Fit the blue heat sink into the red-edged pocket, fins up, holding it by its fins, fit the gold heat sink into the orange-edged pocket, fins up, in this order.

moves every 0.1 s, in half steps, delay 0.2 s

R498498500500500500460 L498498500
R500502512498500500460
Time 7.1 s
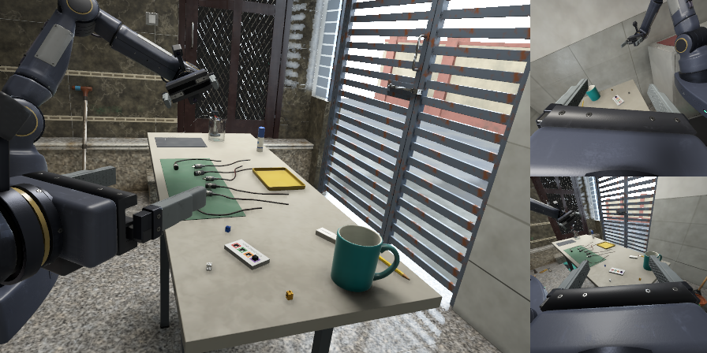C520 R473539341543507590590495457110e405481327 L460533471524507403412543481110e378493510

R502508532496500502460
R506518558494500504500
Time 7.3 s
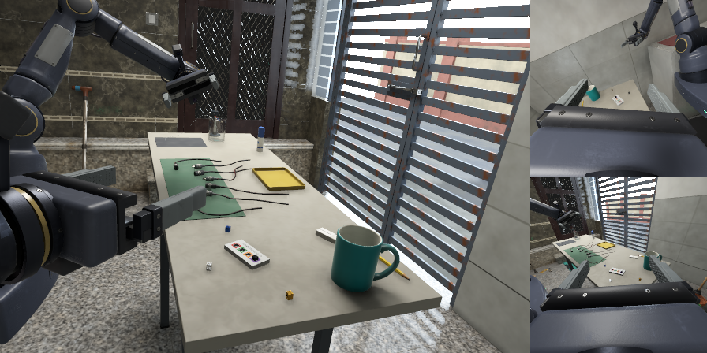C520 R473540342543508590590495457110e405481327 L460533471524507403412543481110e378493510

R512528580488500506460
R514536594484500508460
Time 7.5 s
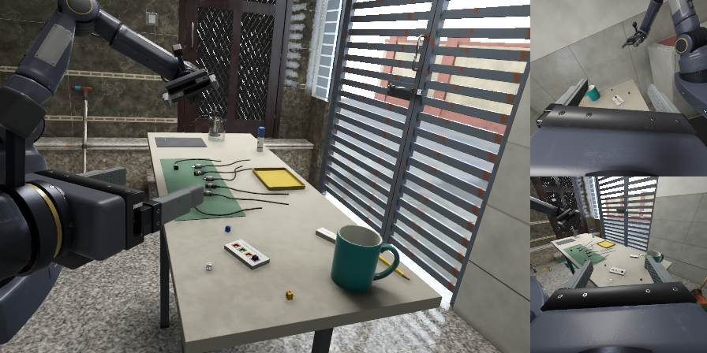C520 R474541348543510590590496457082e405480329 L460533471524507403412543481110e378493510

R512540598482500510460
R512546598482500510460
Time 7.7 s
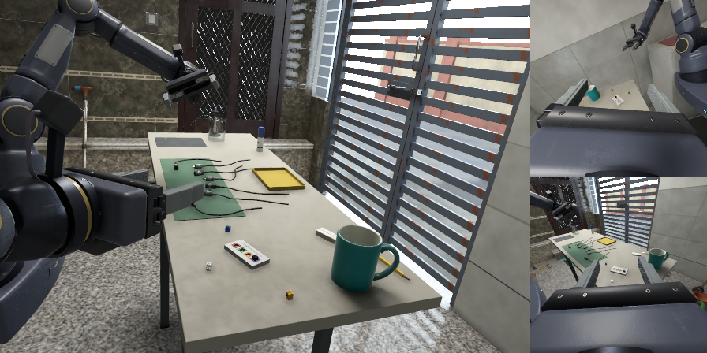C520 R475545358543516589590496458070e403479331 L460533471524507403412543481110e378493510

R512548596480500512460
R512550596478500512473
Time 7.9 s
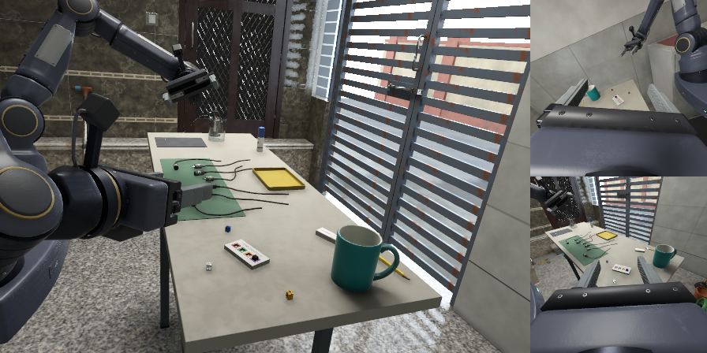C520 R477550369542523588591496458053e403478333 L460533471524507403412543481110e378493510

R512550594478500512500
R512554592478500512500
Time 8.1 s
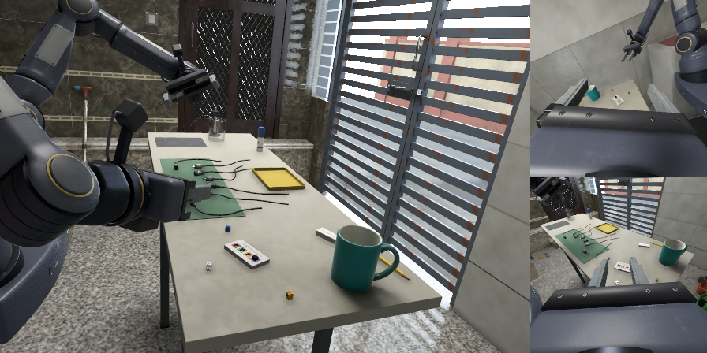C520 R478556379540532586591497459028e403478332 L460533471524507403412543481110e378493510

R514554588478500512500
R514556590480502512500
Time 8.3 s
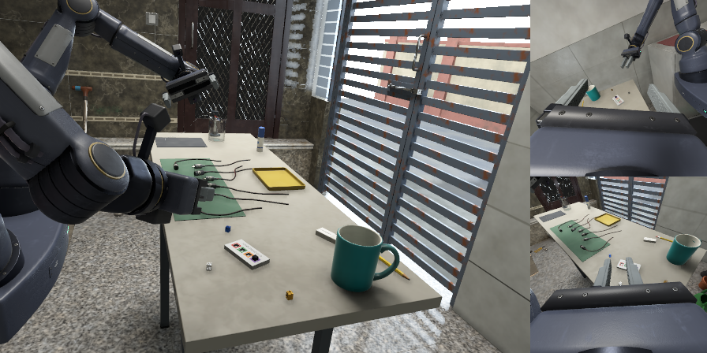C520 R480562389538540583591498459026e406479331 L460533471524507403412543481110e378493510

R514558590480502510500
R512560588480500510500e594542484
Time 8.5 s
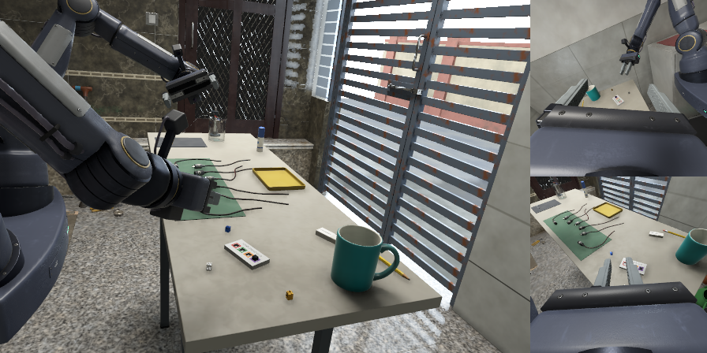C520 R482568399536548580591499459026e413482328 L460533471524507403412543481110e378493510

R512560586482500510500
R514560580484500508500
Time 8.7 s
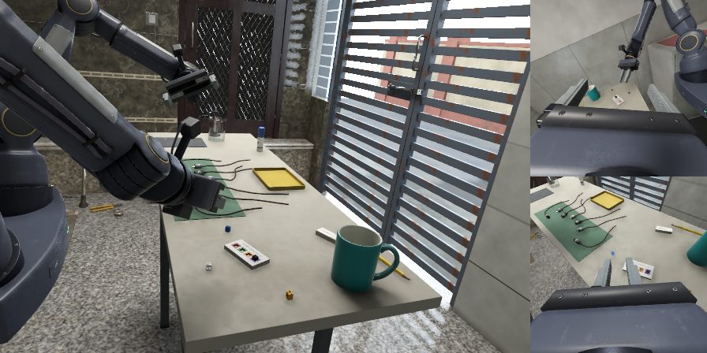C520 R483574409534555576591499459026e422486327 L460533471524507403412543481110e378493510

R512560574486500506500
R510550558490502506500
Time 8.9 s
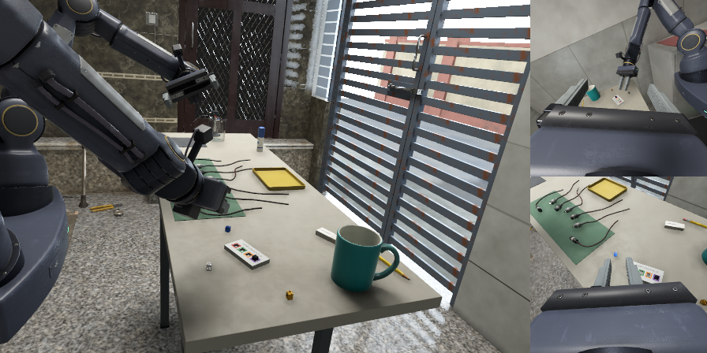C520 R484581418532561572591500460026e434492327 L460533471524507403412543481110e378493510

R508536536494502504500
R504522520496500502500
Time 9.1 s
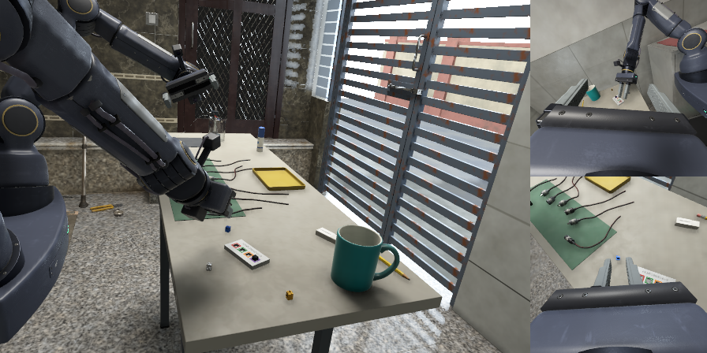C520 R486587424531565570591500459026e444499327 L460533471524507403412543481110e378493510

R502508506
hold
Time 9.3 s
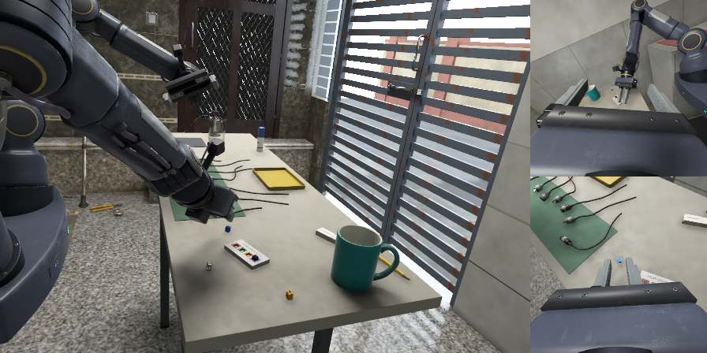C520 R486590427530566569591500459026e448503328 L460533471524507403412543481110e378493510

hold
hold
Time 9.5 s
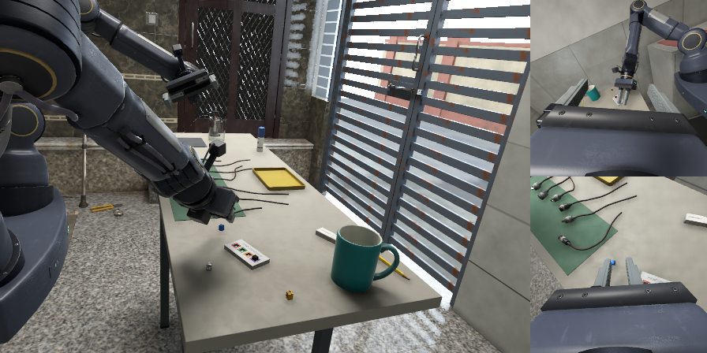C520 R486590427530566568591500459026e448503328 L460533471524507403412543481110e378493510

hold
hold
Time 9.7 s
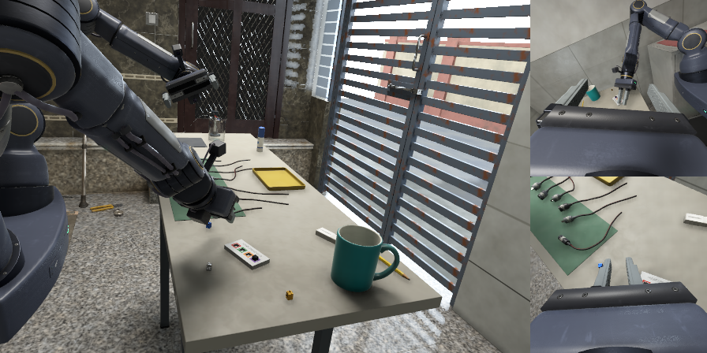C520 R486590427530566569591500459026e448503328 L460533471524507403412543481110e378493510

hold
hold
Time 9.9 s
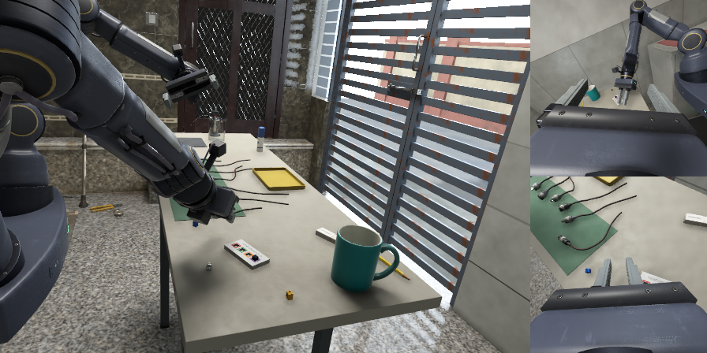C520 R486590427530566569591500459026e448503328 L460533471524507403412543481110e378493510

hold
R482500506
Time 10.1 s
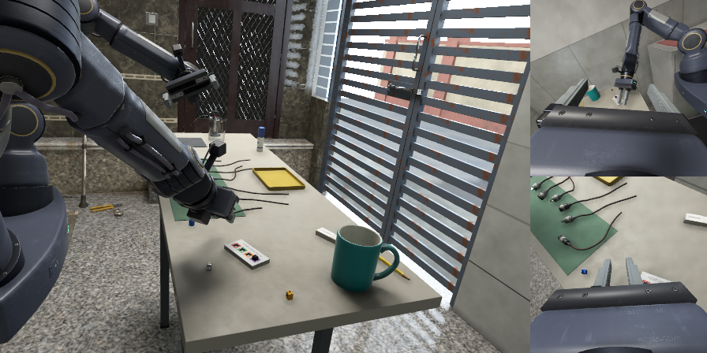C520 R486590427530566569591500459026e448503328 L460533471524507403412543481110e378493510

R464500514
R452500520498500500500
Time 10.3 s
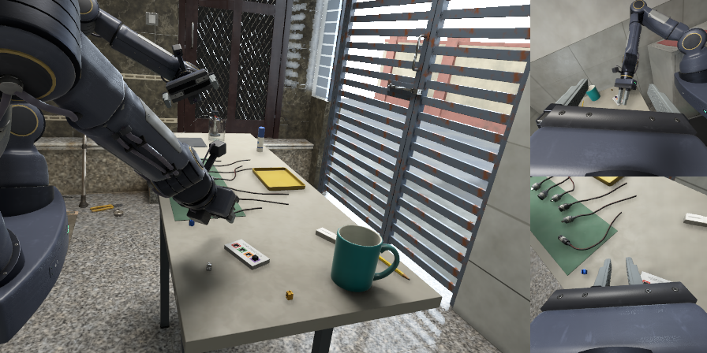C520 R485590428530566568591500459026e449505327 L460533471524507403412543481110e378493510

R446500524498498500500
R446504524498498500500
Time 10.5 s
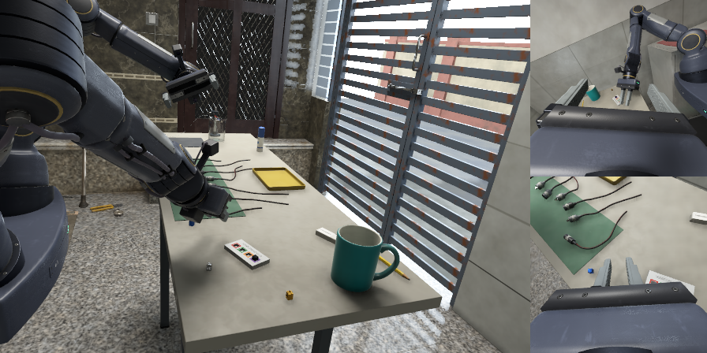C520 R480590430530567568591500459026e451510324 L460533471524507403412543481110e378493510

R452508520
R462512518
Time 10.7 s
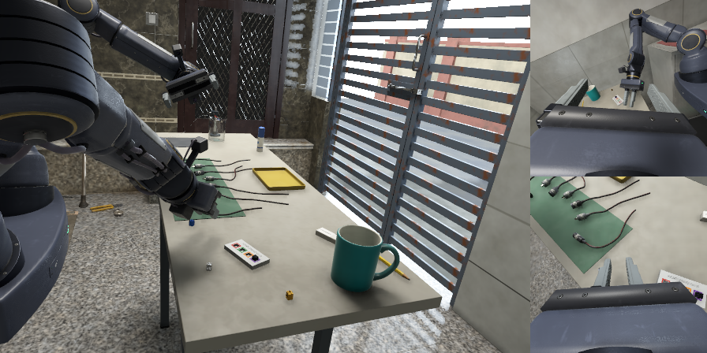C520 R474591432530567568592500460026e454513324 L460533471524507403412543481110e378493510

R470518514
R482522510
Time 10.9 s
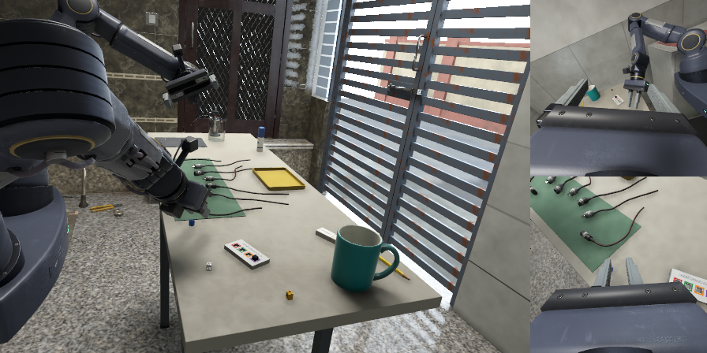C520 R470592434530567568592500460026e457517325 L460533471524507403412543481110e378493510

R490520508
R496516504
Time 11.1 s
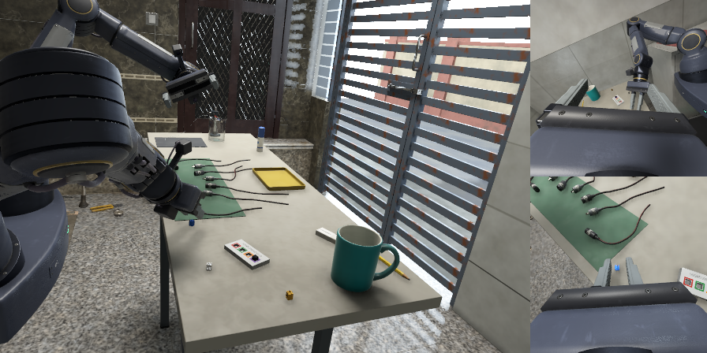C520 R468594436530567568592500460026e459521326 L460533471524507403412543481110e378493510

R498510502
R500506500
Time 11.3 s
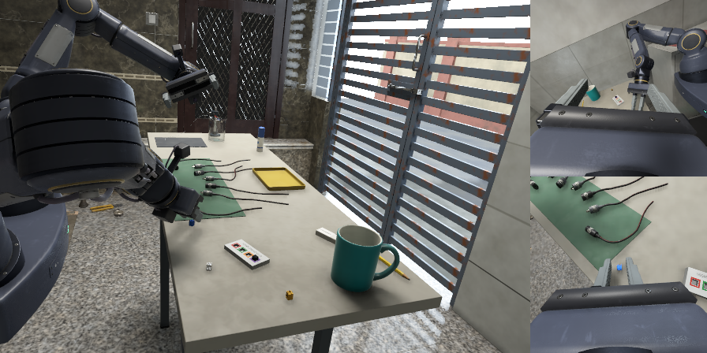C520 R468596436530567568592500460026e461524326 L460533471524507403412543481110e378493510

hold
hold
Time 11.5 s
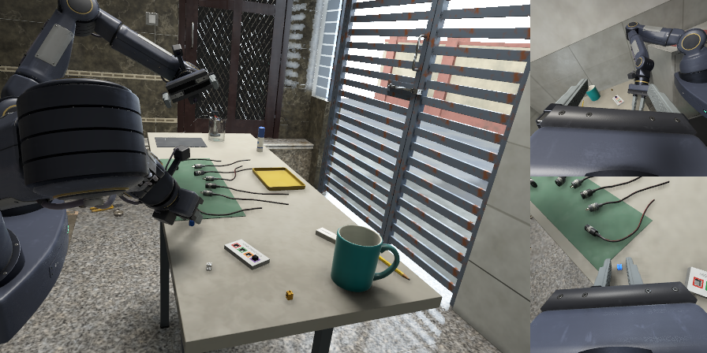C520 R468597436530567568592500460026e462525327 L460533471524507403412543481110e378493510

R498498498500500500474
hold
R498498500
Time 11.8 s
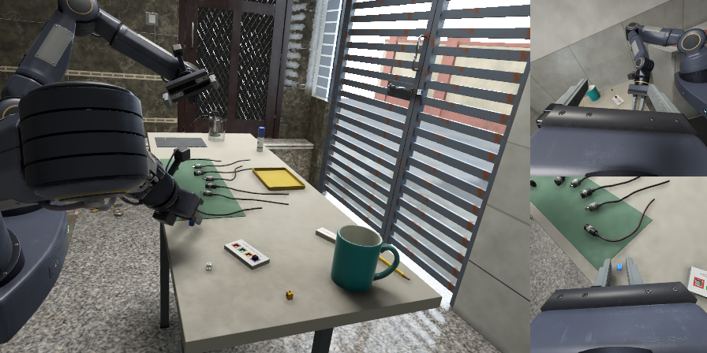C520 R468597436530567568592500460026e462525327 L460533471524507403412543481110e378493510

hold
hold
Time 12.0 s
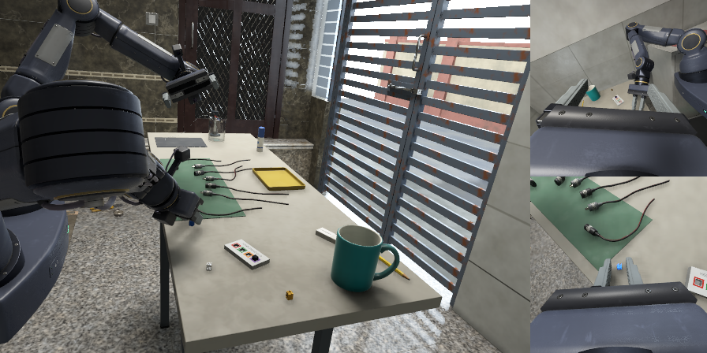C520 R468597436530567568592500460026e462524327 L460533471524507403412543481110e378493510

hold
hold
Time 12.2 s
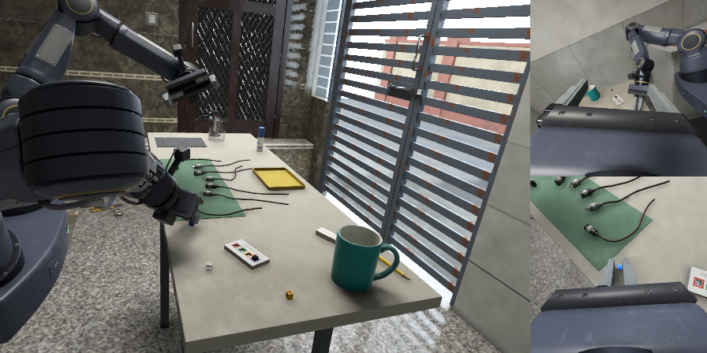C520 R468597436530567568592500460008e462524327 L460533471524507403412543481110e378493510

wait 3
R500484496
R504470490500502500500
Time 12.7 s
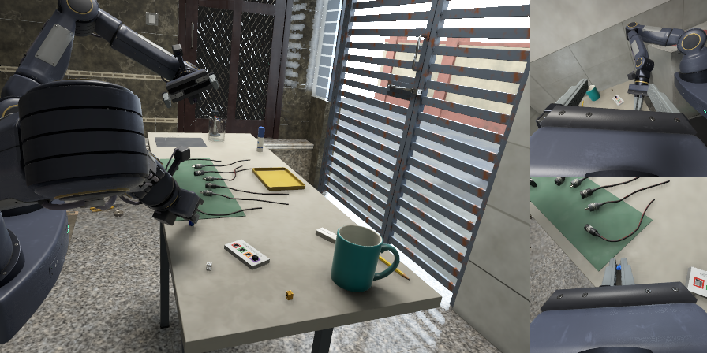C520 R468597436530567568592500460008e462524327 L460533471524507403412543481110e378493510

R514458474500512500500
R526456458498520500500
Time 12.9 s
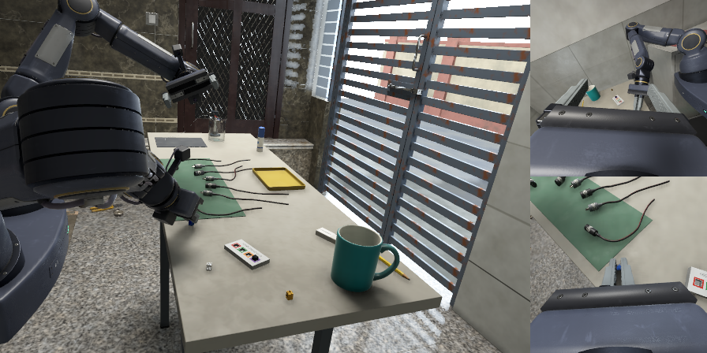C520 R468595436530567568592500460008e459520326 L460533471524507403412543481110e378493510

R534466448492524498500
R536480446486526496500
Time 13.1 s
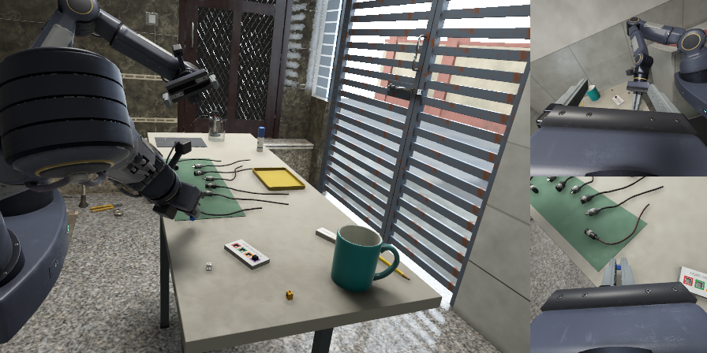C520 R470591433533568566589500455008e454514324 L460533471524507403412543481110e378493510

R534492450480526496500e472458514
R530498456476524496500e484466524
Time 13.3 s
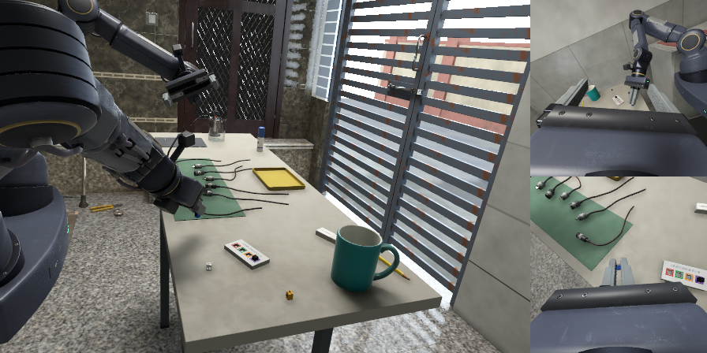C520 R474587427540570560585497447008e449507323 L460533471524507403412543481110e378493510

R530504458472524498500e494474530
R532506460472522498500
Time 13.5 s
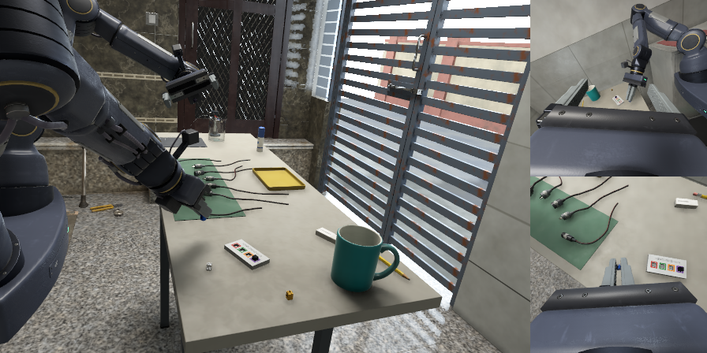C520 R478587422546573550579492440008e447504326 L460533471524507403412543481110e378493510

R534510460472520498500
R534514460474518500500
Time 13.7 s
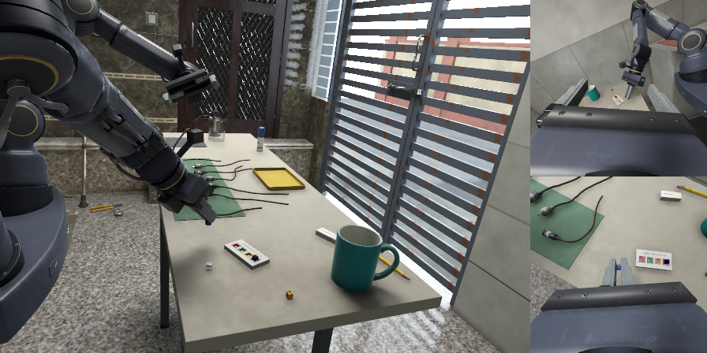C520 R481588418550578538574485434008e447502329 L460533471524507403412543481110e378493510

R528516468480514500500
R520514480488506500500
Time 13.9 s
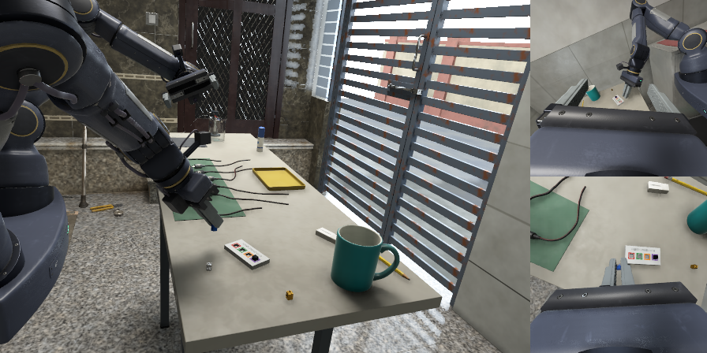C520 R485589413553581527569478431008e448501332 L460533471524507403412543481110e378493510

R510506490494502500500
hold
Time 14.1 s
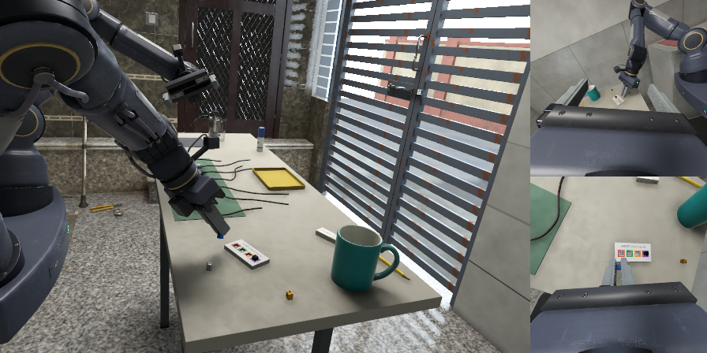C520 R488591410554582519566473430008e449502333 L460533471524507403412543481110e378493510

hold
hold
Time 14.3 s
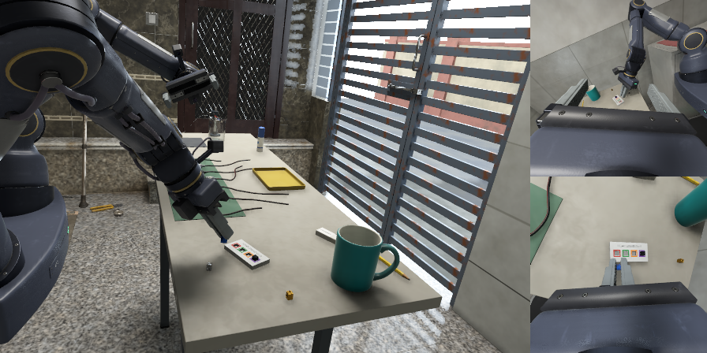C520 R489591410554583517566472430008e449502333 L460533471524507403412543481110e378493510

R502500502
R504500504
R506498506
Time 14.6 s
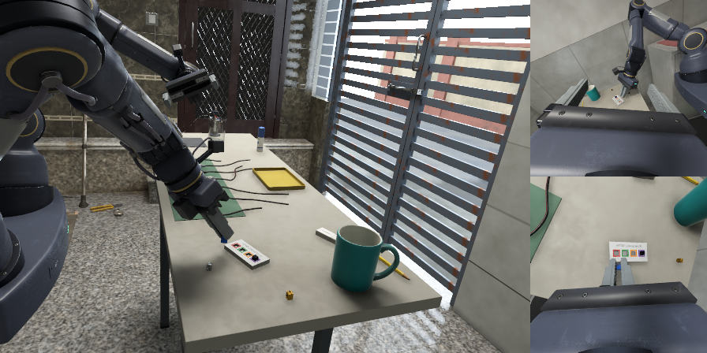C520 R489591410554583517566472430008e450502333 L460533471524507403412543481110e378493510

R508498506
R508500506
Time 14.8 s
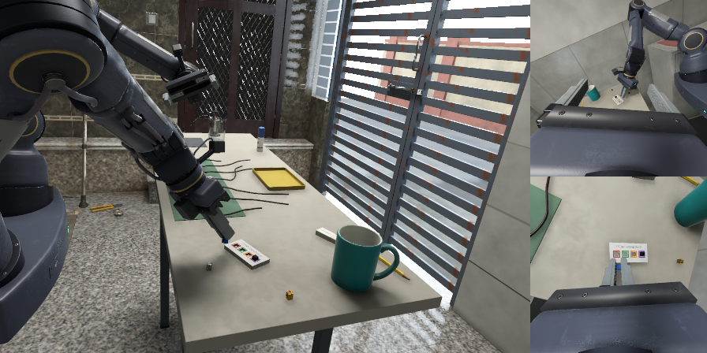C520 R490592410554583517566472430008e450502334 L460533471524507403412543481110e378493510

R506500506
R506500508
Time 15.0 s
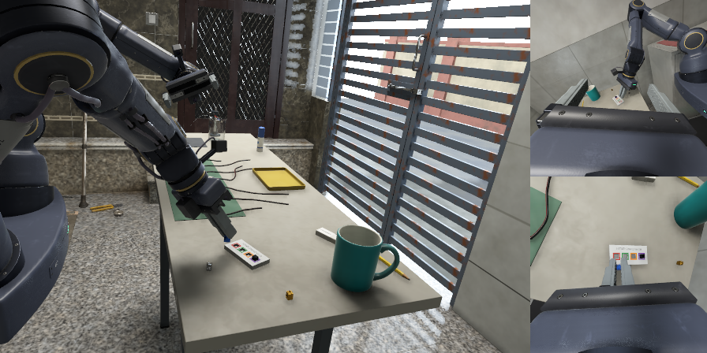C520 R491591411554583517566472430008e451503334 L460533471524507403412543481110e378493510

R506500506
R506500506
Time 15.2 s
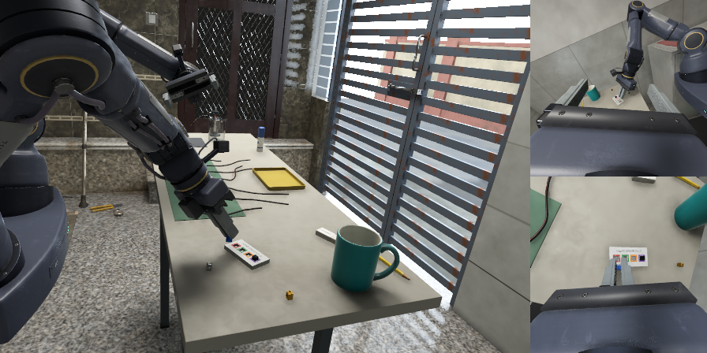C520 R492592412554583518566472430008e452504335 L460533471524507403412543481110e378493510

R506502506
R506504506
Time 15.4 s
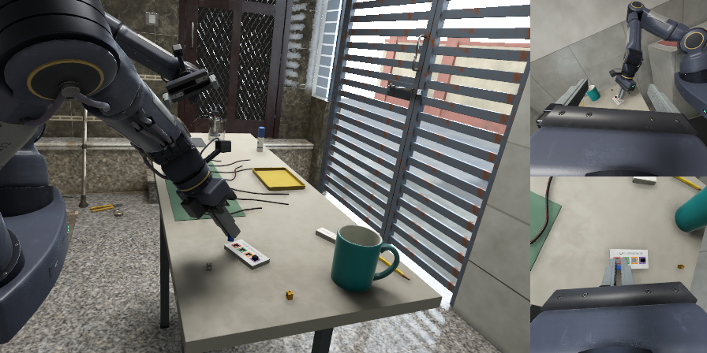C520 R493592413554583518566472430008e452504335 L460533471524507403412543481110e378493510

R506504506
R506504504
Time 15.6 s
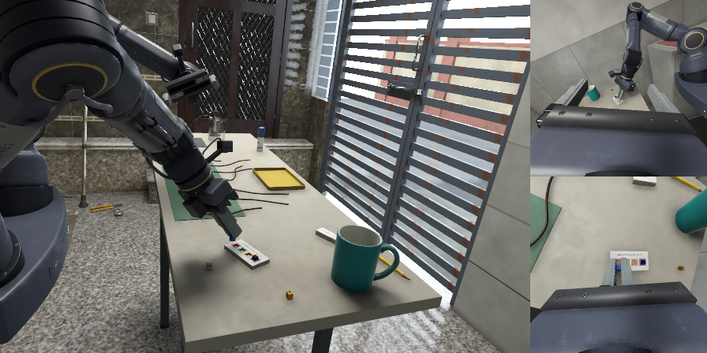C520 R493592413554583518566472430008e453505336 L460533471524507403412543481110e378493510

R504506502
R502508502
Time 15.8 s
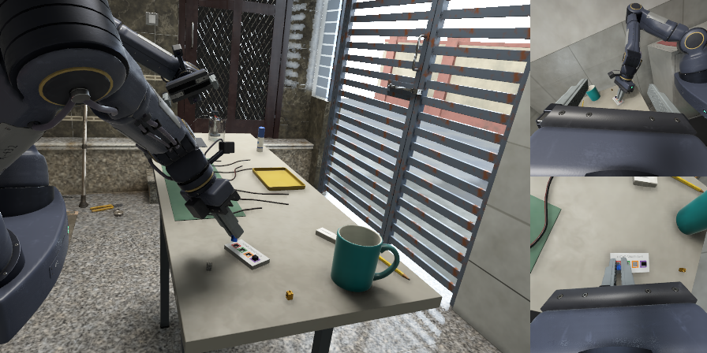C520 R494593414553583518566472430008e454505337 L460533471524507403412543481110e378493510

R500506500
R498504500
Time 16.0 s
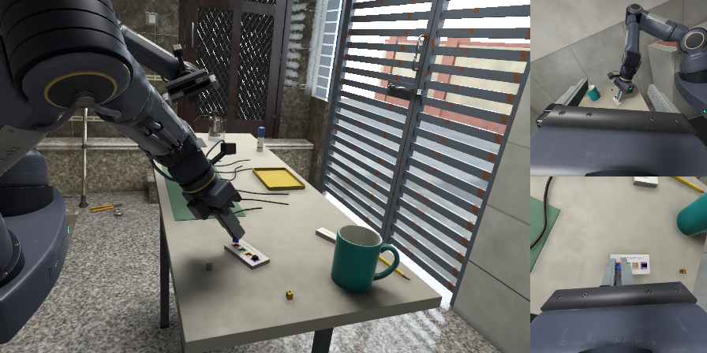C520 R495594414554583518566472430008e455506337 L460533471524507403412543481110e378493510

R498504498
R498502500
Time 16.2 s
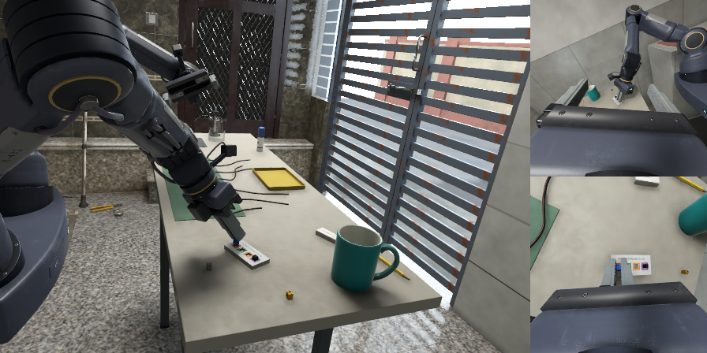C520 R495594415554583518566472430008e455507337 L460533471524507403412543481110e378493510

hold
R500500502
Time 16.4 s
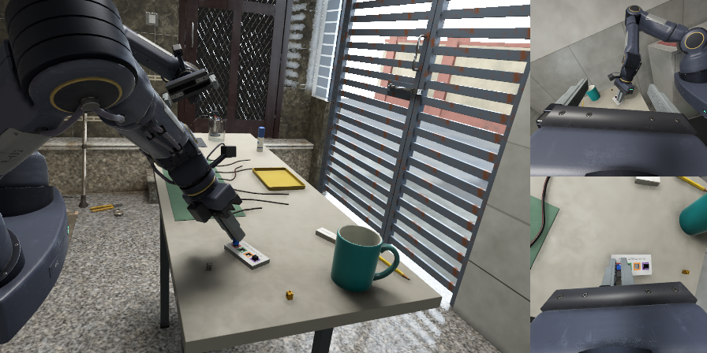C520 R495595415554583518566472430008e455507337 L460533471524507403412543481110e378493510

R500500502
R500498502508500498500
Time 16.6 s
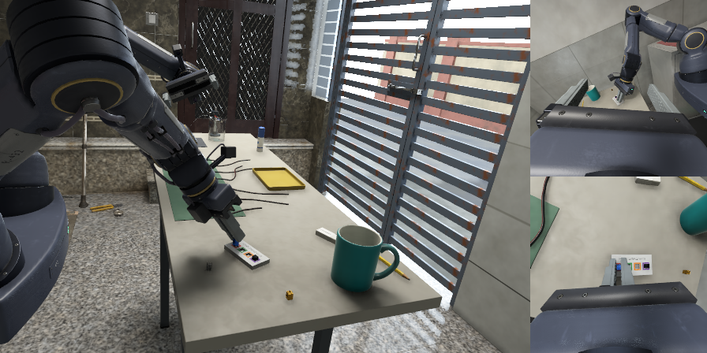C520 R495595415554583518566472430008e456507337 L460533471524507403412543481110e378493510

R498498500520500498500
R496500498530500498500e492516452
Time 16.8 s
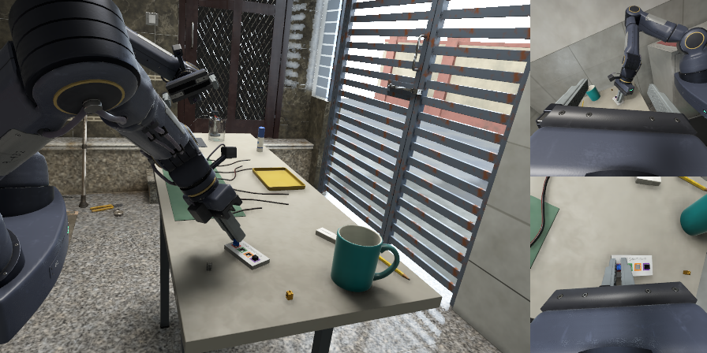C520 R495595415554582518566473430008e456507337 L460533471524507403412543481110e378493510

R498500496536500498500
R498500494536500498500
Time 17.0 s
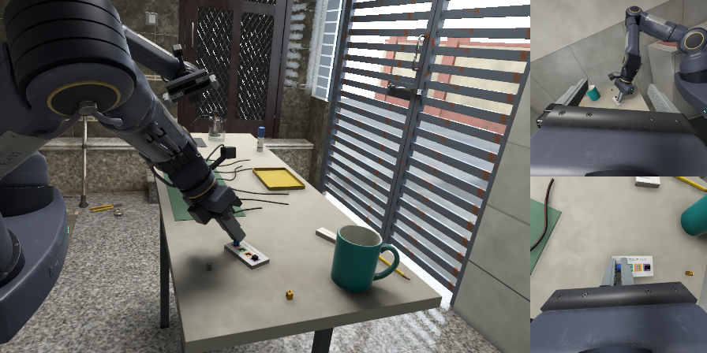C520 R495595415554580525565478428008e455509332 L460533471524507403412543481110e378493510

R498500496534500496500
R498500496530500496500
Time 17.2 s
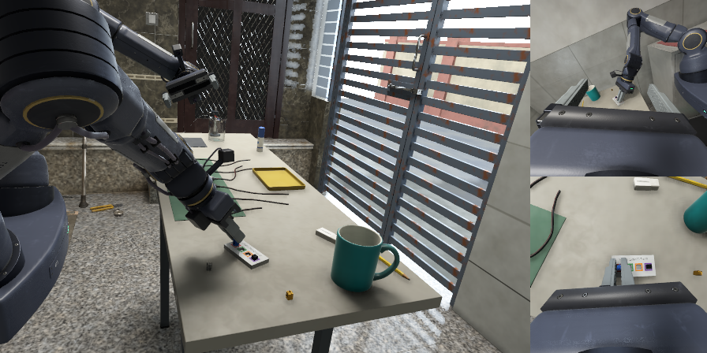C520 R495595415555576536565488425008e453511326 L460533471524507403412543481110e378493510

R498502498518500498500
hold
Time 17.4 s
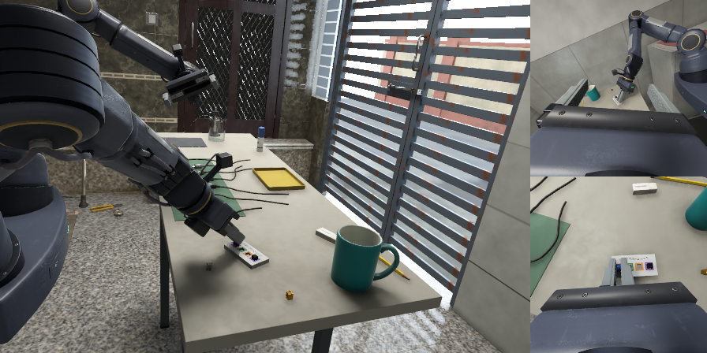C520 R495596414556570544565496424008e453516320 L460533471524507403412543481110e378493510

R498502500
R498504498500500500500
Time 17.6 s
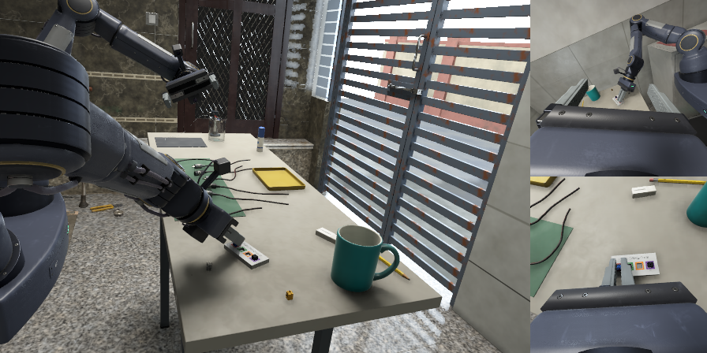C520 R495596414556567548565500424008e453518318 L460533471524507403412543481110e378493510

hold
hold
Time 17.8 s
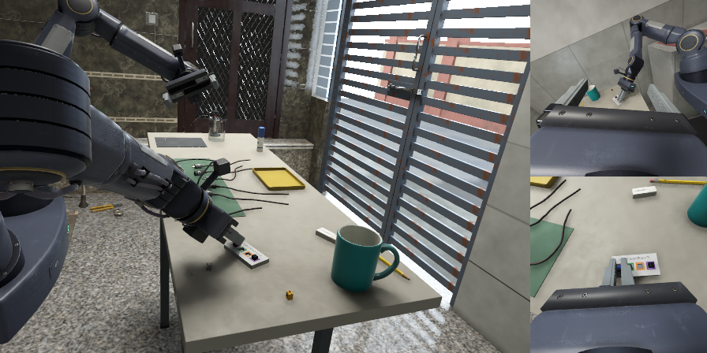C520 R495596414556567548565500424008e453519318 L460533471524507403412543481110e378493510

R498498500500500500500
hold
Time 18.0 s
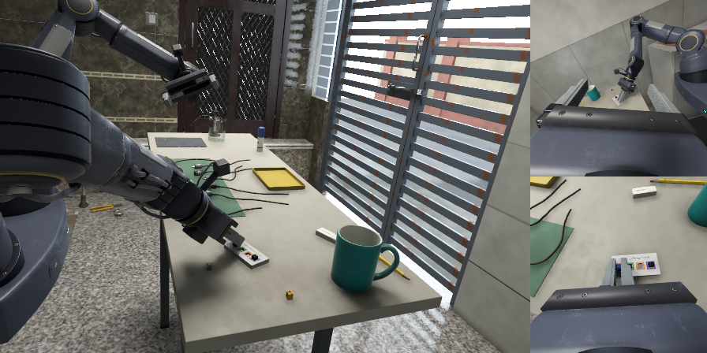C520 R495596414556567548565500424008e453519318 L460533471524507403412543481110e378493510

hold
hold
R500500498500500500518
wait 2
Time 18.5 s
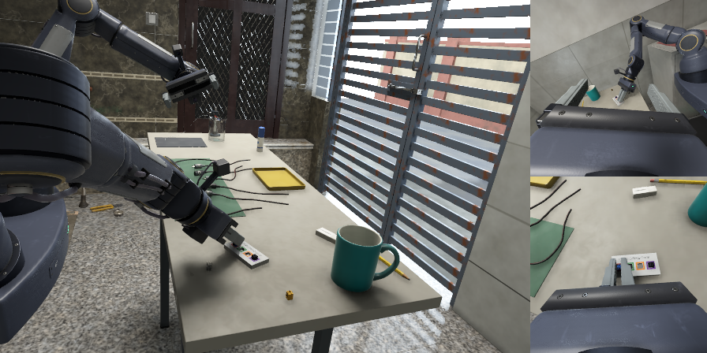C520 R495596414556567548565500424008e453519318 L460533471524507403412543481110e378493510

R498498500
hold
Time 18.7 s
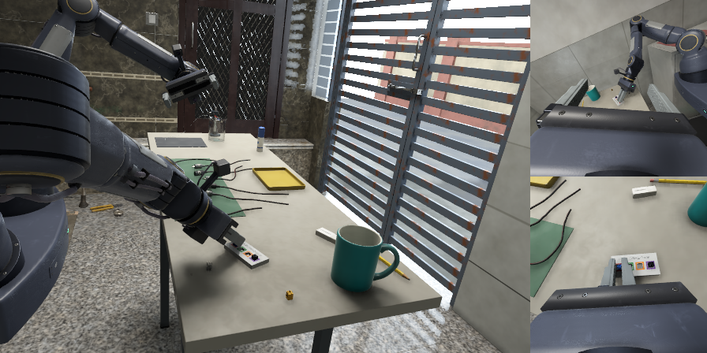C520 R495596414556567548565500424025e453519318 L460533471524507403412543481110e378493510

R498498500
R498498498
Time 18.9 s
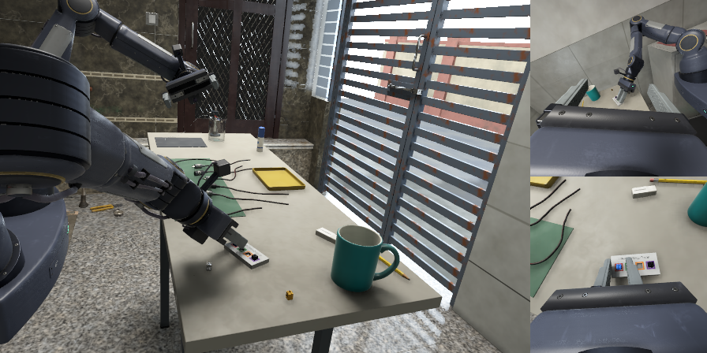C520 R495596414556567548565500424026e453519318 L460533471524507403412543481110e378493510

R500488494
R502478490
R510470470500504500500
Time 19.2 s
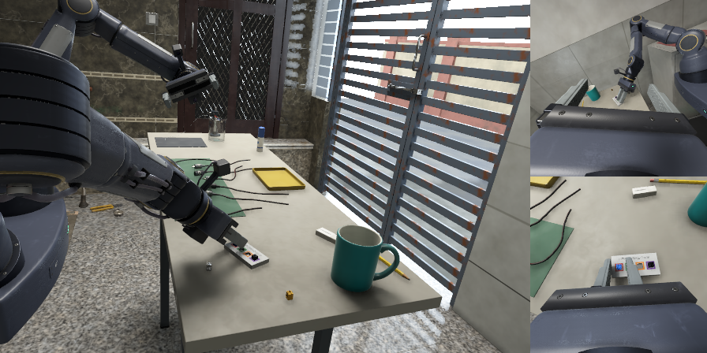C520 R495596414556567548565500424026e452518318 L460533471524507403412543481110e378493510

R518466448500510500500
R528470426500516498500
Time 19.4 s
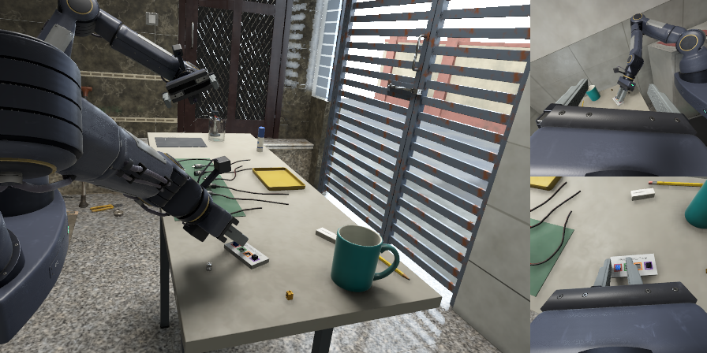C520 R495593413556567548565500424026e449513317 L460533471524507403412543481110e378493510

R534478412502522498500
R540488406502526498500
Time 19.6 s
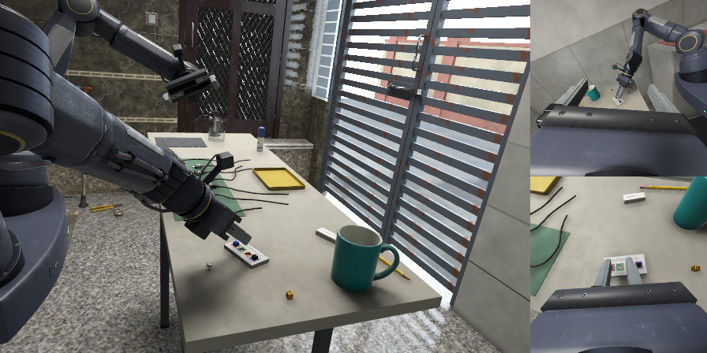C520 R498589406559567545561500421026e443508315 L460533471524507403412543481110e378493510

R544496406500528498500
R546502412500526498500e478508474
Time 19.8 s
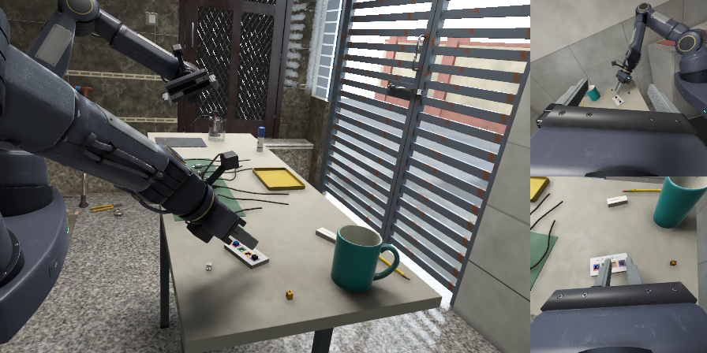C520 R502588396563566541554500416026e437506312 L460533471524507403412543481110e378493510

R542506424500520498500
R534508446500514498500
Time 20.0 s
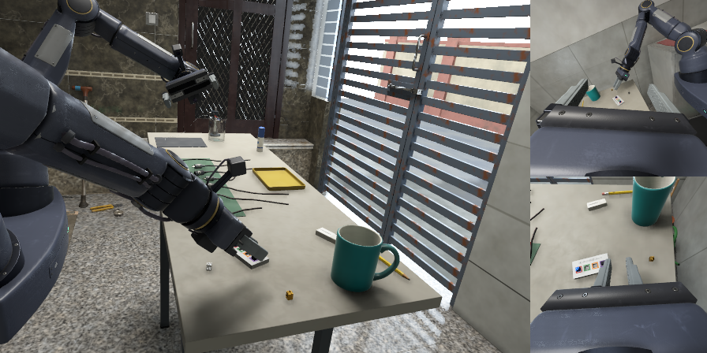C520 R507588386567566534545500411026e434506309 L460533471524507403412543481110e378493510

R526506466500508498500
R514502484
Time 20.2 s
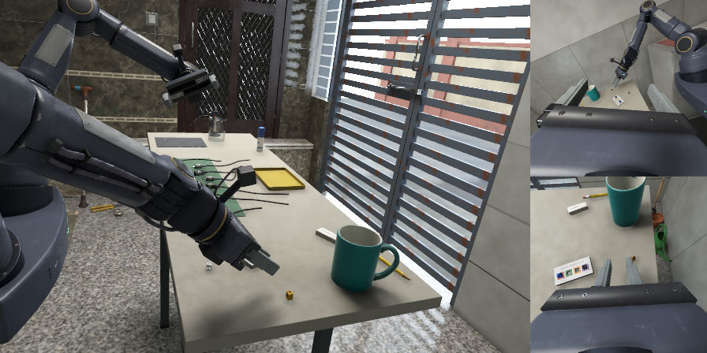C520 R512589379569566529539500408026e434508307 L460533471524507403412543481110e378493510

R504500494
hold
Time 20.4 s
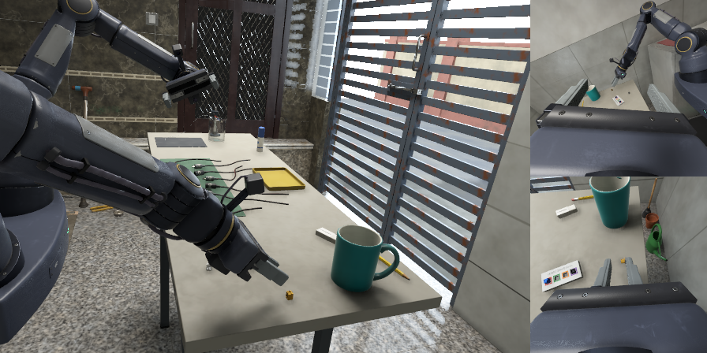C520 R514589376570565528537500407026e434508307 L460533471524507403412543481110e378493510

hold
hold
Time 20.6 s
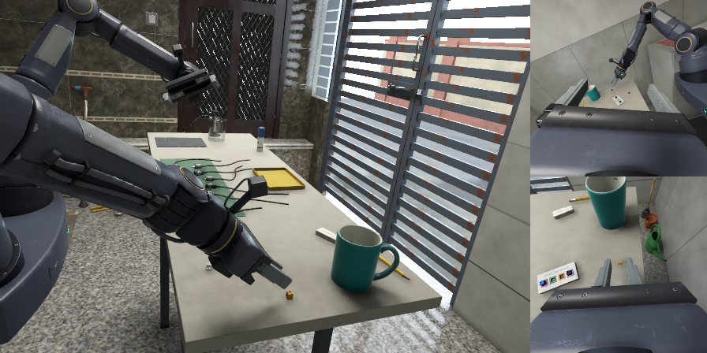C520 R515589376570565528537500407026e434508307 L460533471524507403412543481110e378493510

hold
R498498502
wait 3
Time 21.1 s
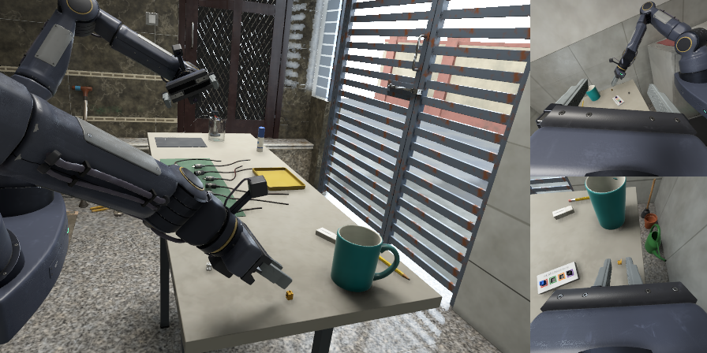C520 R515589376570565528537500407026e434509307 L460533471524507403412543481110e378493510

R508506504
R518514506500498500500
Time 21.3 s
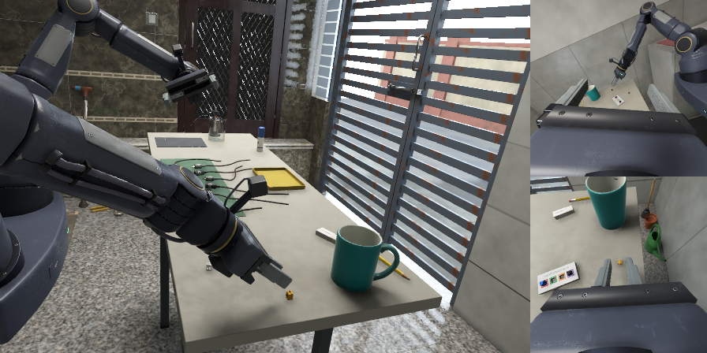C520 R515589376570565528537500407026e434509307 L460533471524507403412543481110e378493510

R520520508
R516522506500498500500
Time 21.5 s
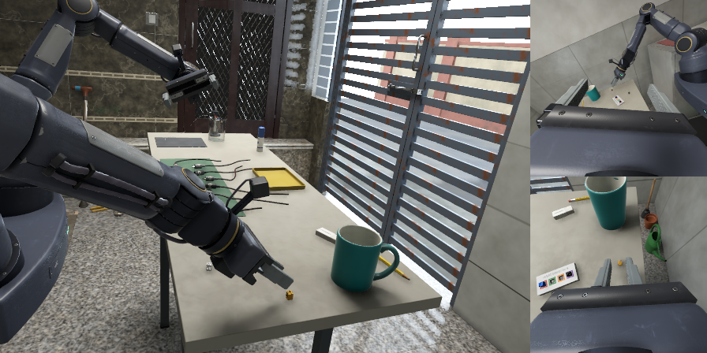C520 R517591377570565528538500407026e436511307 L460533471524507403412543481110e378493510

R512520504
R508518502500498500500
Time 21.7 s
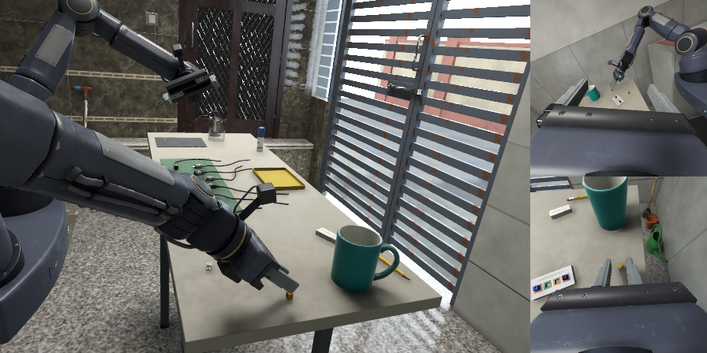C520 R519593378570565529538500408026e439513306 L460533471524507403412543481110e378493510

R504512502
R500506502
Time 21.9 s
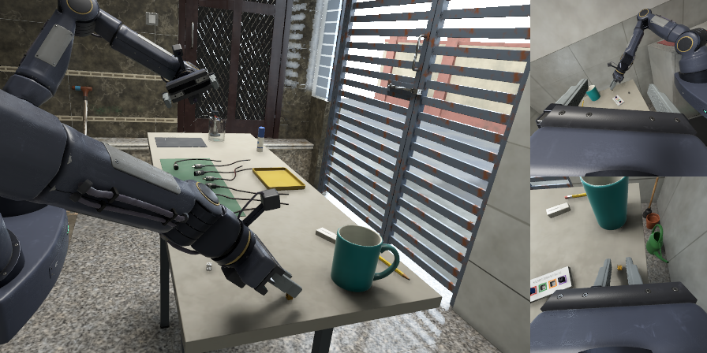C520 R520596378570565529539500408026e440516306 L460533471524507403412543481110e378493510

R498502500
hold
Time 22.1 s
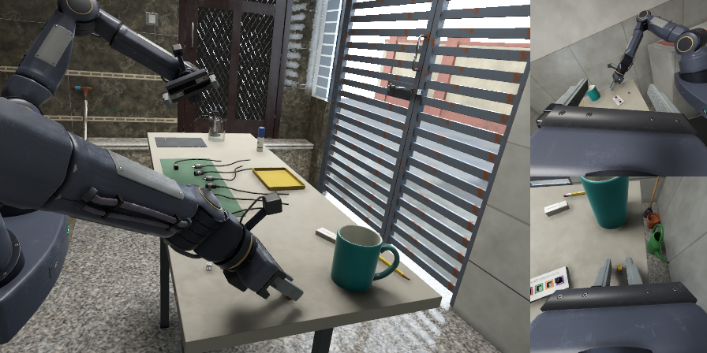C520 R520597378570565529539500408026e441517306 L460533471524507403412543481110e378493510

hold
R498498500500500500474
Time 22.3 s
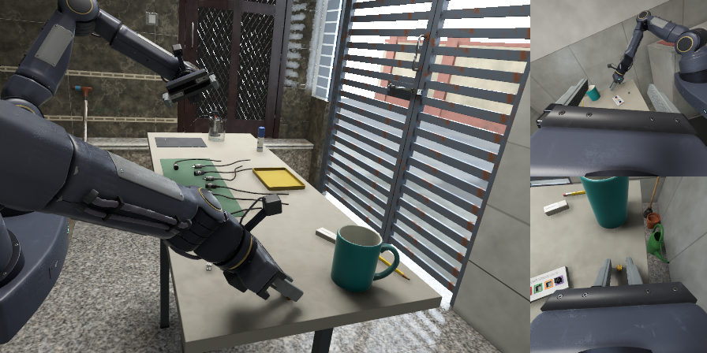C520 R520597378570565530539500408026e441517306 L460533471524507403412543481110e378493510

hold
hold
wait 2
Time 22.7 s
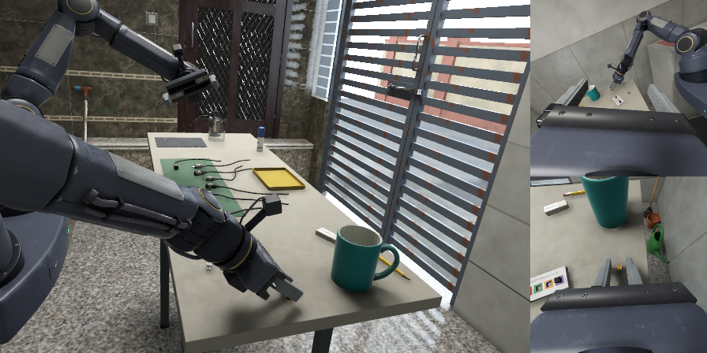C520 R520597378570565529539500408019e441517306 L460533471524507403412543481110e378493510

hold
hold
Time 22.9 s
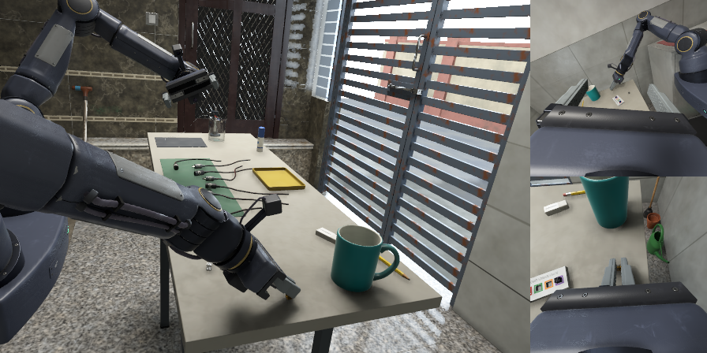C520 R520597378570565529539500408008e441517306 L460533471524507403412543481110e378493510

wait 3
R496484504500504500500
R492468510500510500500
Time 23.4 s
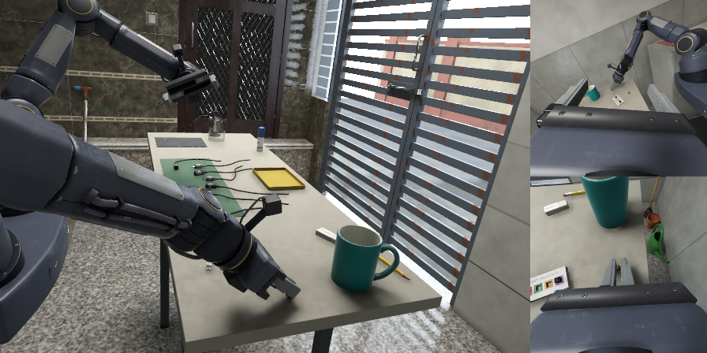C520 R520597378570565529539500408008e441517306 L460533471524507403412543481110e378493510

R486462518500520498500
R480466526500532498500
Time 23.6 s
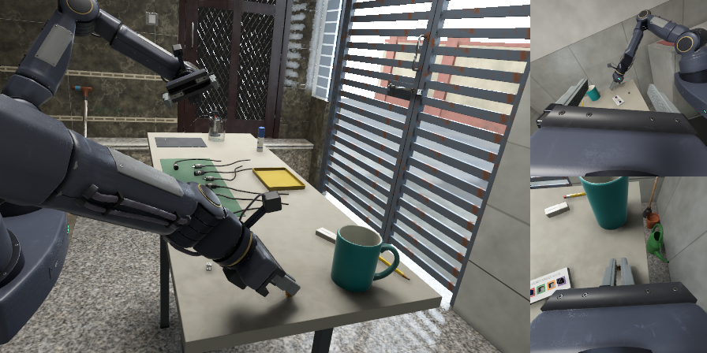C520 R519594379571565527536500407008e441514307 L460533471524507403412543481110e378493510

R478474530500538500500
R476480530500540500500
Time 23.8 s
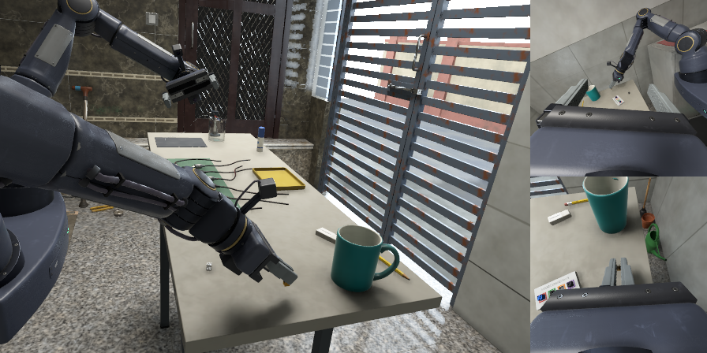C520 R518590381573565520526500403008e442513310 L460533471524507403412543481110e378493510

R478486528502538502500
R478490528502538504500
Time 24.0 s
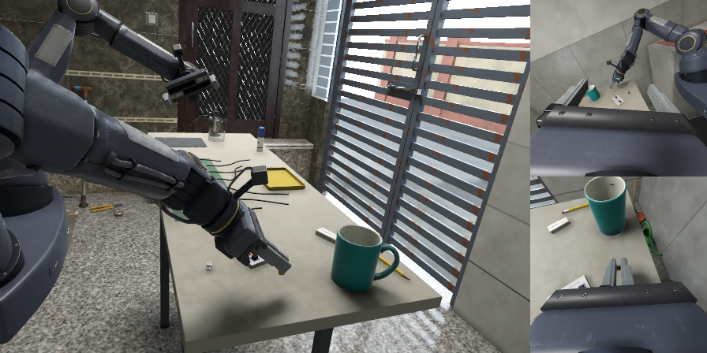C520 R515588385575565509511500401008e447513315 L460533471524507403412543481110e378493510

R480494526504538506500
R480496526508536506500
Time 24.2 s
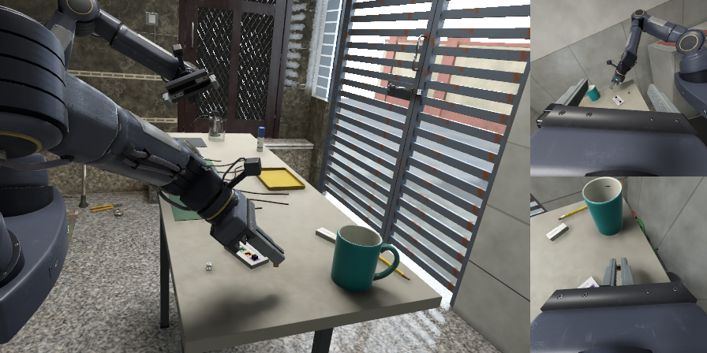C520 R513587388575566498497501400008e452513321 L460533471524507403412543481110e378493510

R478496524510536506500e536516544
R478498524512536506500
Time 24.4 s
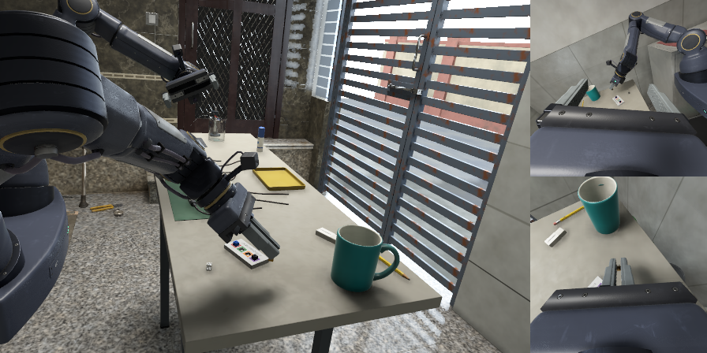C520 R511587391573568490483504401008e455514326 L460533471524507403412543481110e378493510

R480498524512536506500
R480500526512536506500
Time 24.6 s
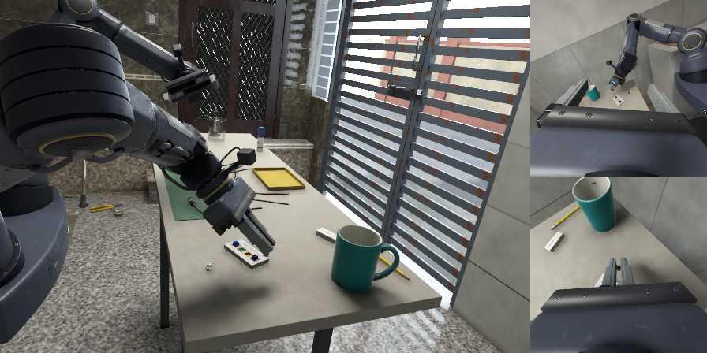C520 R509587393569570484470508405008e459516331 L460533471524507403412543481110e378493510

R478502526514534506500
R476502526516534504500
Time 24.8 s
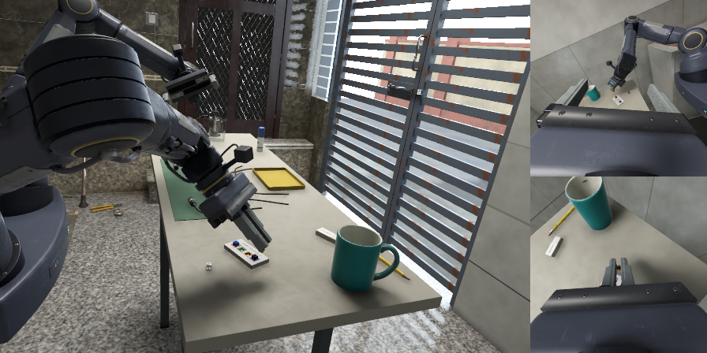C520 R507587396565573478457511410008e462517336 L460533471524507403412543481110e378493510

R476502526518534504500
R476504528518534502500
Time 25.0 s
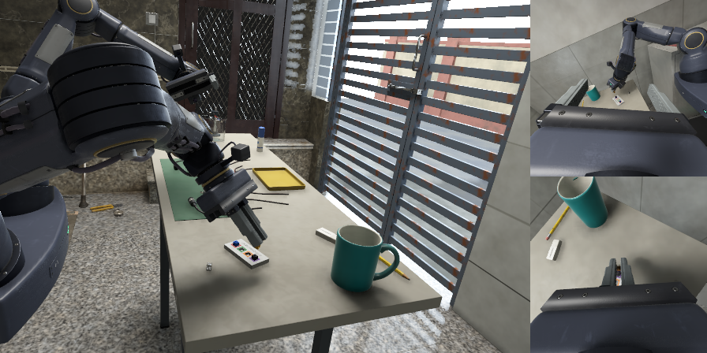C520 R504587399561575474446515417008e464518340 L460533471524507403412543481110e378493510

R474510532518534502500e520524536
R472512532516532500500
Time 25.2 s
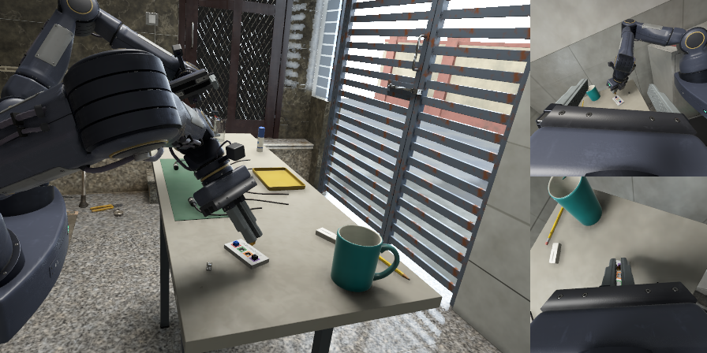C520 R502587402556578472436520426008e465519344 L460533471524507403412543481110e378493510

R476514528514522500500
R480514524510512500500
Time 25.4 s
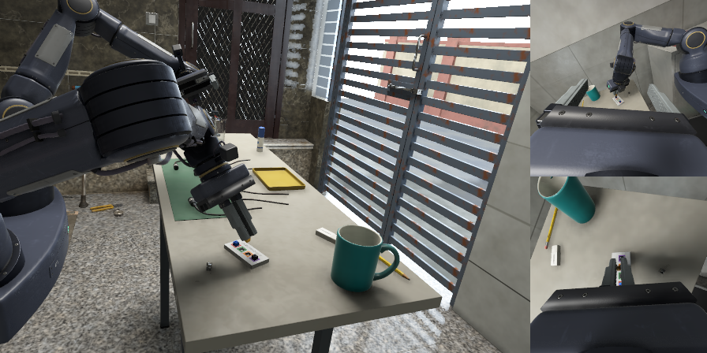C520 R499589406553580470427524436008e468522348 L460533471524507403412543481110e378493510

R490508514506504500500
R496502504
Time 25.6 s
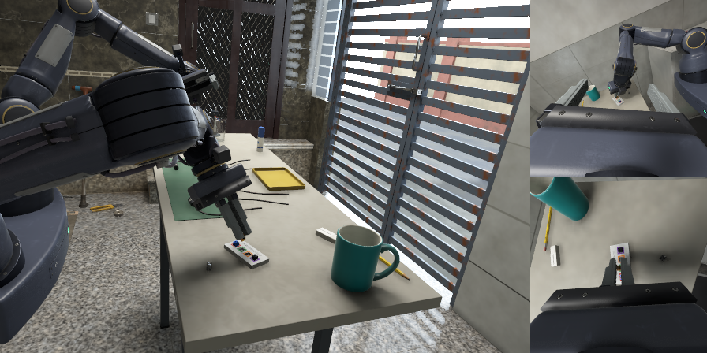C520 R497591409551581471424527441008e469523350 L460533471524507403412543481110e378493510

hold
hold
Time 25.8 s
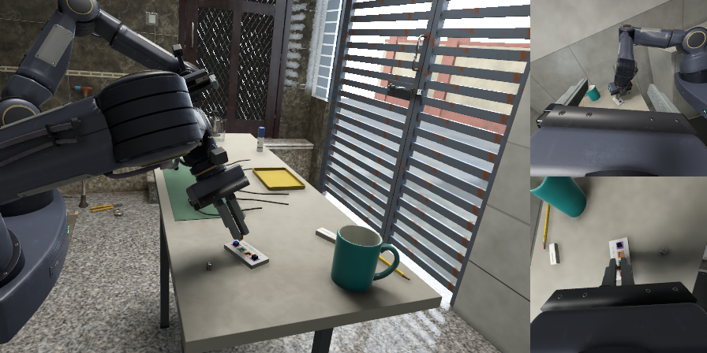C520 R496591409551581471424527441008e469524351 L460533471524507403412543481110e378493510

hold
hold
R500498496
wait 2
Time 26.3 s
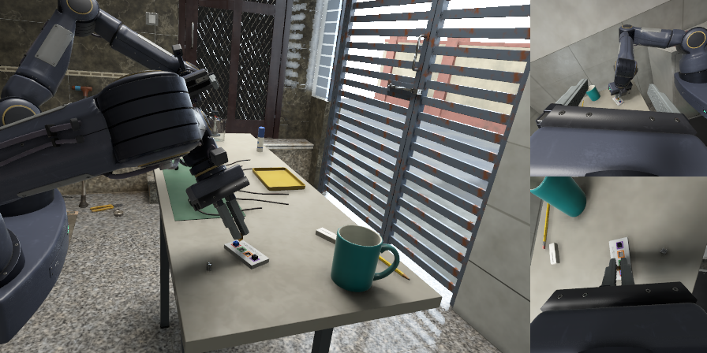C520 R497591409551581471424527441008e469524350 L460533471524507403412543481110e378493510

R498500498
hold
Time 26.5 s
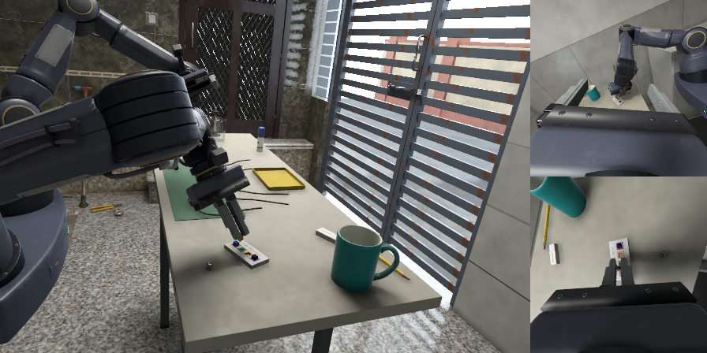C520 R497591409551581471424527441008e469523350 L460533471524507403412543481110e378493510

hold
R500498496
R504498494
R506498492
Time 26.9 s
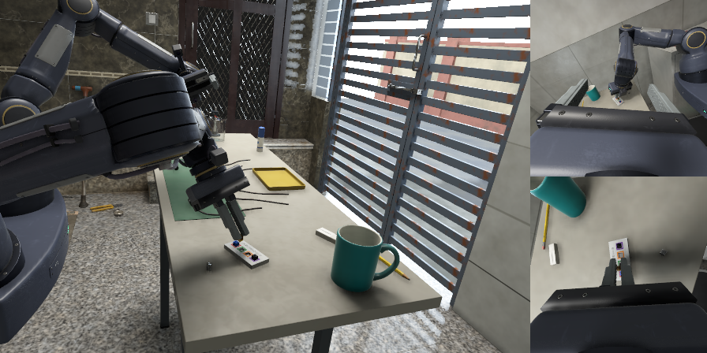C520 R497591409551581471424527441008e469523350 L460533471524507403412543481110e378493510

R506500490
R506500490
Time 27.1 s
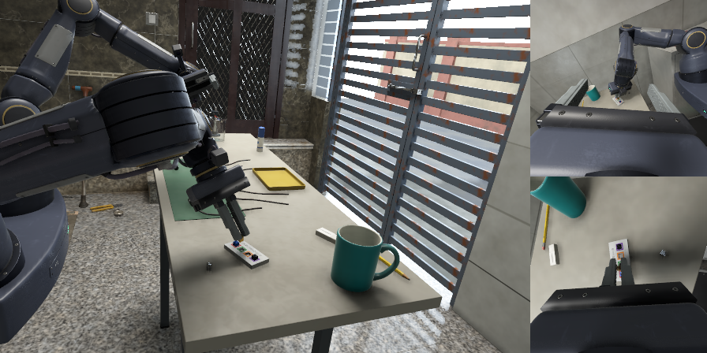C520 R497591408551581471424527441008e468523349 L460533471524507403412543481110e378493510

R504500490
R504500490
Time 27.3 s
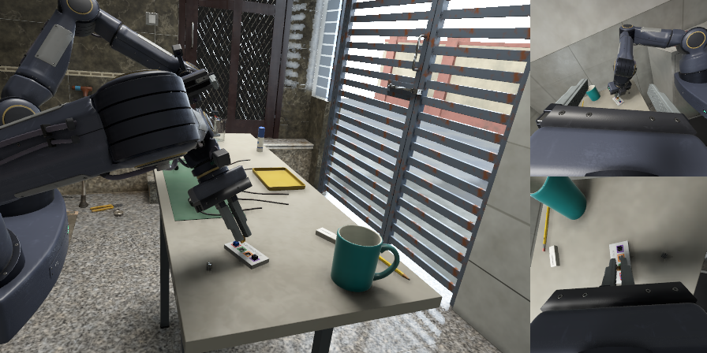C520 R498591407551581471424527441008e468523348 L460533471524507403412543481110e378493510

R506502490
R506502492
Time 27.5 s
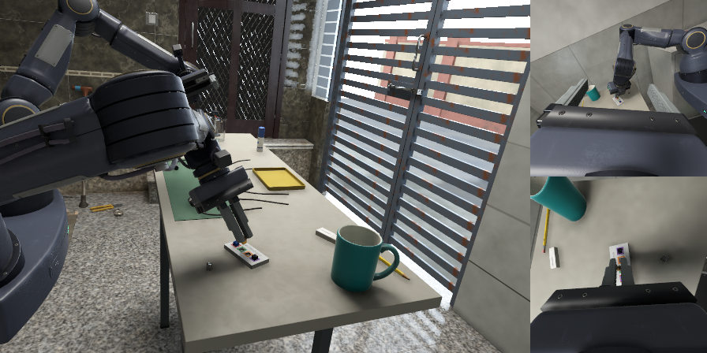C520 R499591406551581471424527441008e468523347 L460533471524507403412543481110e378493510

R504502492
R504502490
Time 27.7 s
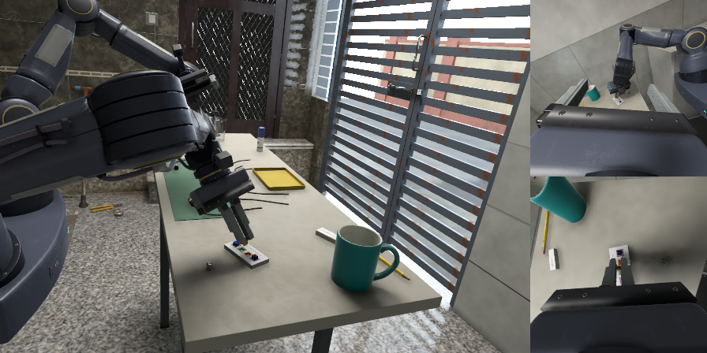C520 R499592405551581471424527441008e468523347 L460533471524507403412543481110e378493510

R504504490
R504506492
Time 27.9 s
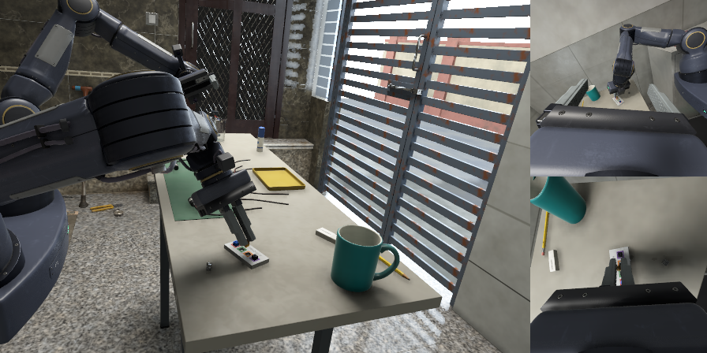C520 R500592405551581471424527441008e468523346 L460533471524507403412543481110e378493510

R504506494
R502506496
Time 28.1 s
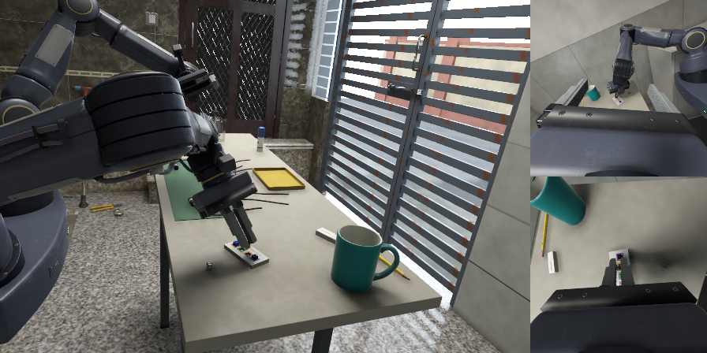C520 R501593404551581471424527441008e468524345 L460533471524507403412543481110e378493510

R500508498
R498506500
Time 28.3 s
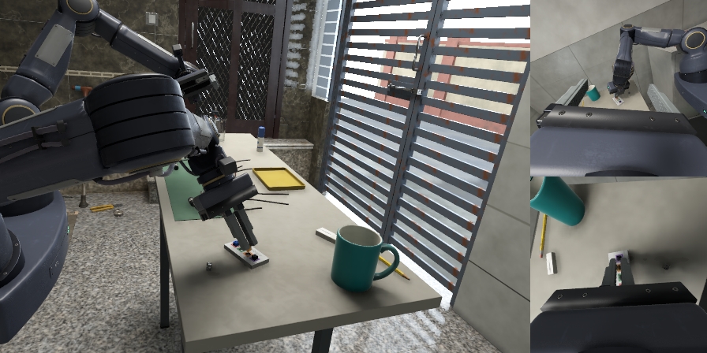C520 R501594403551581471424527441008e468524345 L460533471524507403412543481110e378493510

R498504500
hold
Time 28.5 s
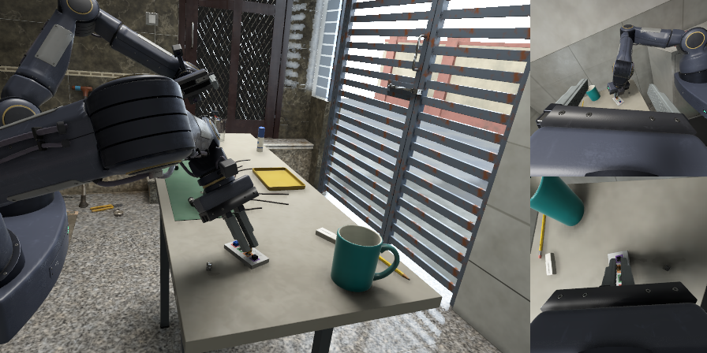C520 R501595403551581471424527441008e468524345 L460533471524507403412543481110e378493510

R498500496
hold
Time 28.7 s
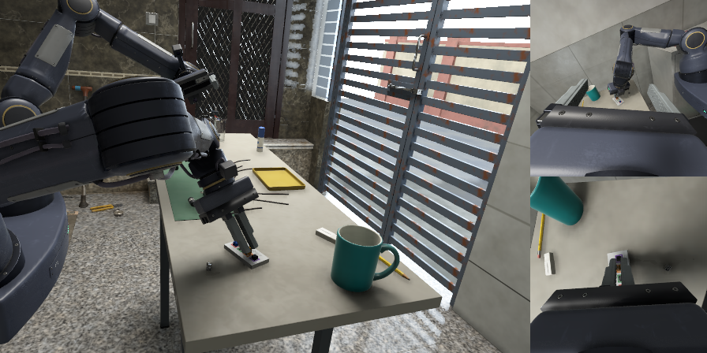C520 R501595403551581471424527441008e468525345 L460533471524507403412543481110e378493510

R498500496
R498498496494500500500
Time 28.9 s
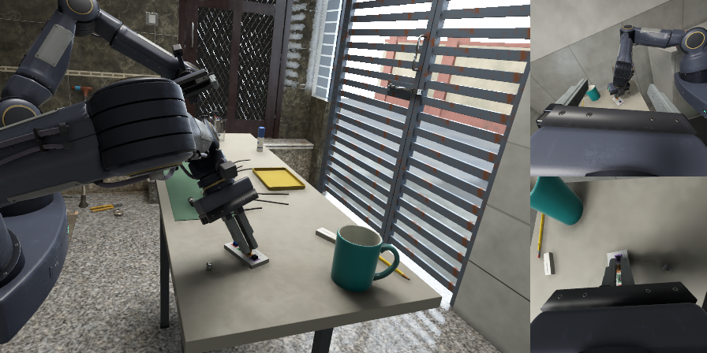C520 R501595403551581471424527441008e468525345 L460533471524507403412543481110e378493510

R498498498482500500500e510508530
R498498502472500502500
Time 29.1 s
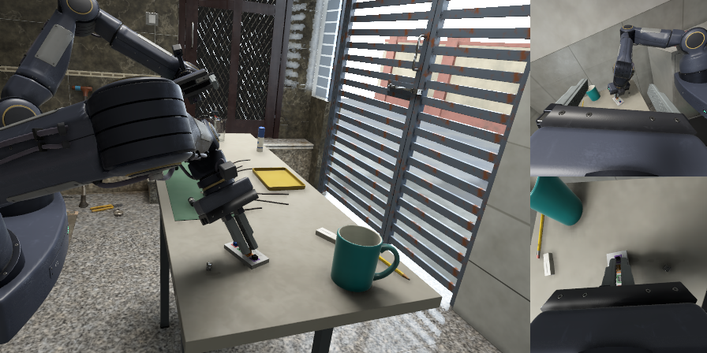C520 R501595403551581471424527441008e468524345 L460533471524507403412543481110e378493510

R498500504466500502500
R498500504464500502500e502490574
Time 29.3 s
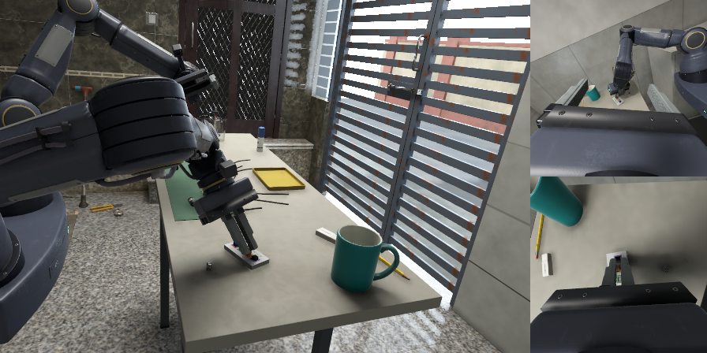C520 R501595403551579465424522439008e470526350 L460533471524507403412543481110e378493510

R498500502464500502500e494478578
R500498502468500502500e490476572
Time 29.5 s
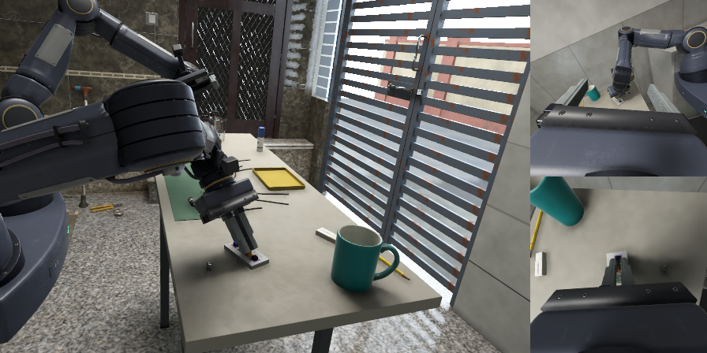C520 R501595403550574455424513437008e470525358 L460533471524507403412543481110e378493510

R500500502482500502500e492484544
R498502500e492486520 L498500498
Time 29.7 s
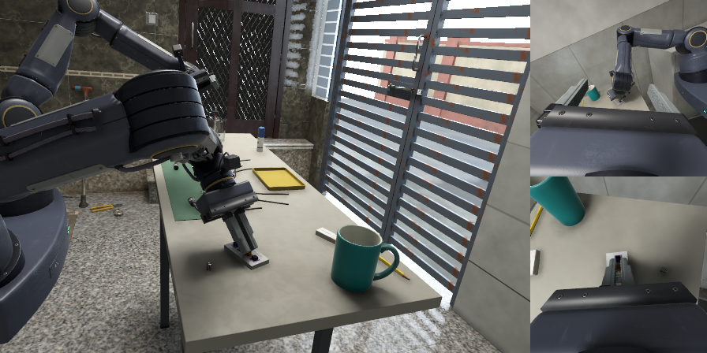C520 R501595403550567445424504435008e469522366 L460533471524507403412543481110e378493510

R498504498e494488508
Re496492506
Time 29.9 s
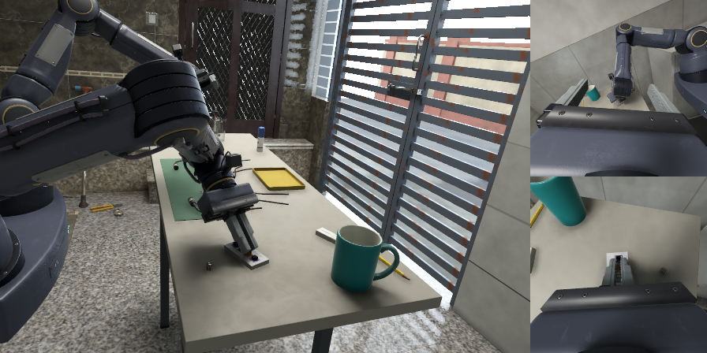C520 R501596404549565442424500435008e468521369 L460533471524507403412543481110e378493510

hold
R498504498
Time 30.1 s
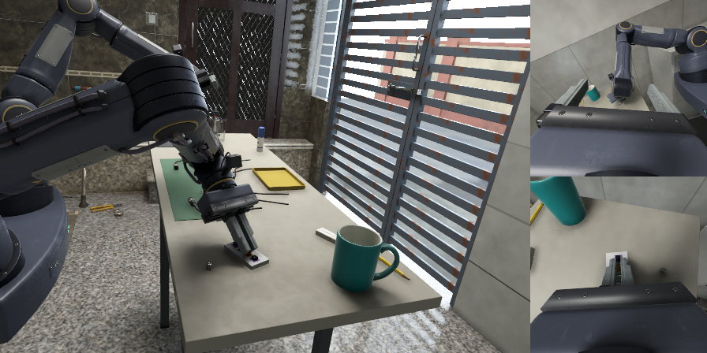C520 R501596404549565442424500435008e468520370 L459533471524507403412543481110e378493510

hold
hold
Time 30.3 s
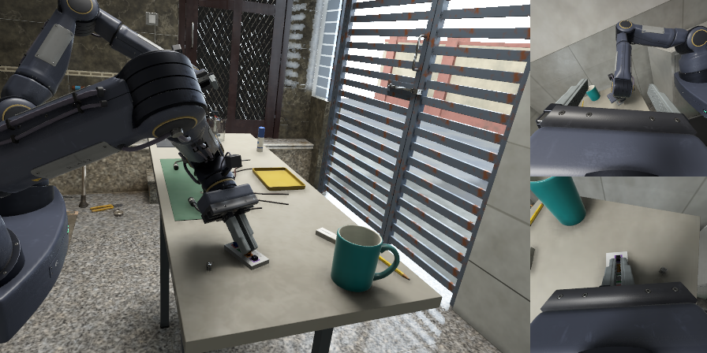C520 R501596404549565442424500435008e467520370 L459533471524507403412543481110e378493510

R498498498500500500500
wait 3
R500500498500500500518
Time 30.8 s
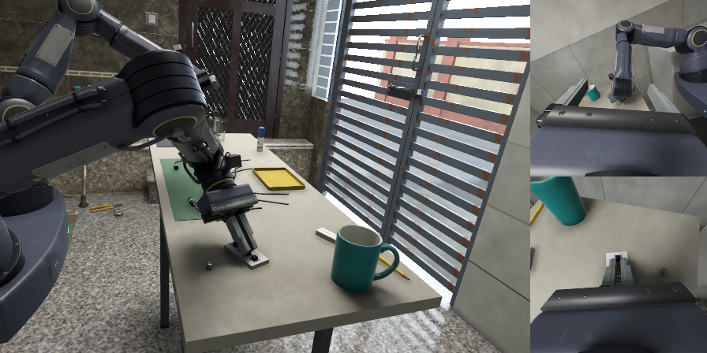C520 R501596404549564442424500435008e467520370 L460533471524507403412543481110e378493510

hold
hold
hold
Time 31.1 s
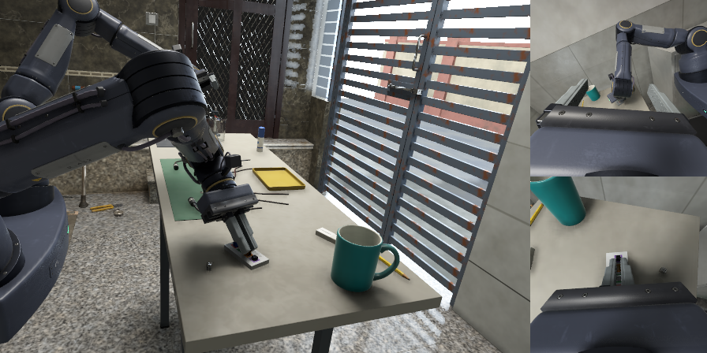C520 R501596404549564441424500435009e467520370 L460533471524507403412543481110e378493510

R498496500
R496488500502500500500
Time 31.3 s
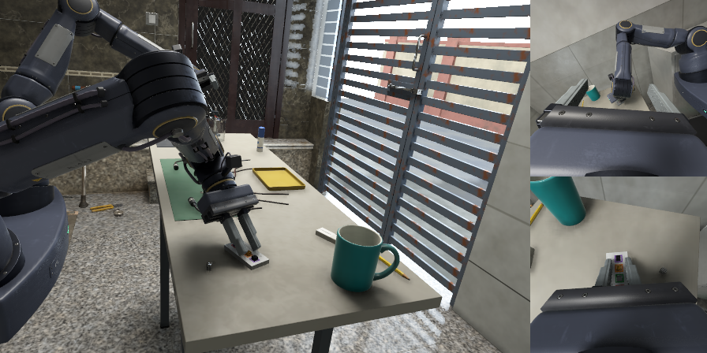C520 R501596404549564441424500435026e467520370 L460533471524507403412543481110e378493510

R496478502
R492462506e482468506
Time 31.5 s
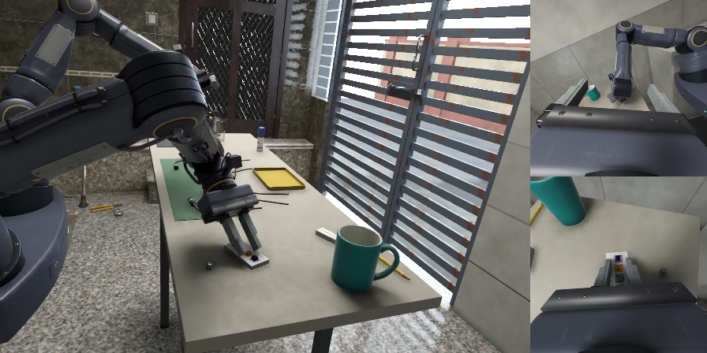C520 R501595404549565442424500435026e467519369 L460533471524507403412543481110e378493510

R486446516e472454514
R476432526e466448520
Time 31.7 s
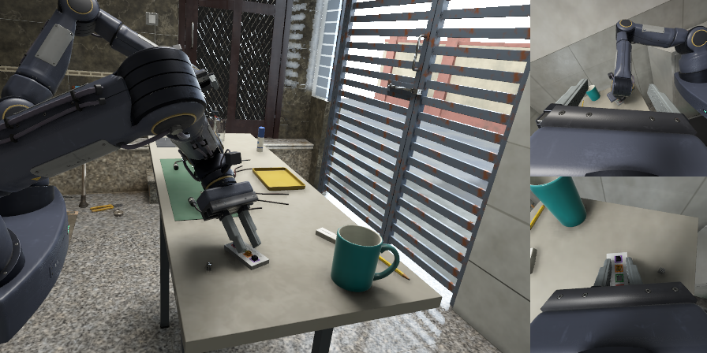C520 R501593404549565442424500435026e465516370 L460533471524507403412543481110e378493510

R470426532e460446526
R468428534e456446530
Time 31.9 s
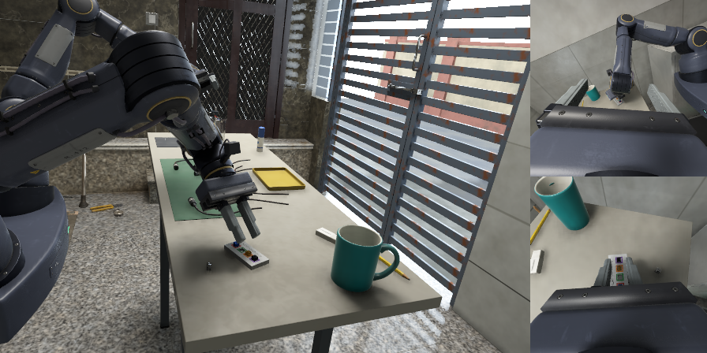C520 R499586406549565442424500435026e462510372 L460533471524507403412543481110e378493510

R470436532e460456528
R478450524e466466522
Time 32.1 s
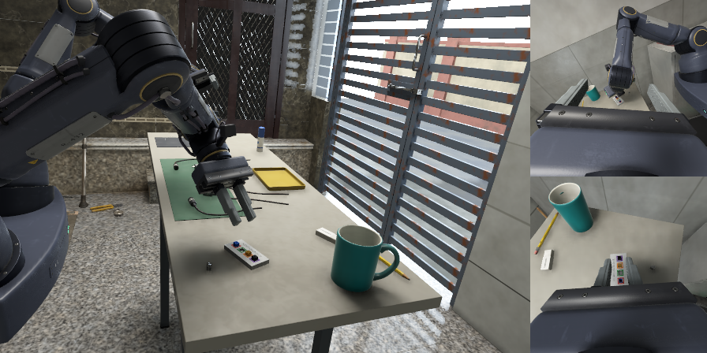C520 R496578410549565442424500435026e457504375 L460533471524507403412543481110e378493510

R484466514e472474516
R492482506e484486508
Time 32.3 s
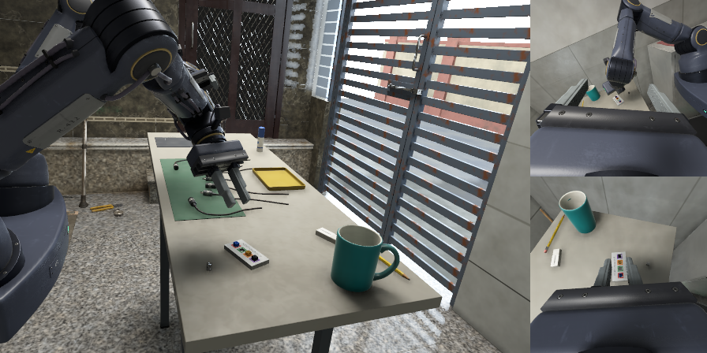C520 R493572414549565442424500435026e453500377 L460533471524507403412543481110e378493510

Re494496504
hold
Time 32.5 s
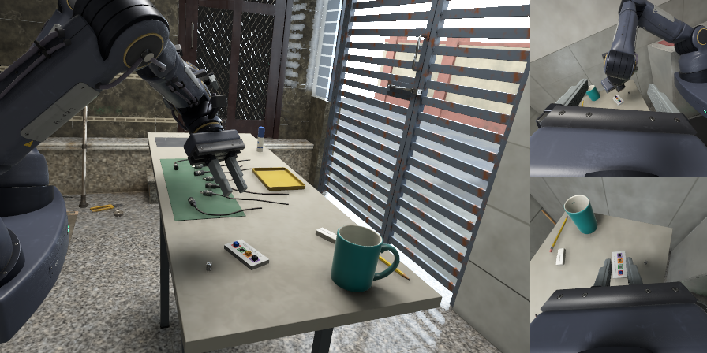C520 R491569415549565442424500435026e451498378 L460533471524507403412543481110e378493510

hold
hold
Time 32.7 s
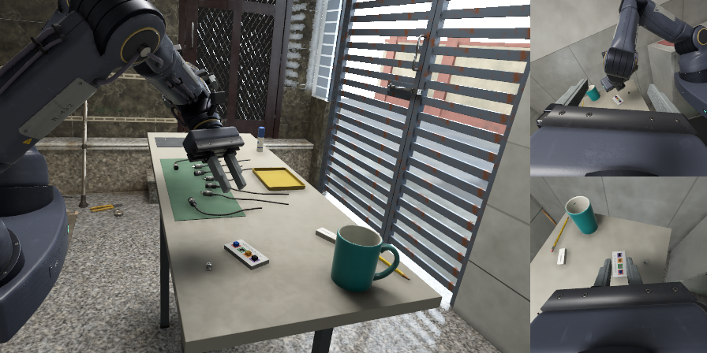C520 R491569415549565442424500435026e451498379 L460533471524507403412543481110e378493510

hold
hold
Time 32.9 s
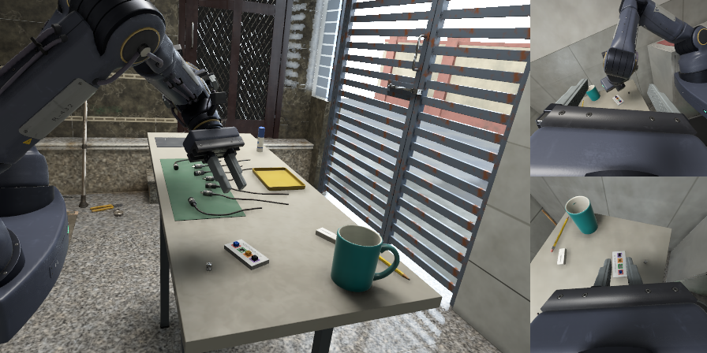C520 R491569415549565442424500435026e451498379 L460533471524507403412543481110e378493510

hold
hold
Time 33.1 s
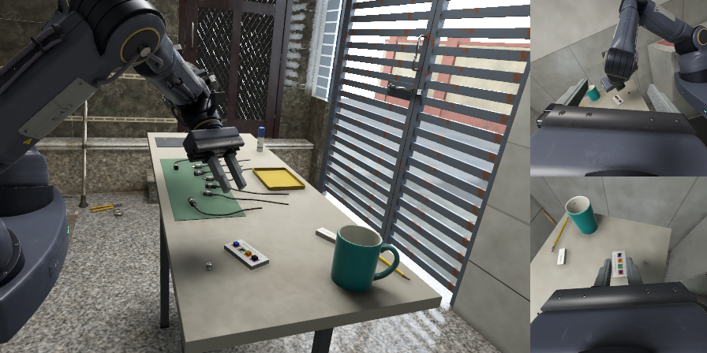C520 R491569415549565442424500435026e451498379 L460533471524507403412543481110e378493510

hold
hold
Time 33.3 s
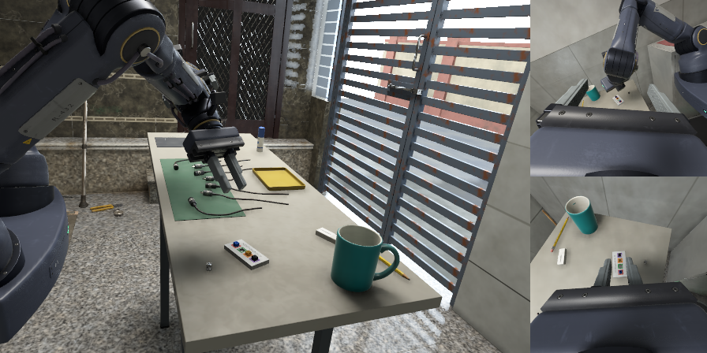C520 R491569415549565442424500435026e451498379 L460533471524507403412543481110e378493510

done
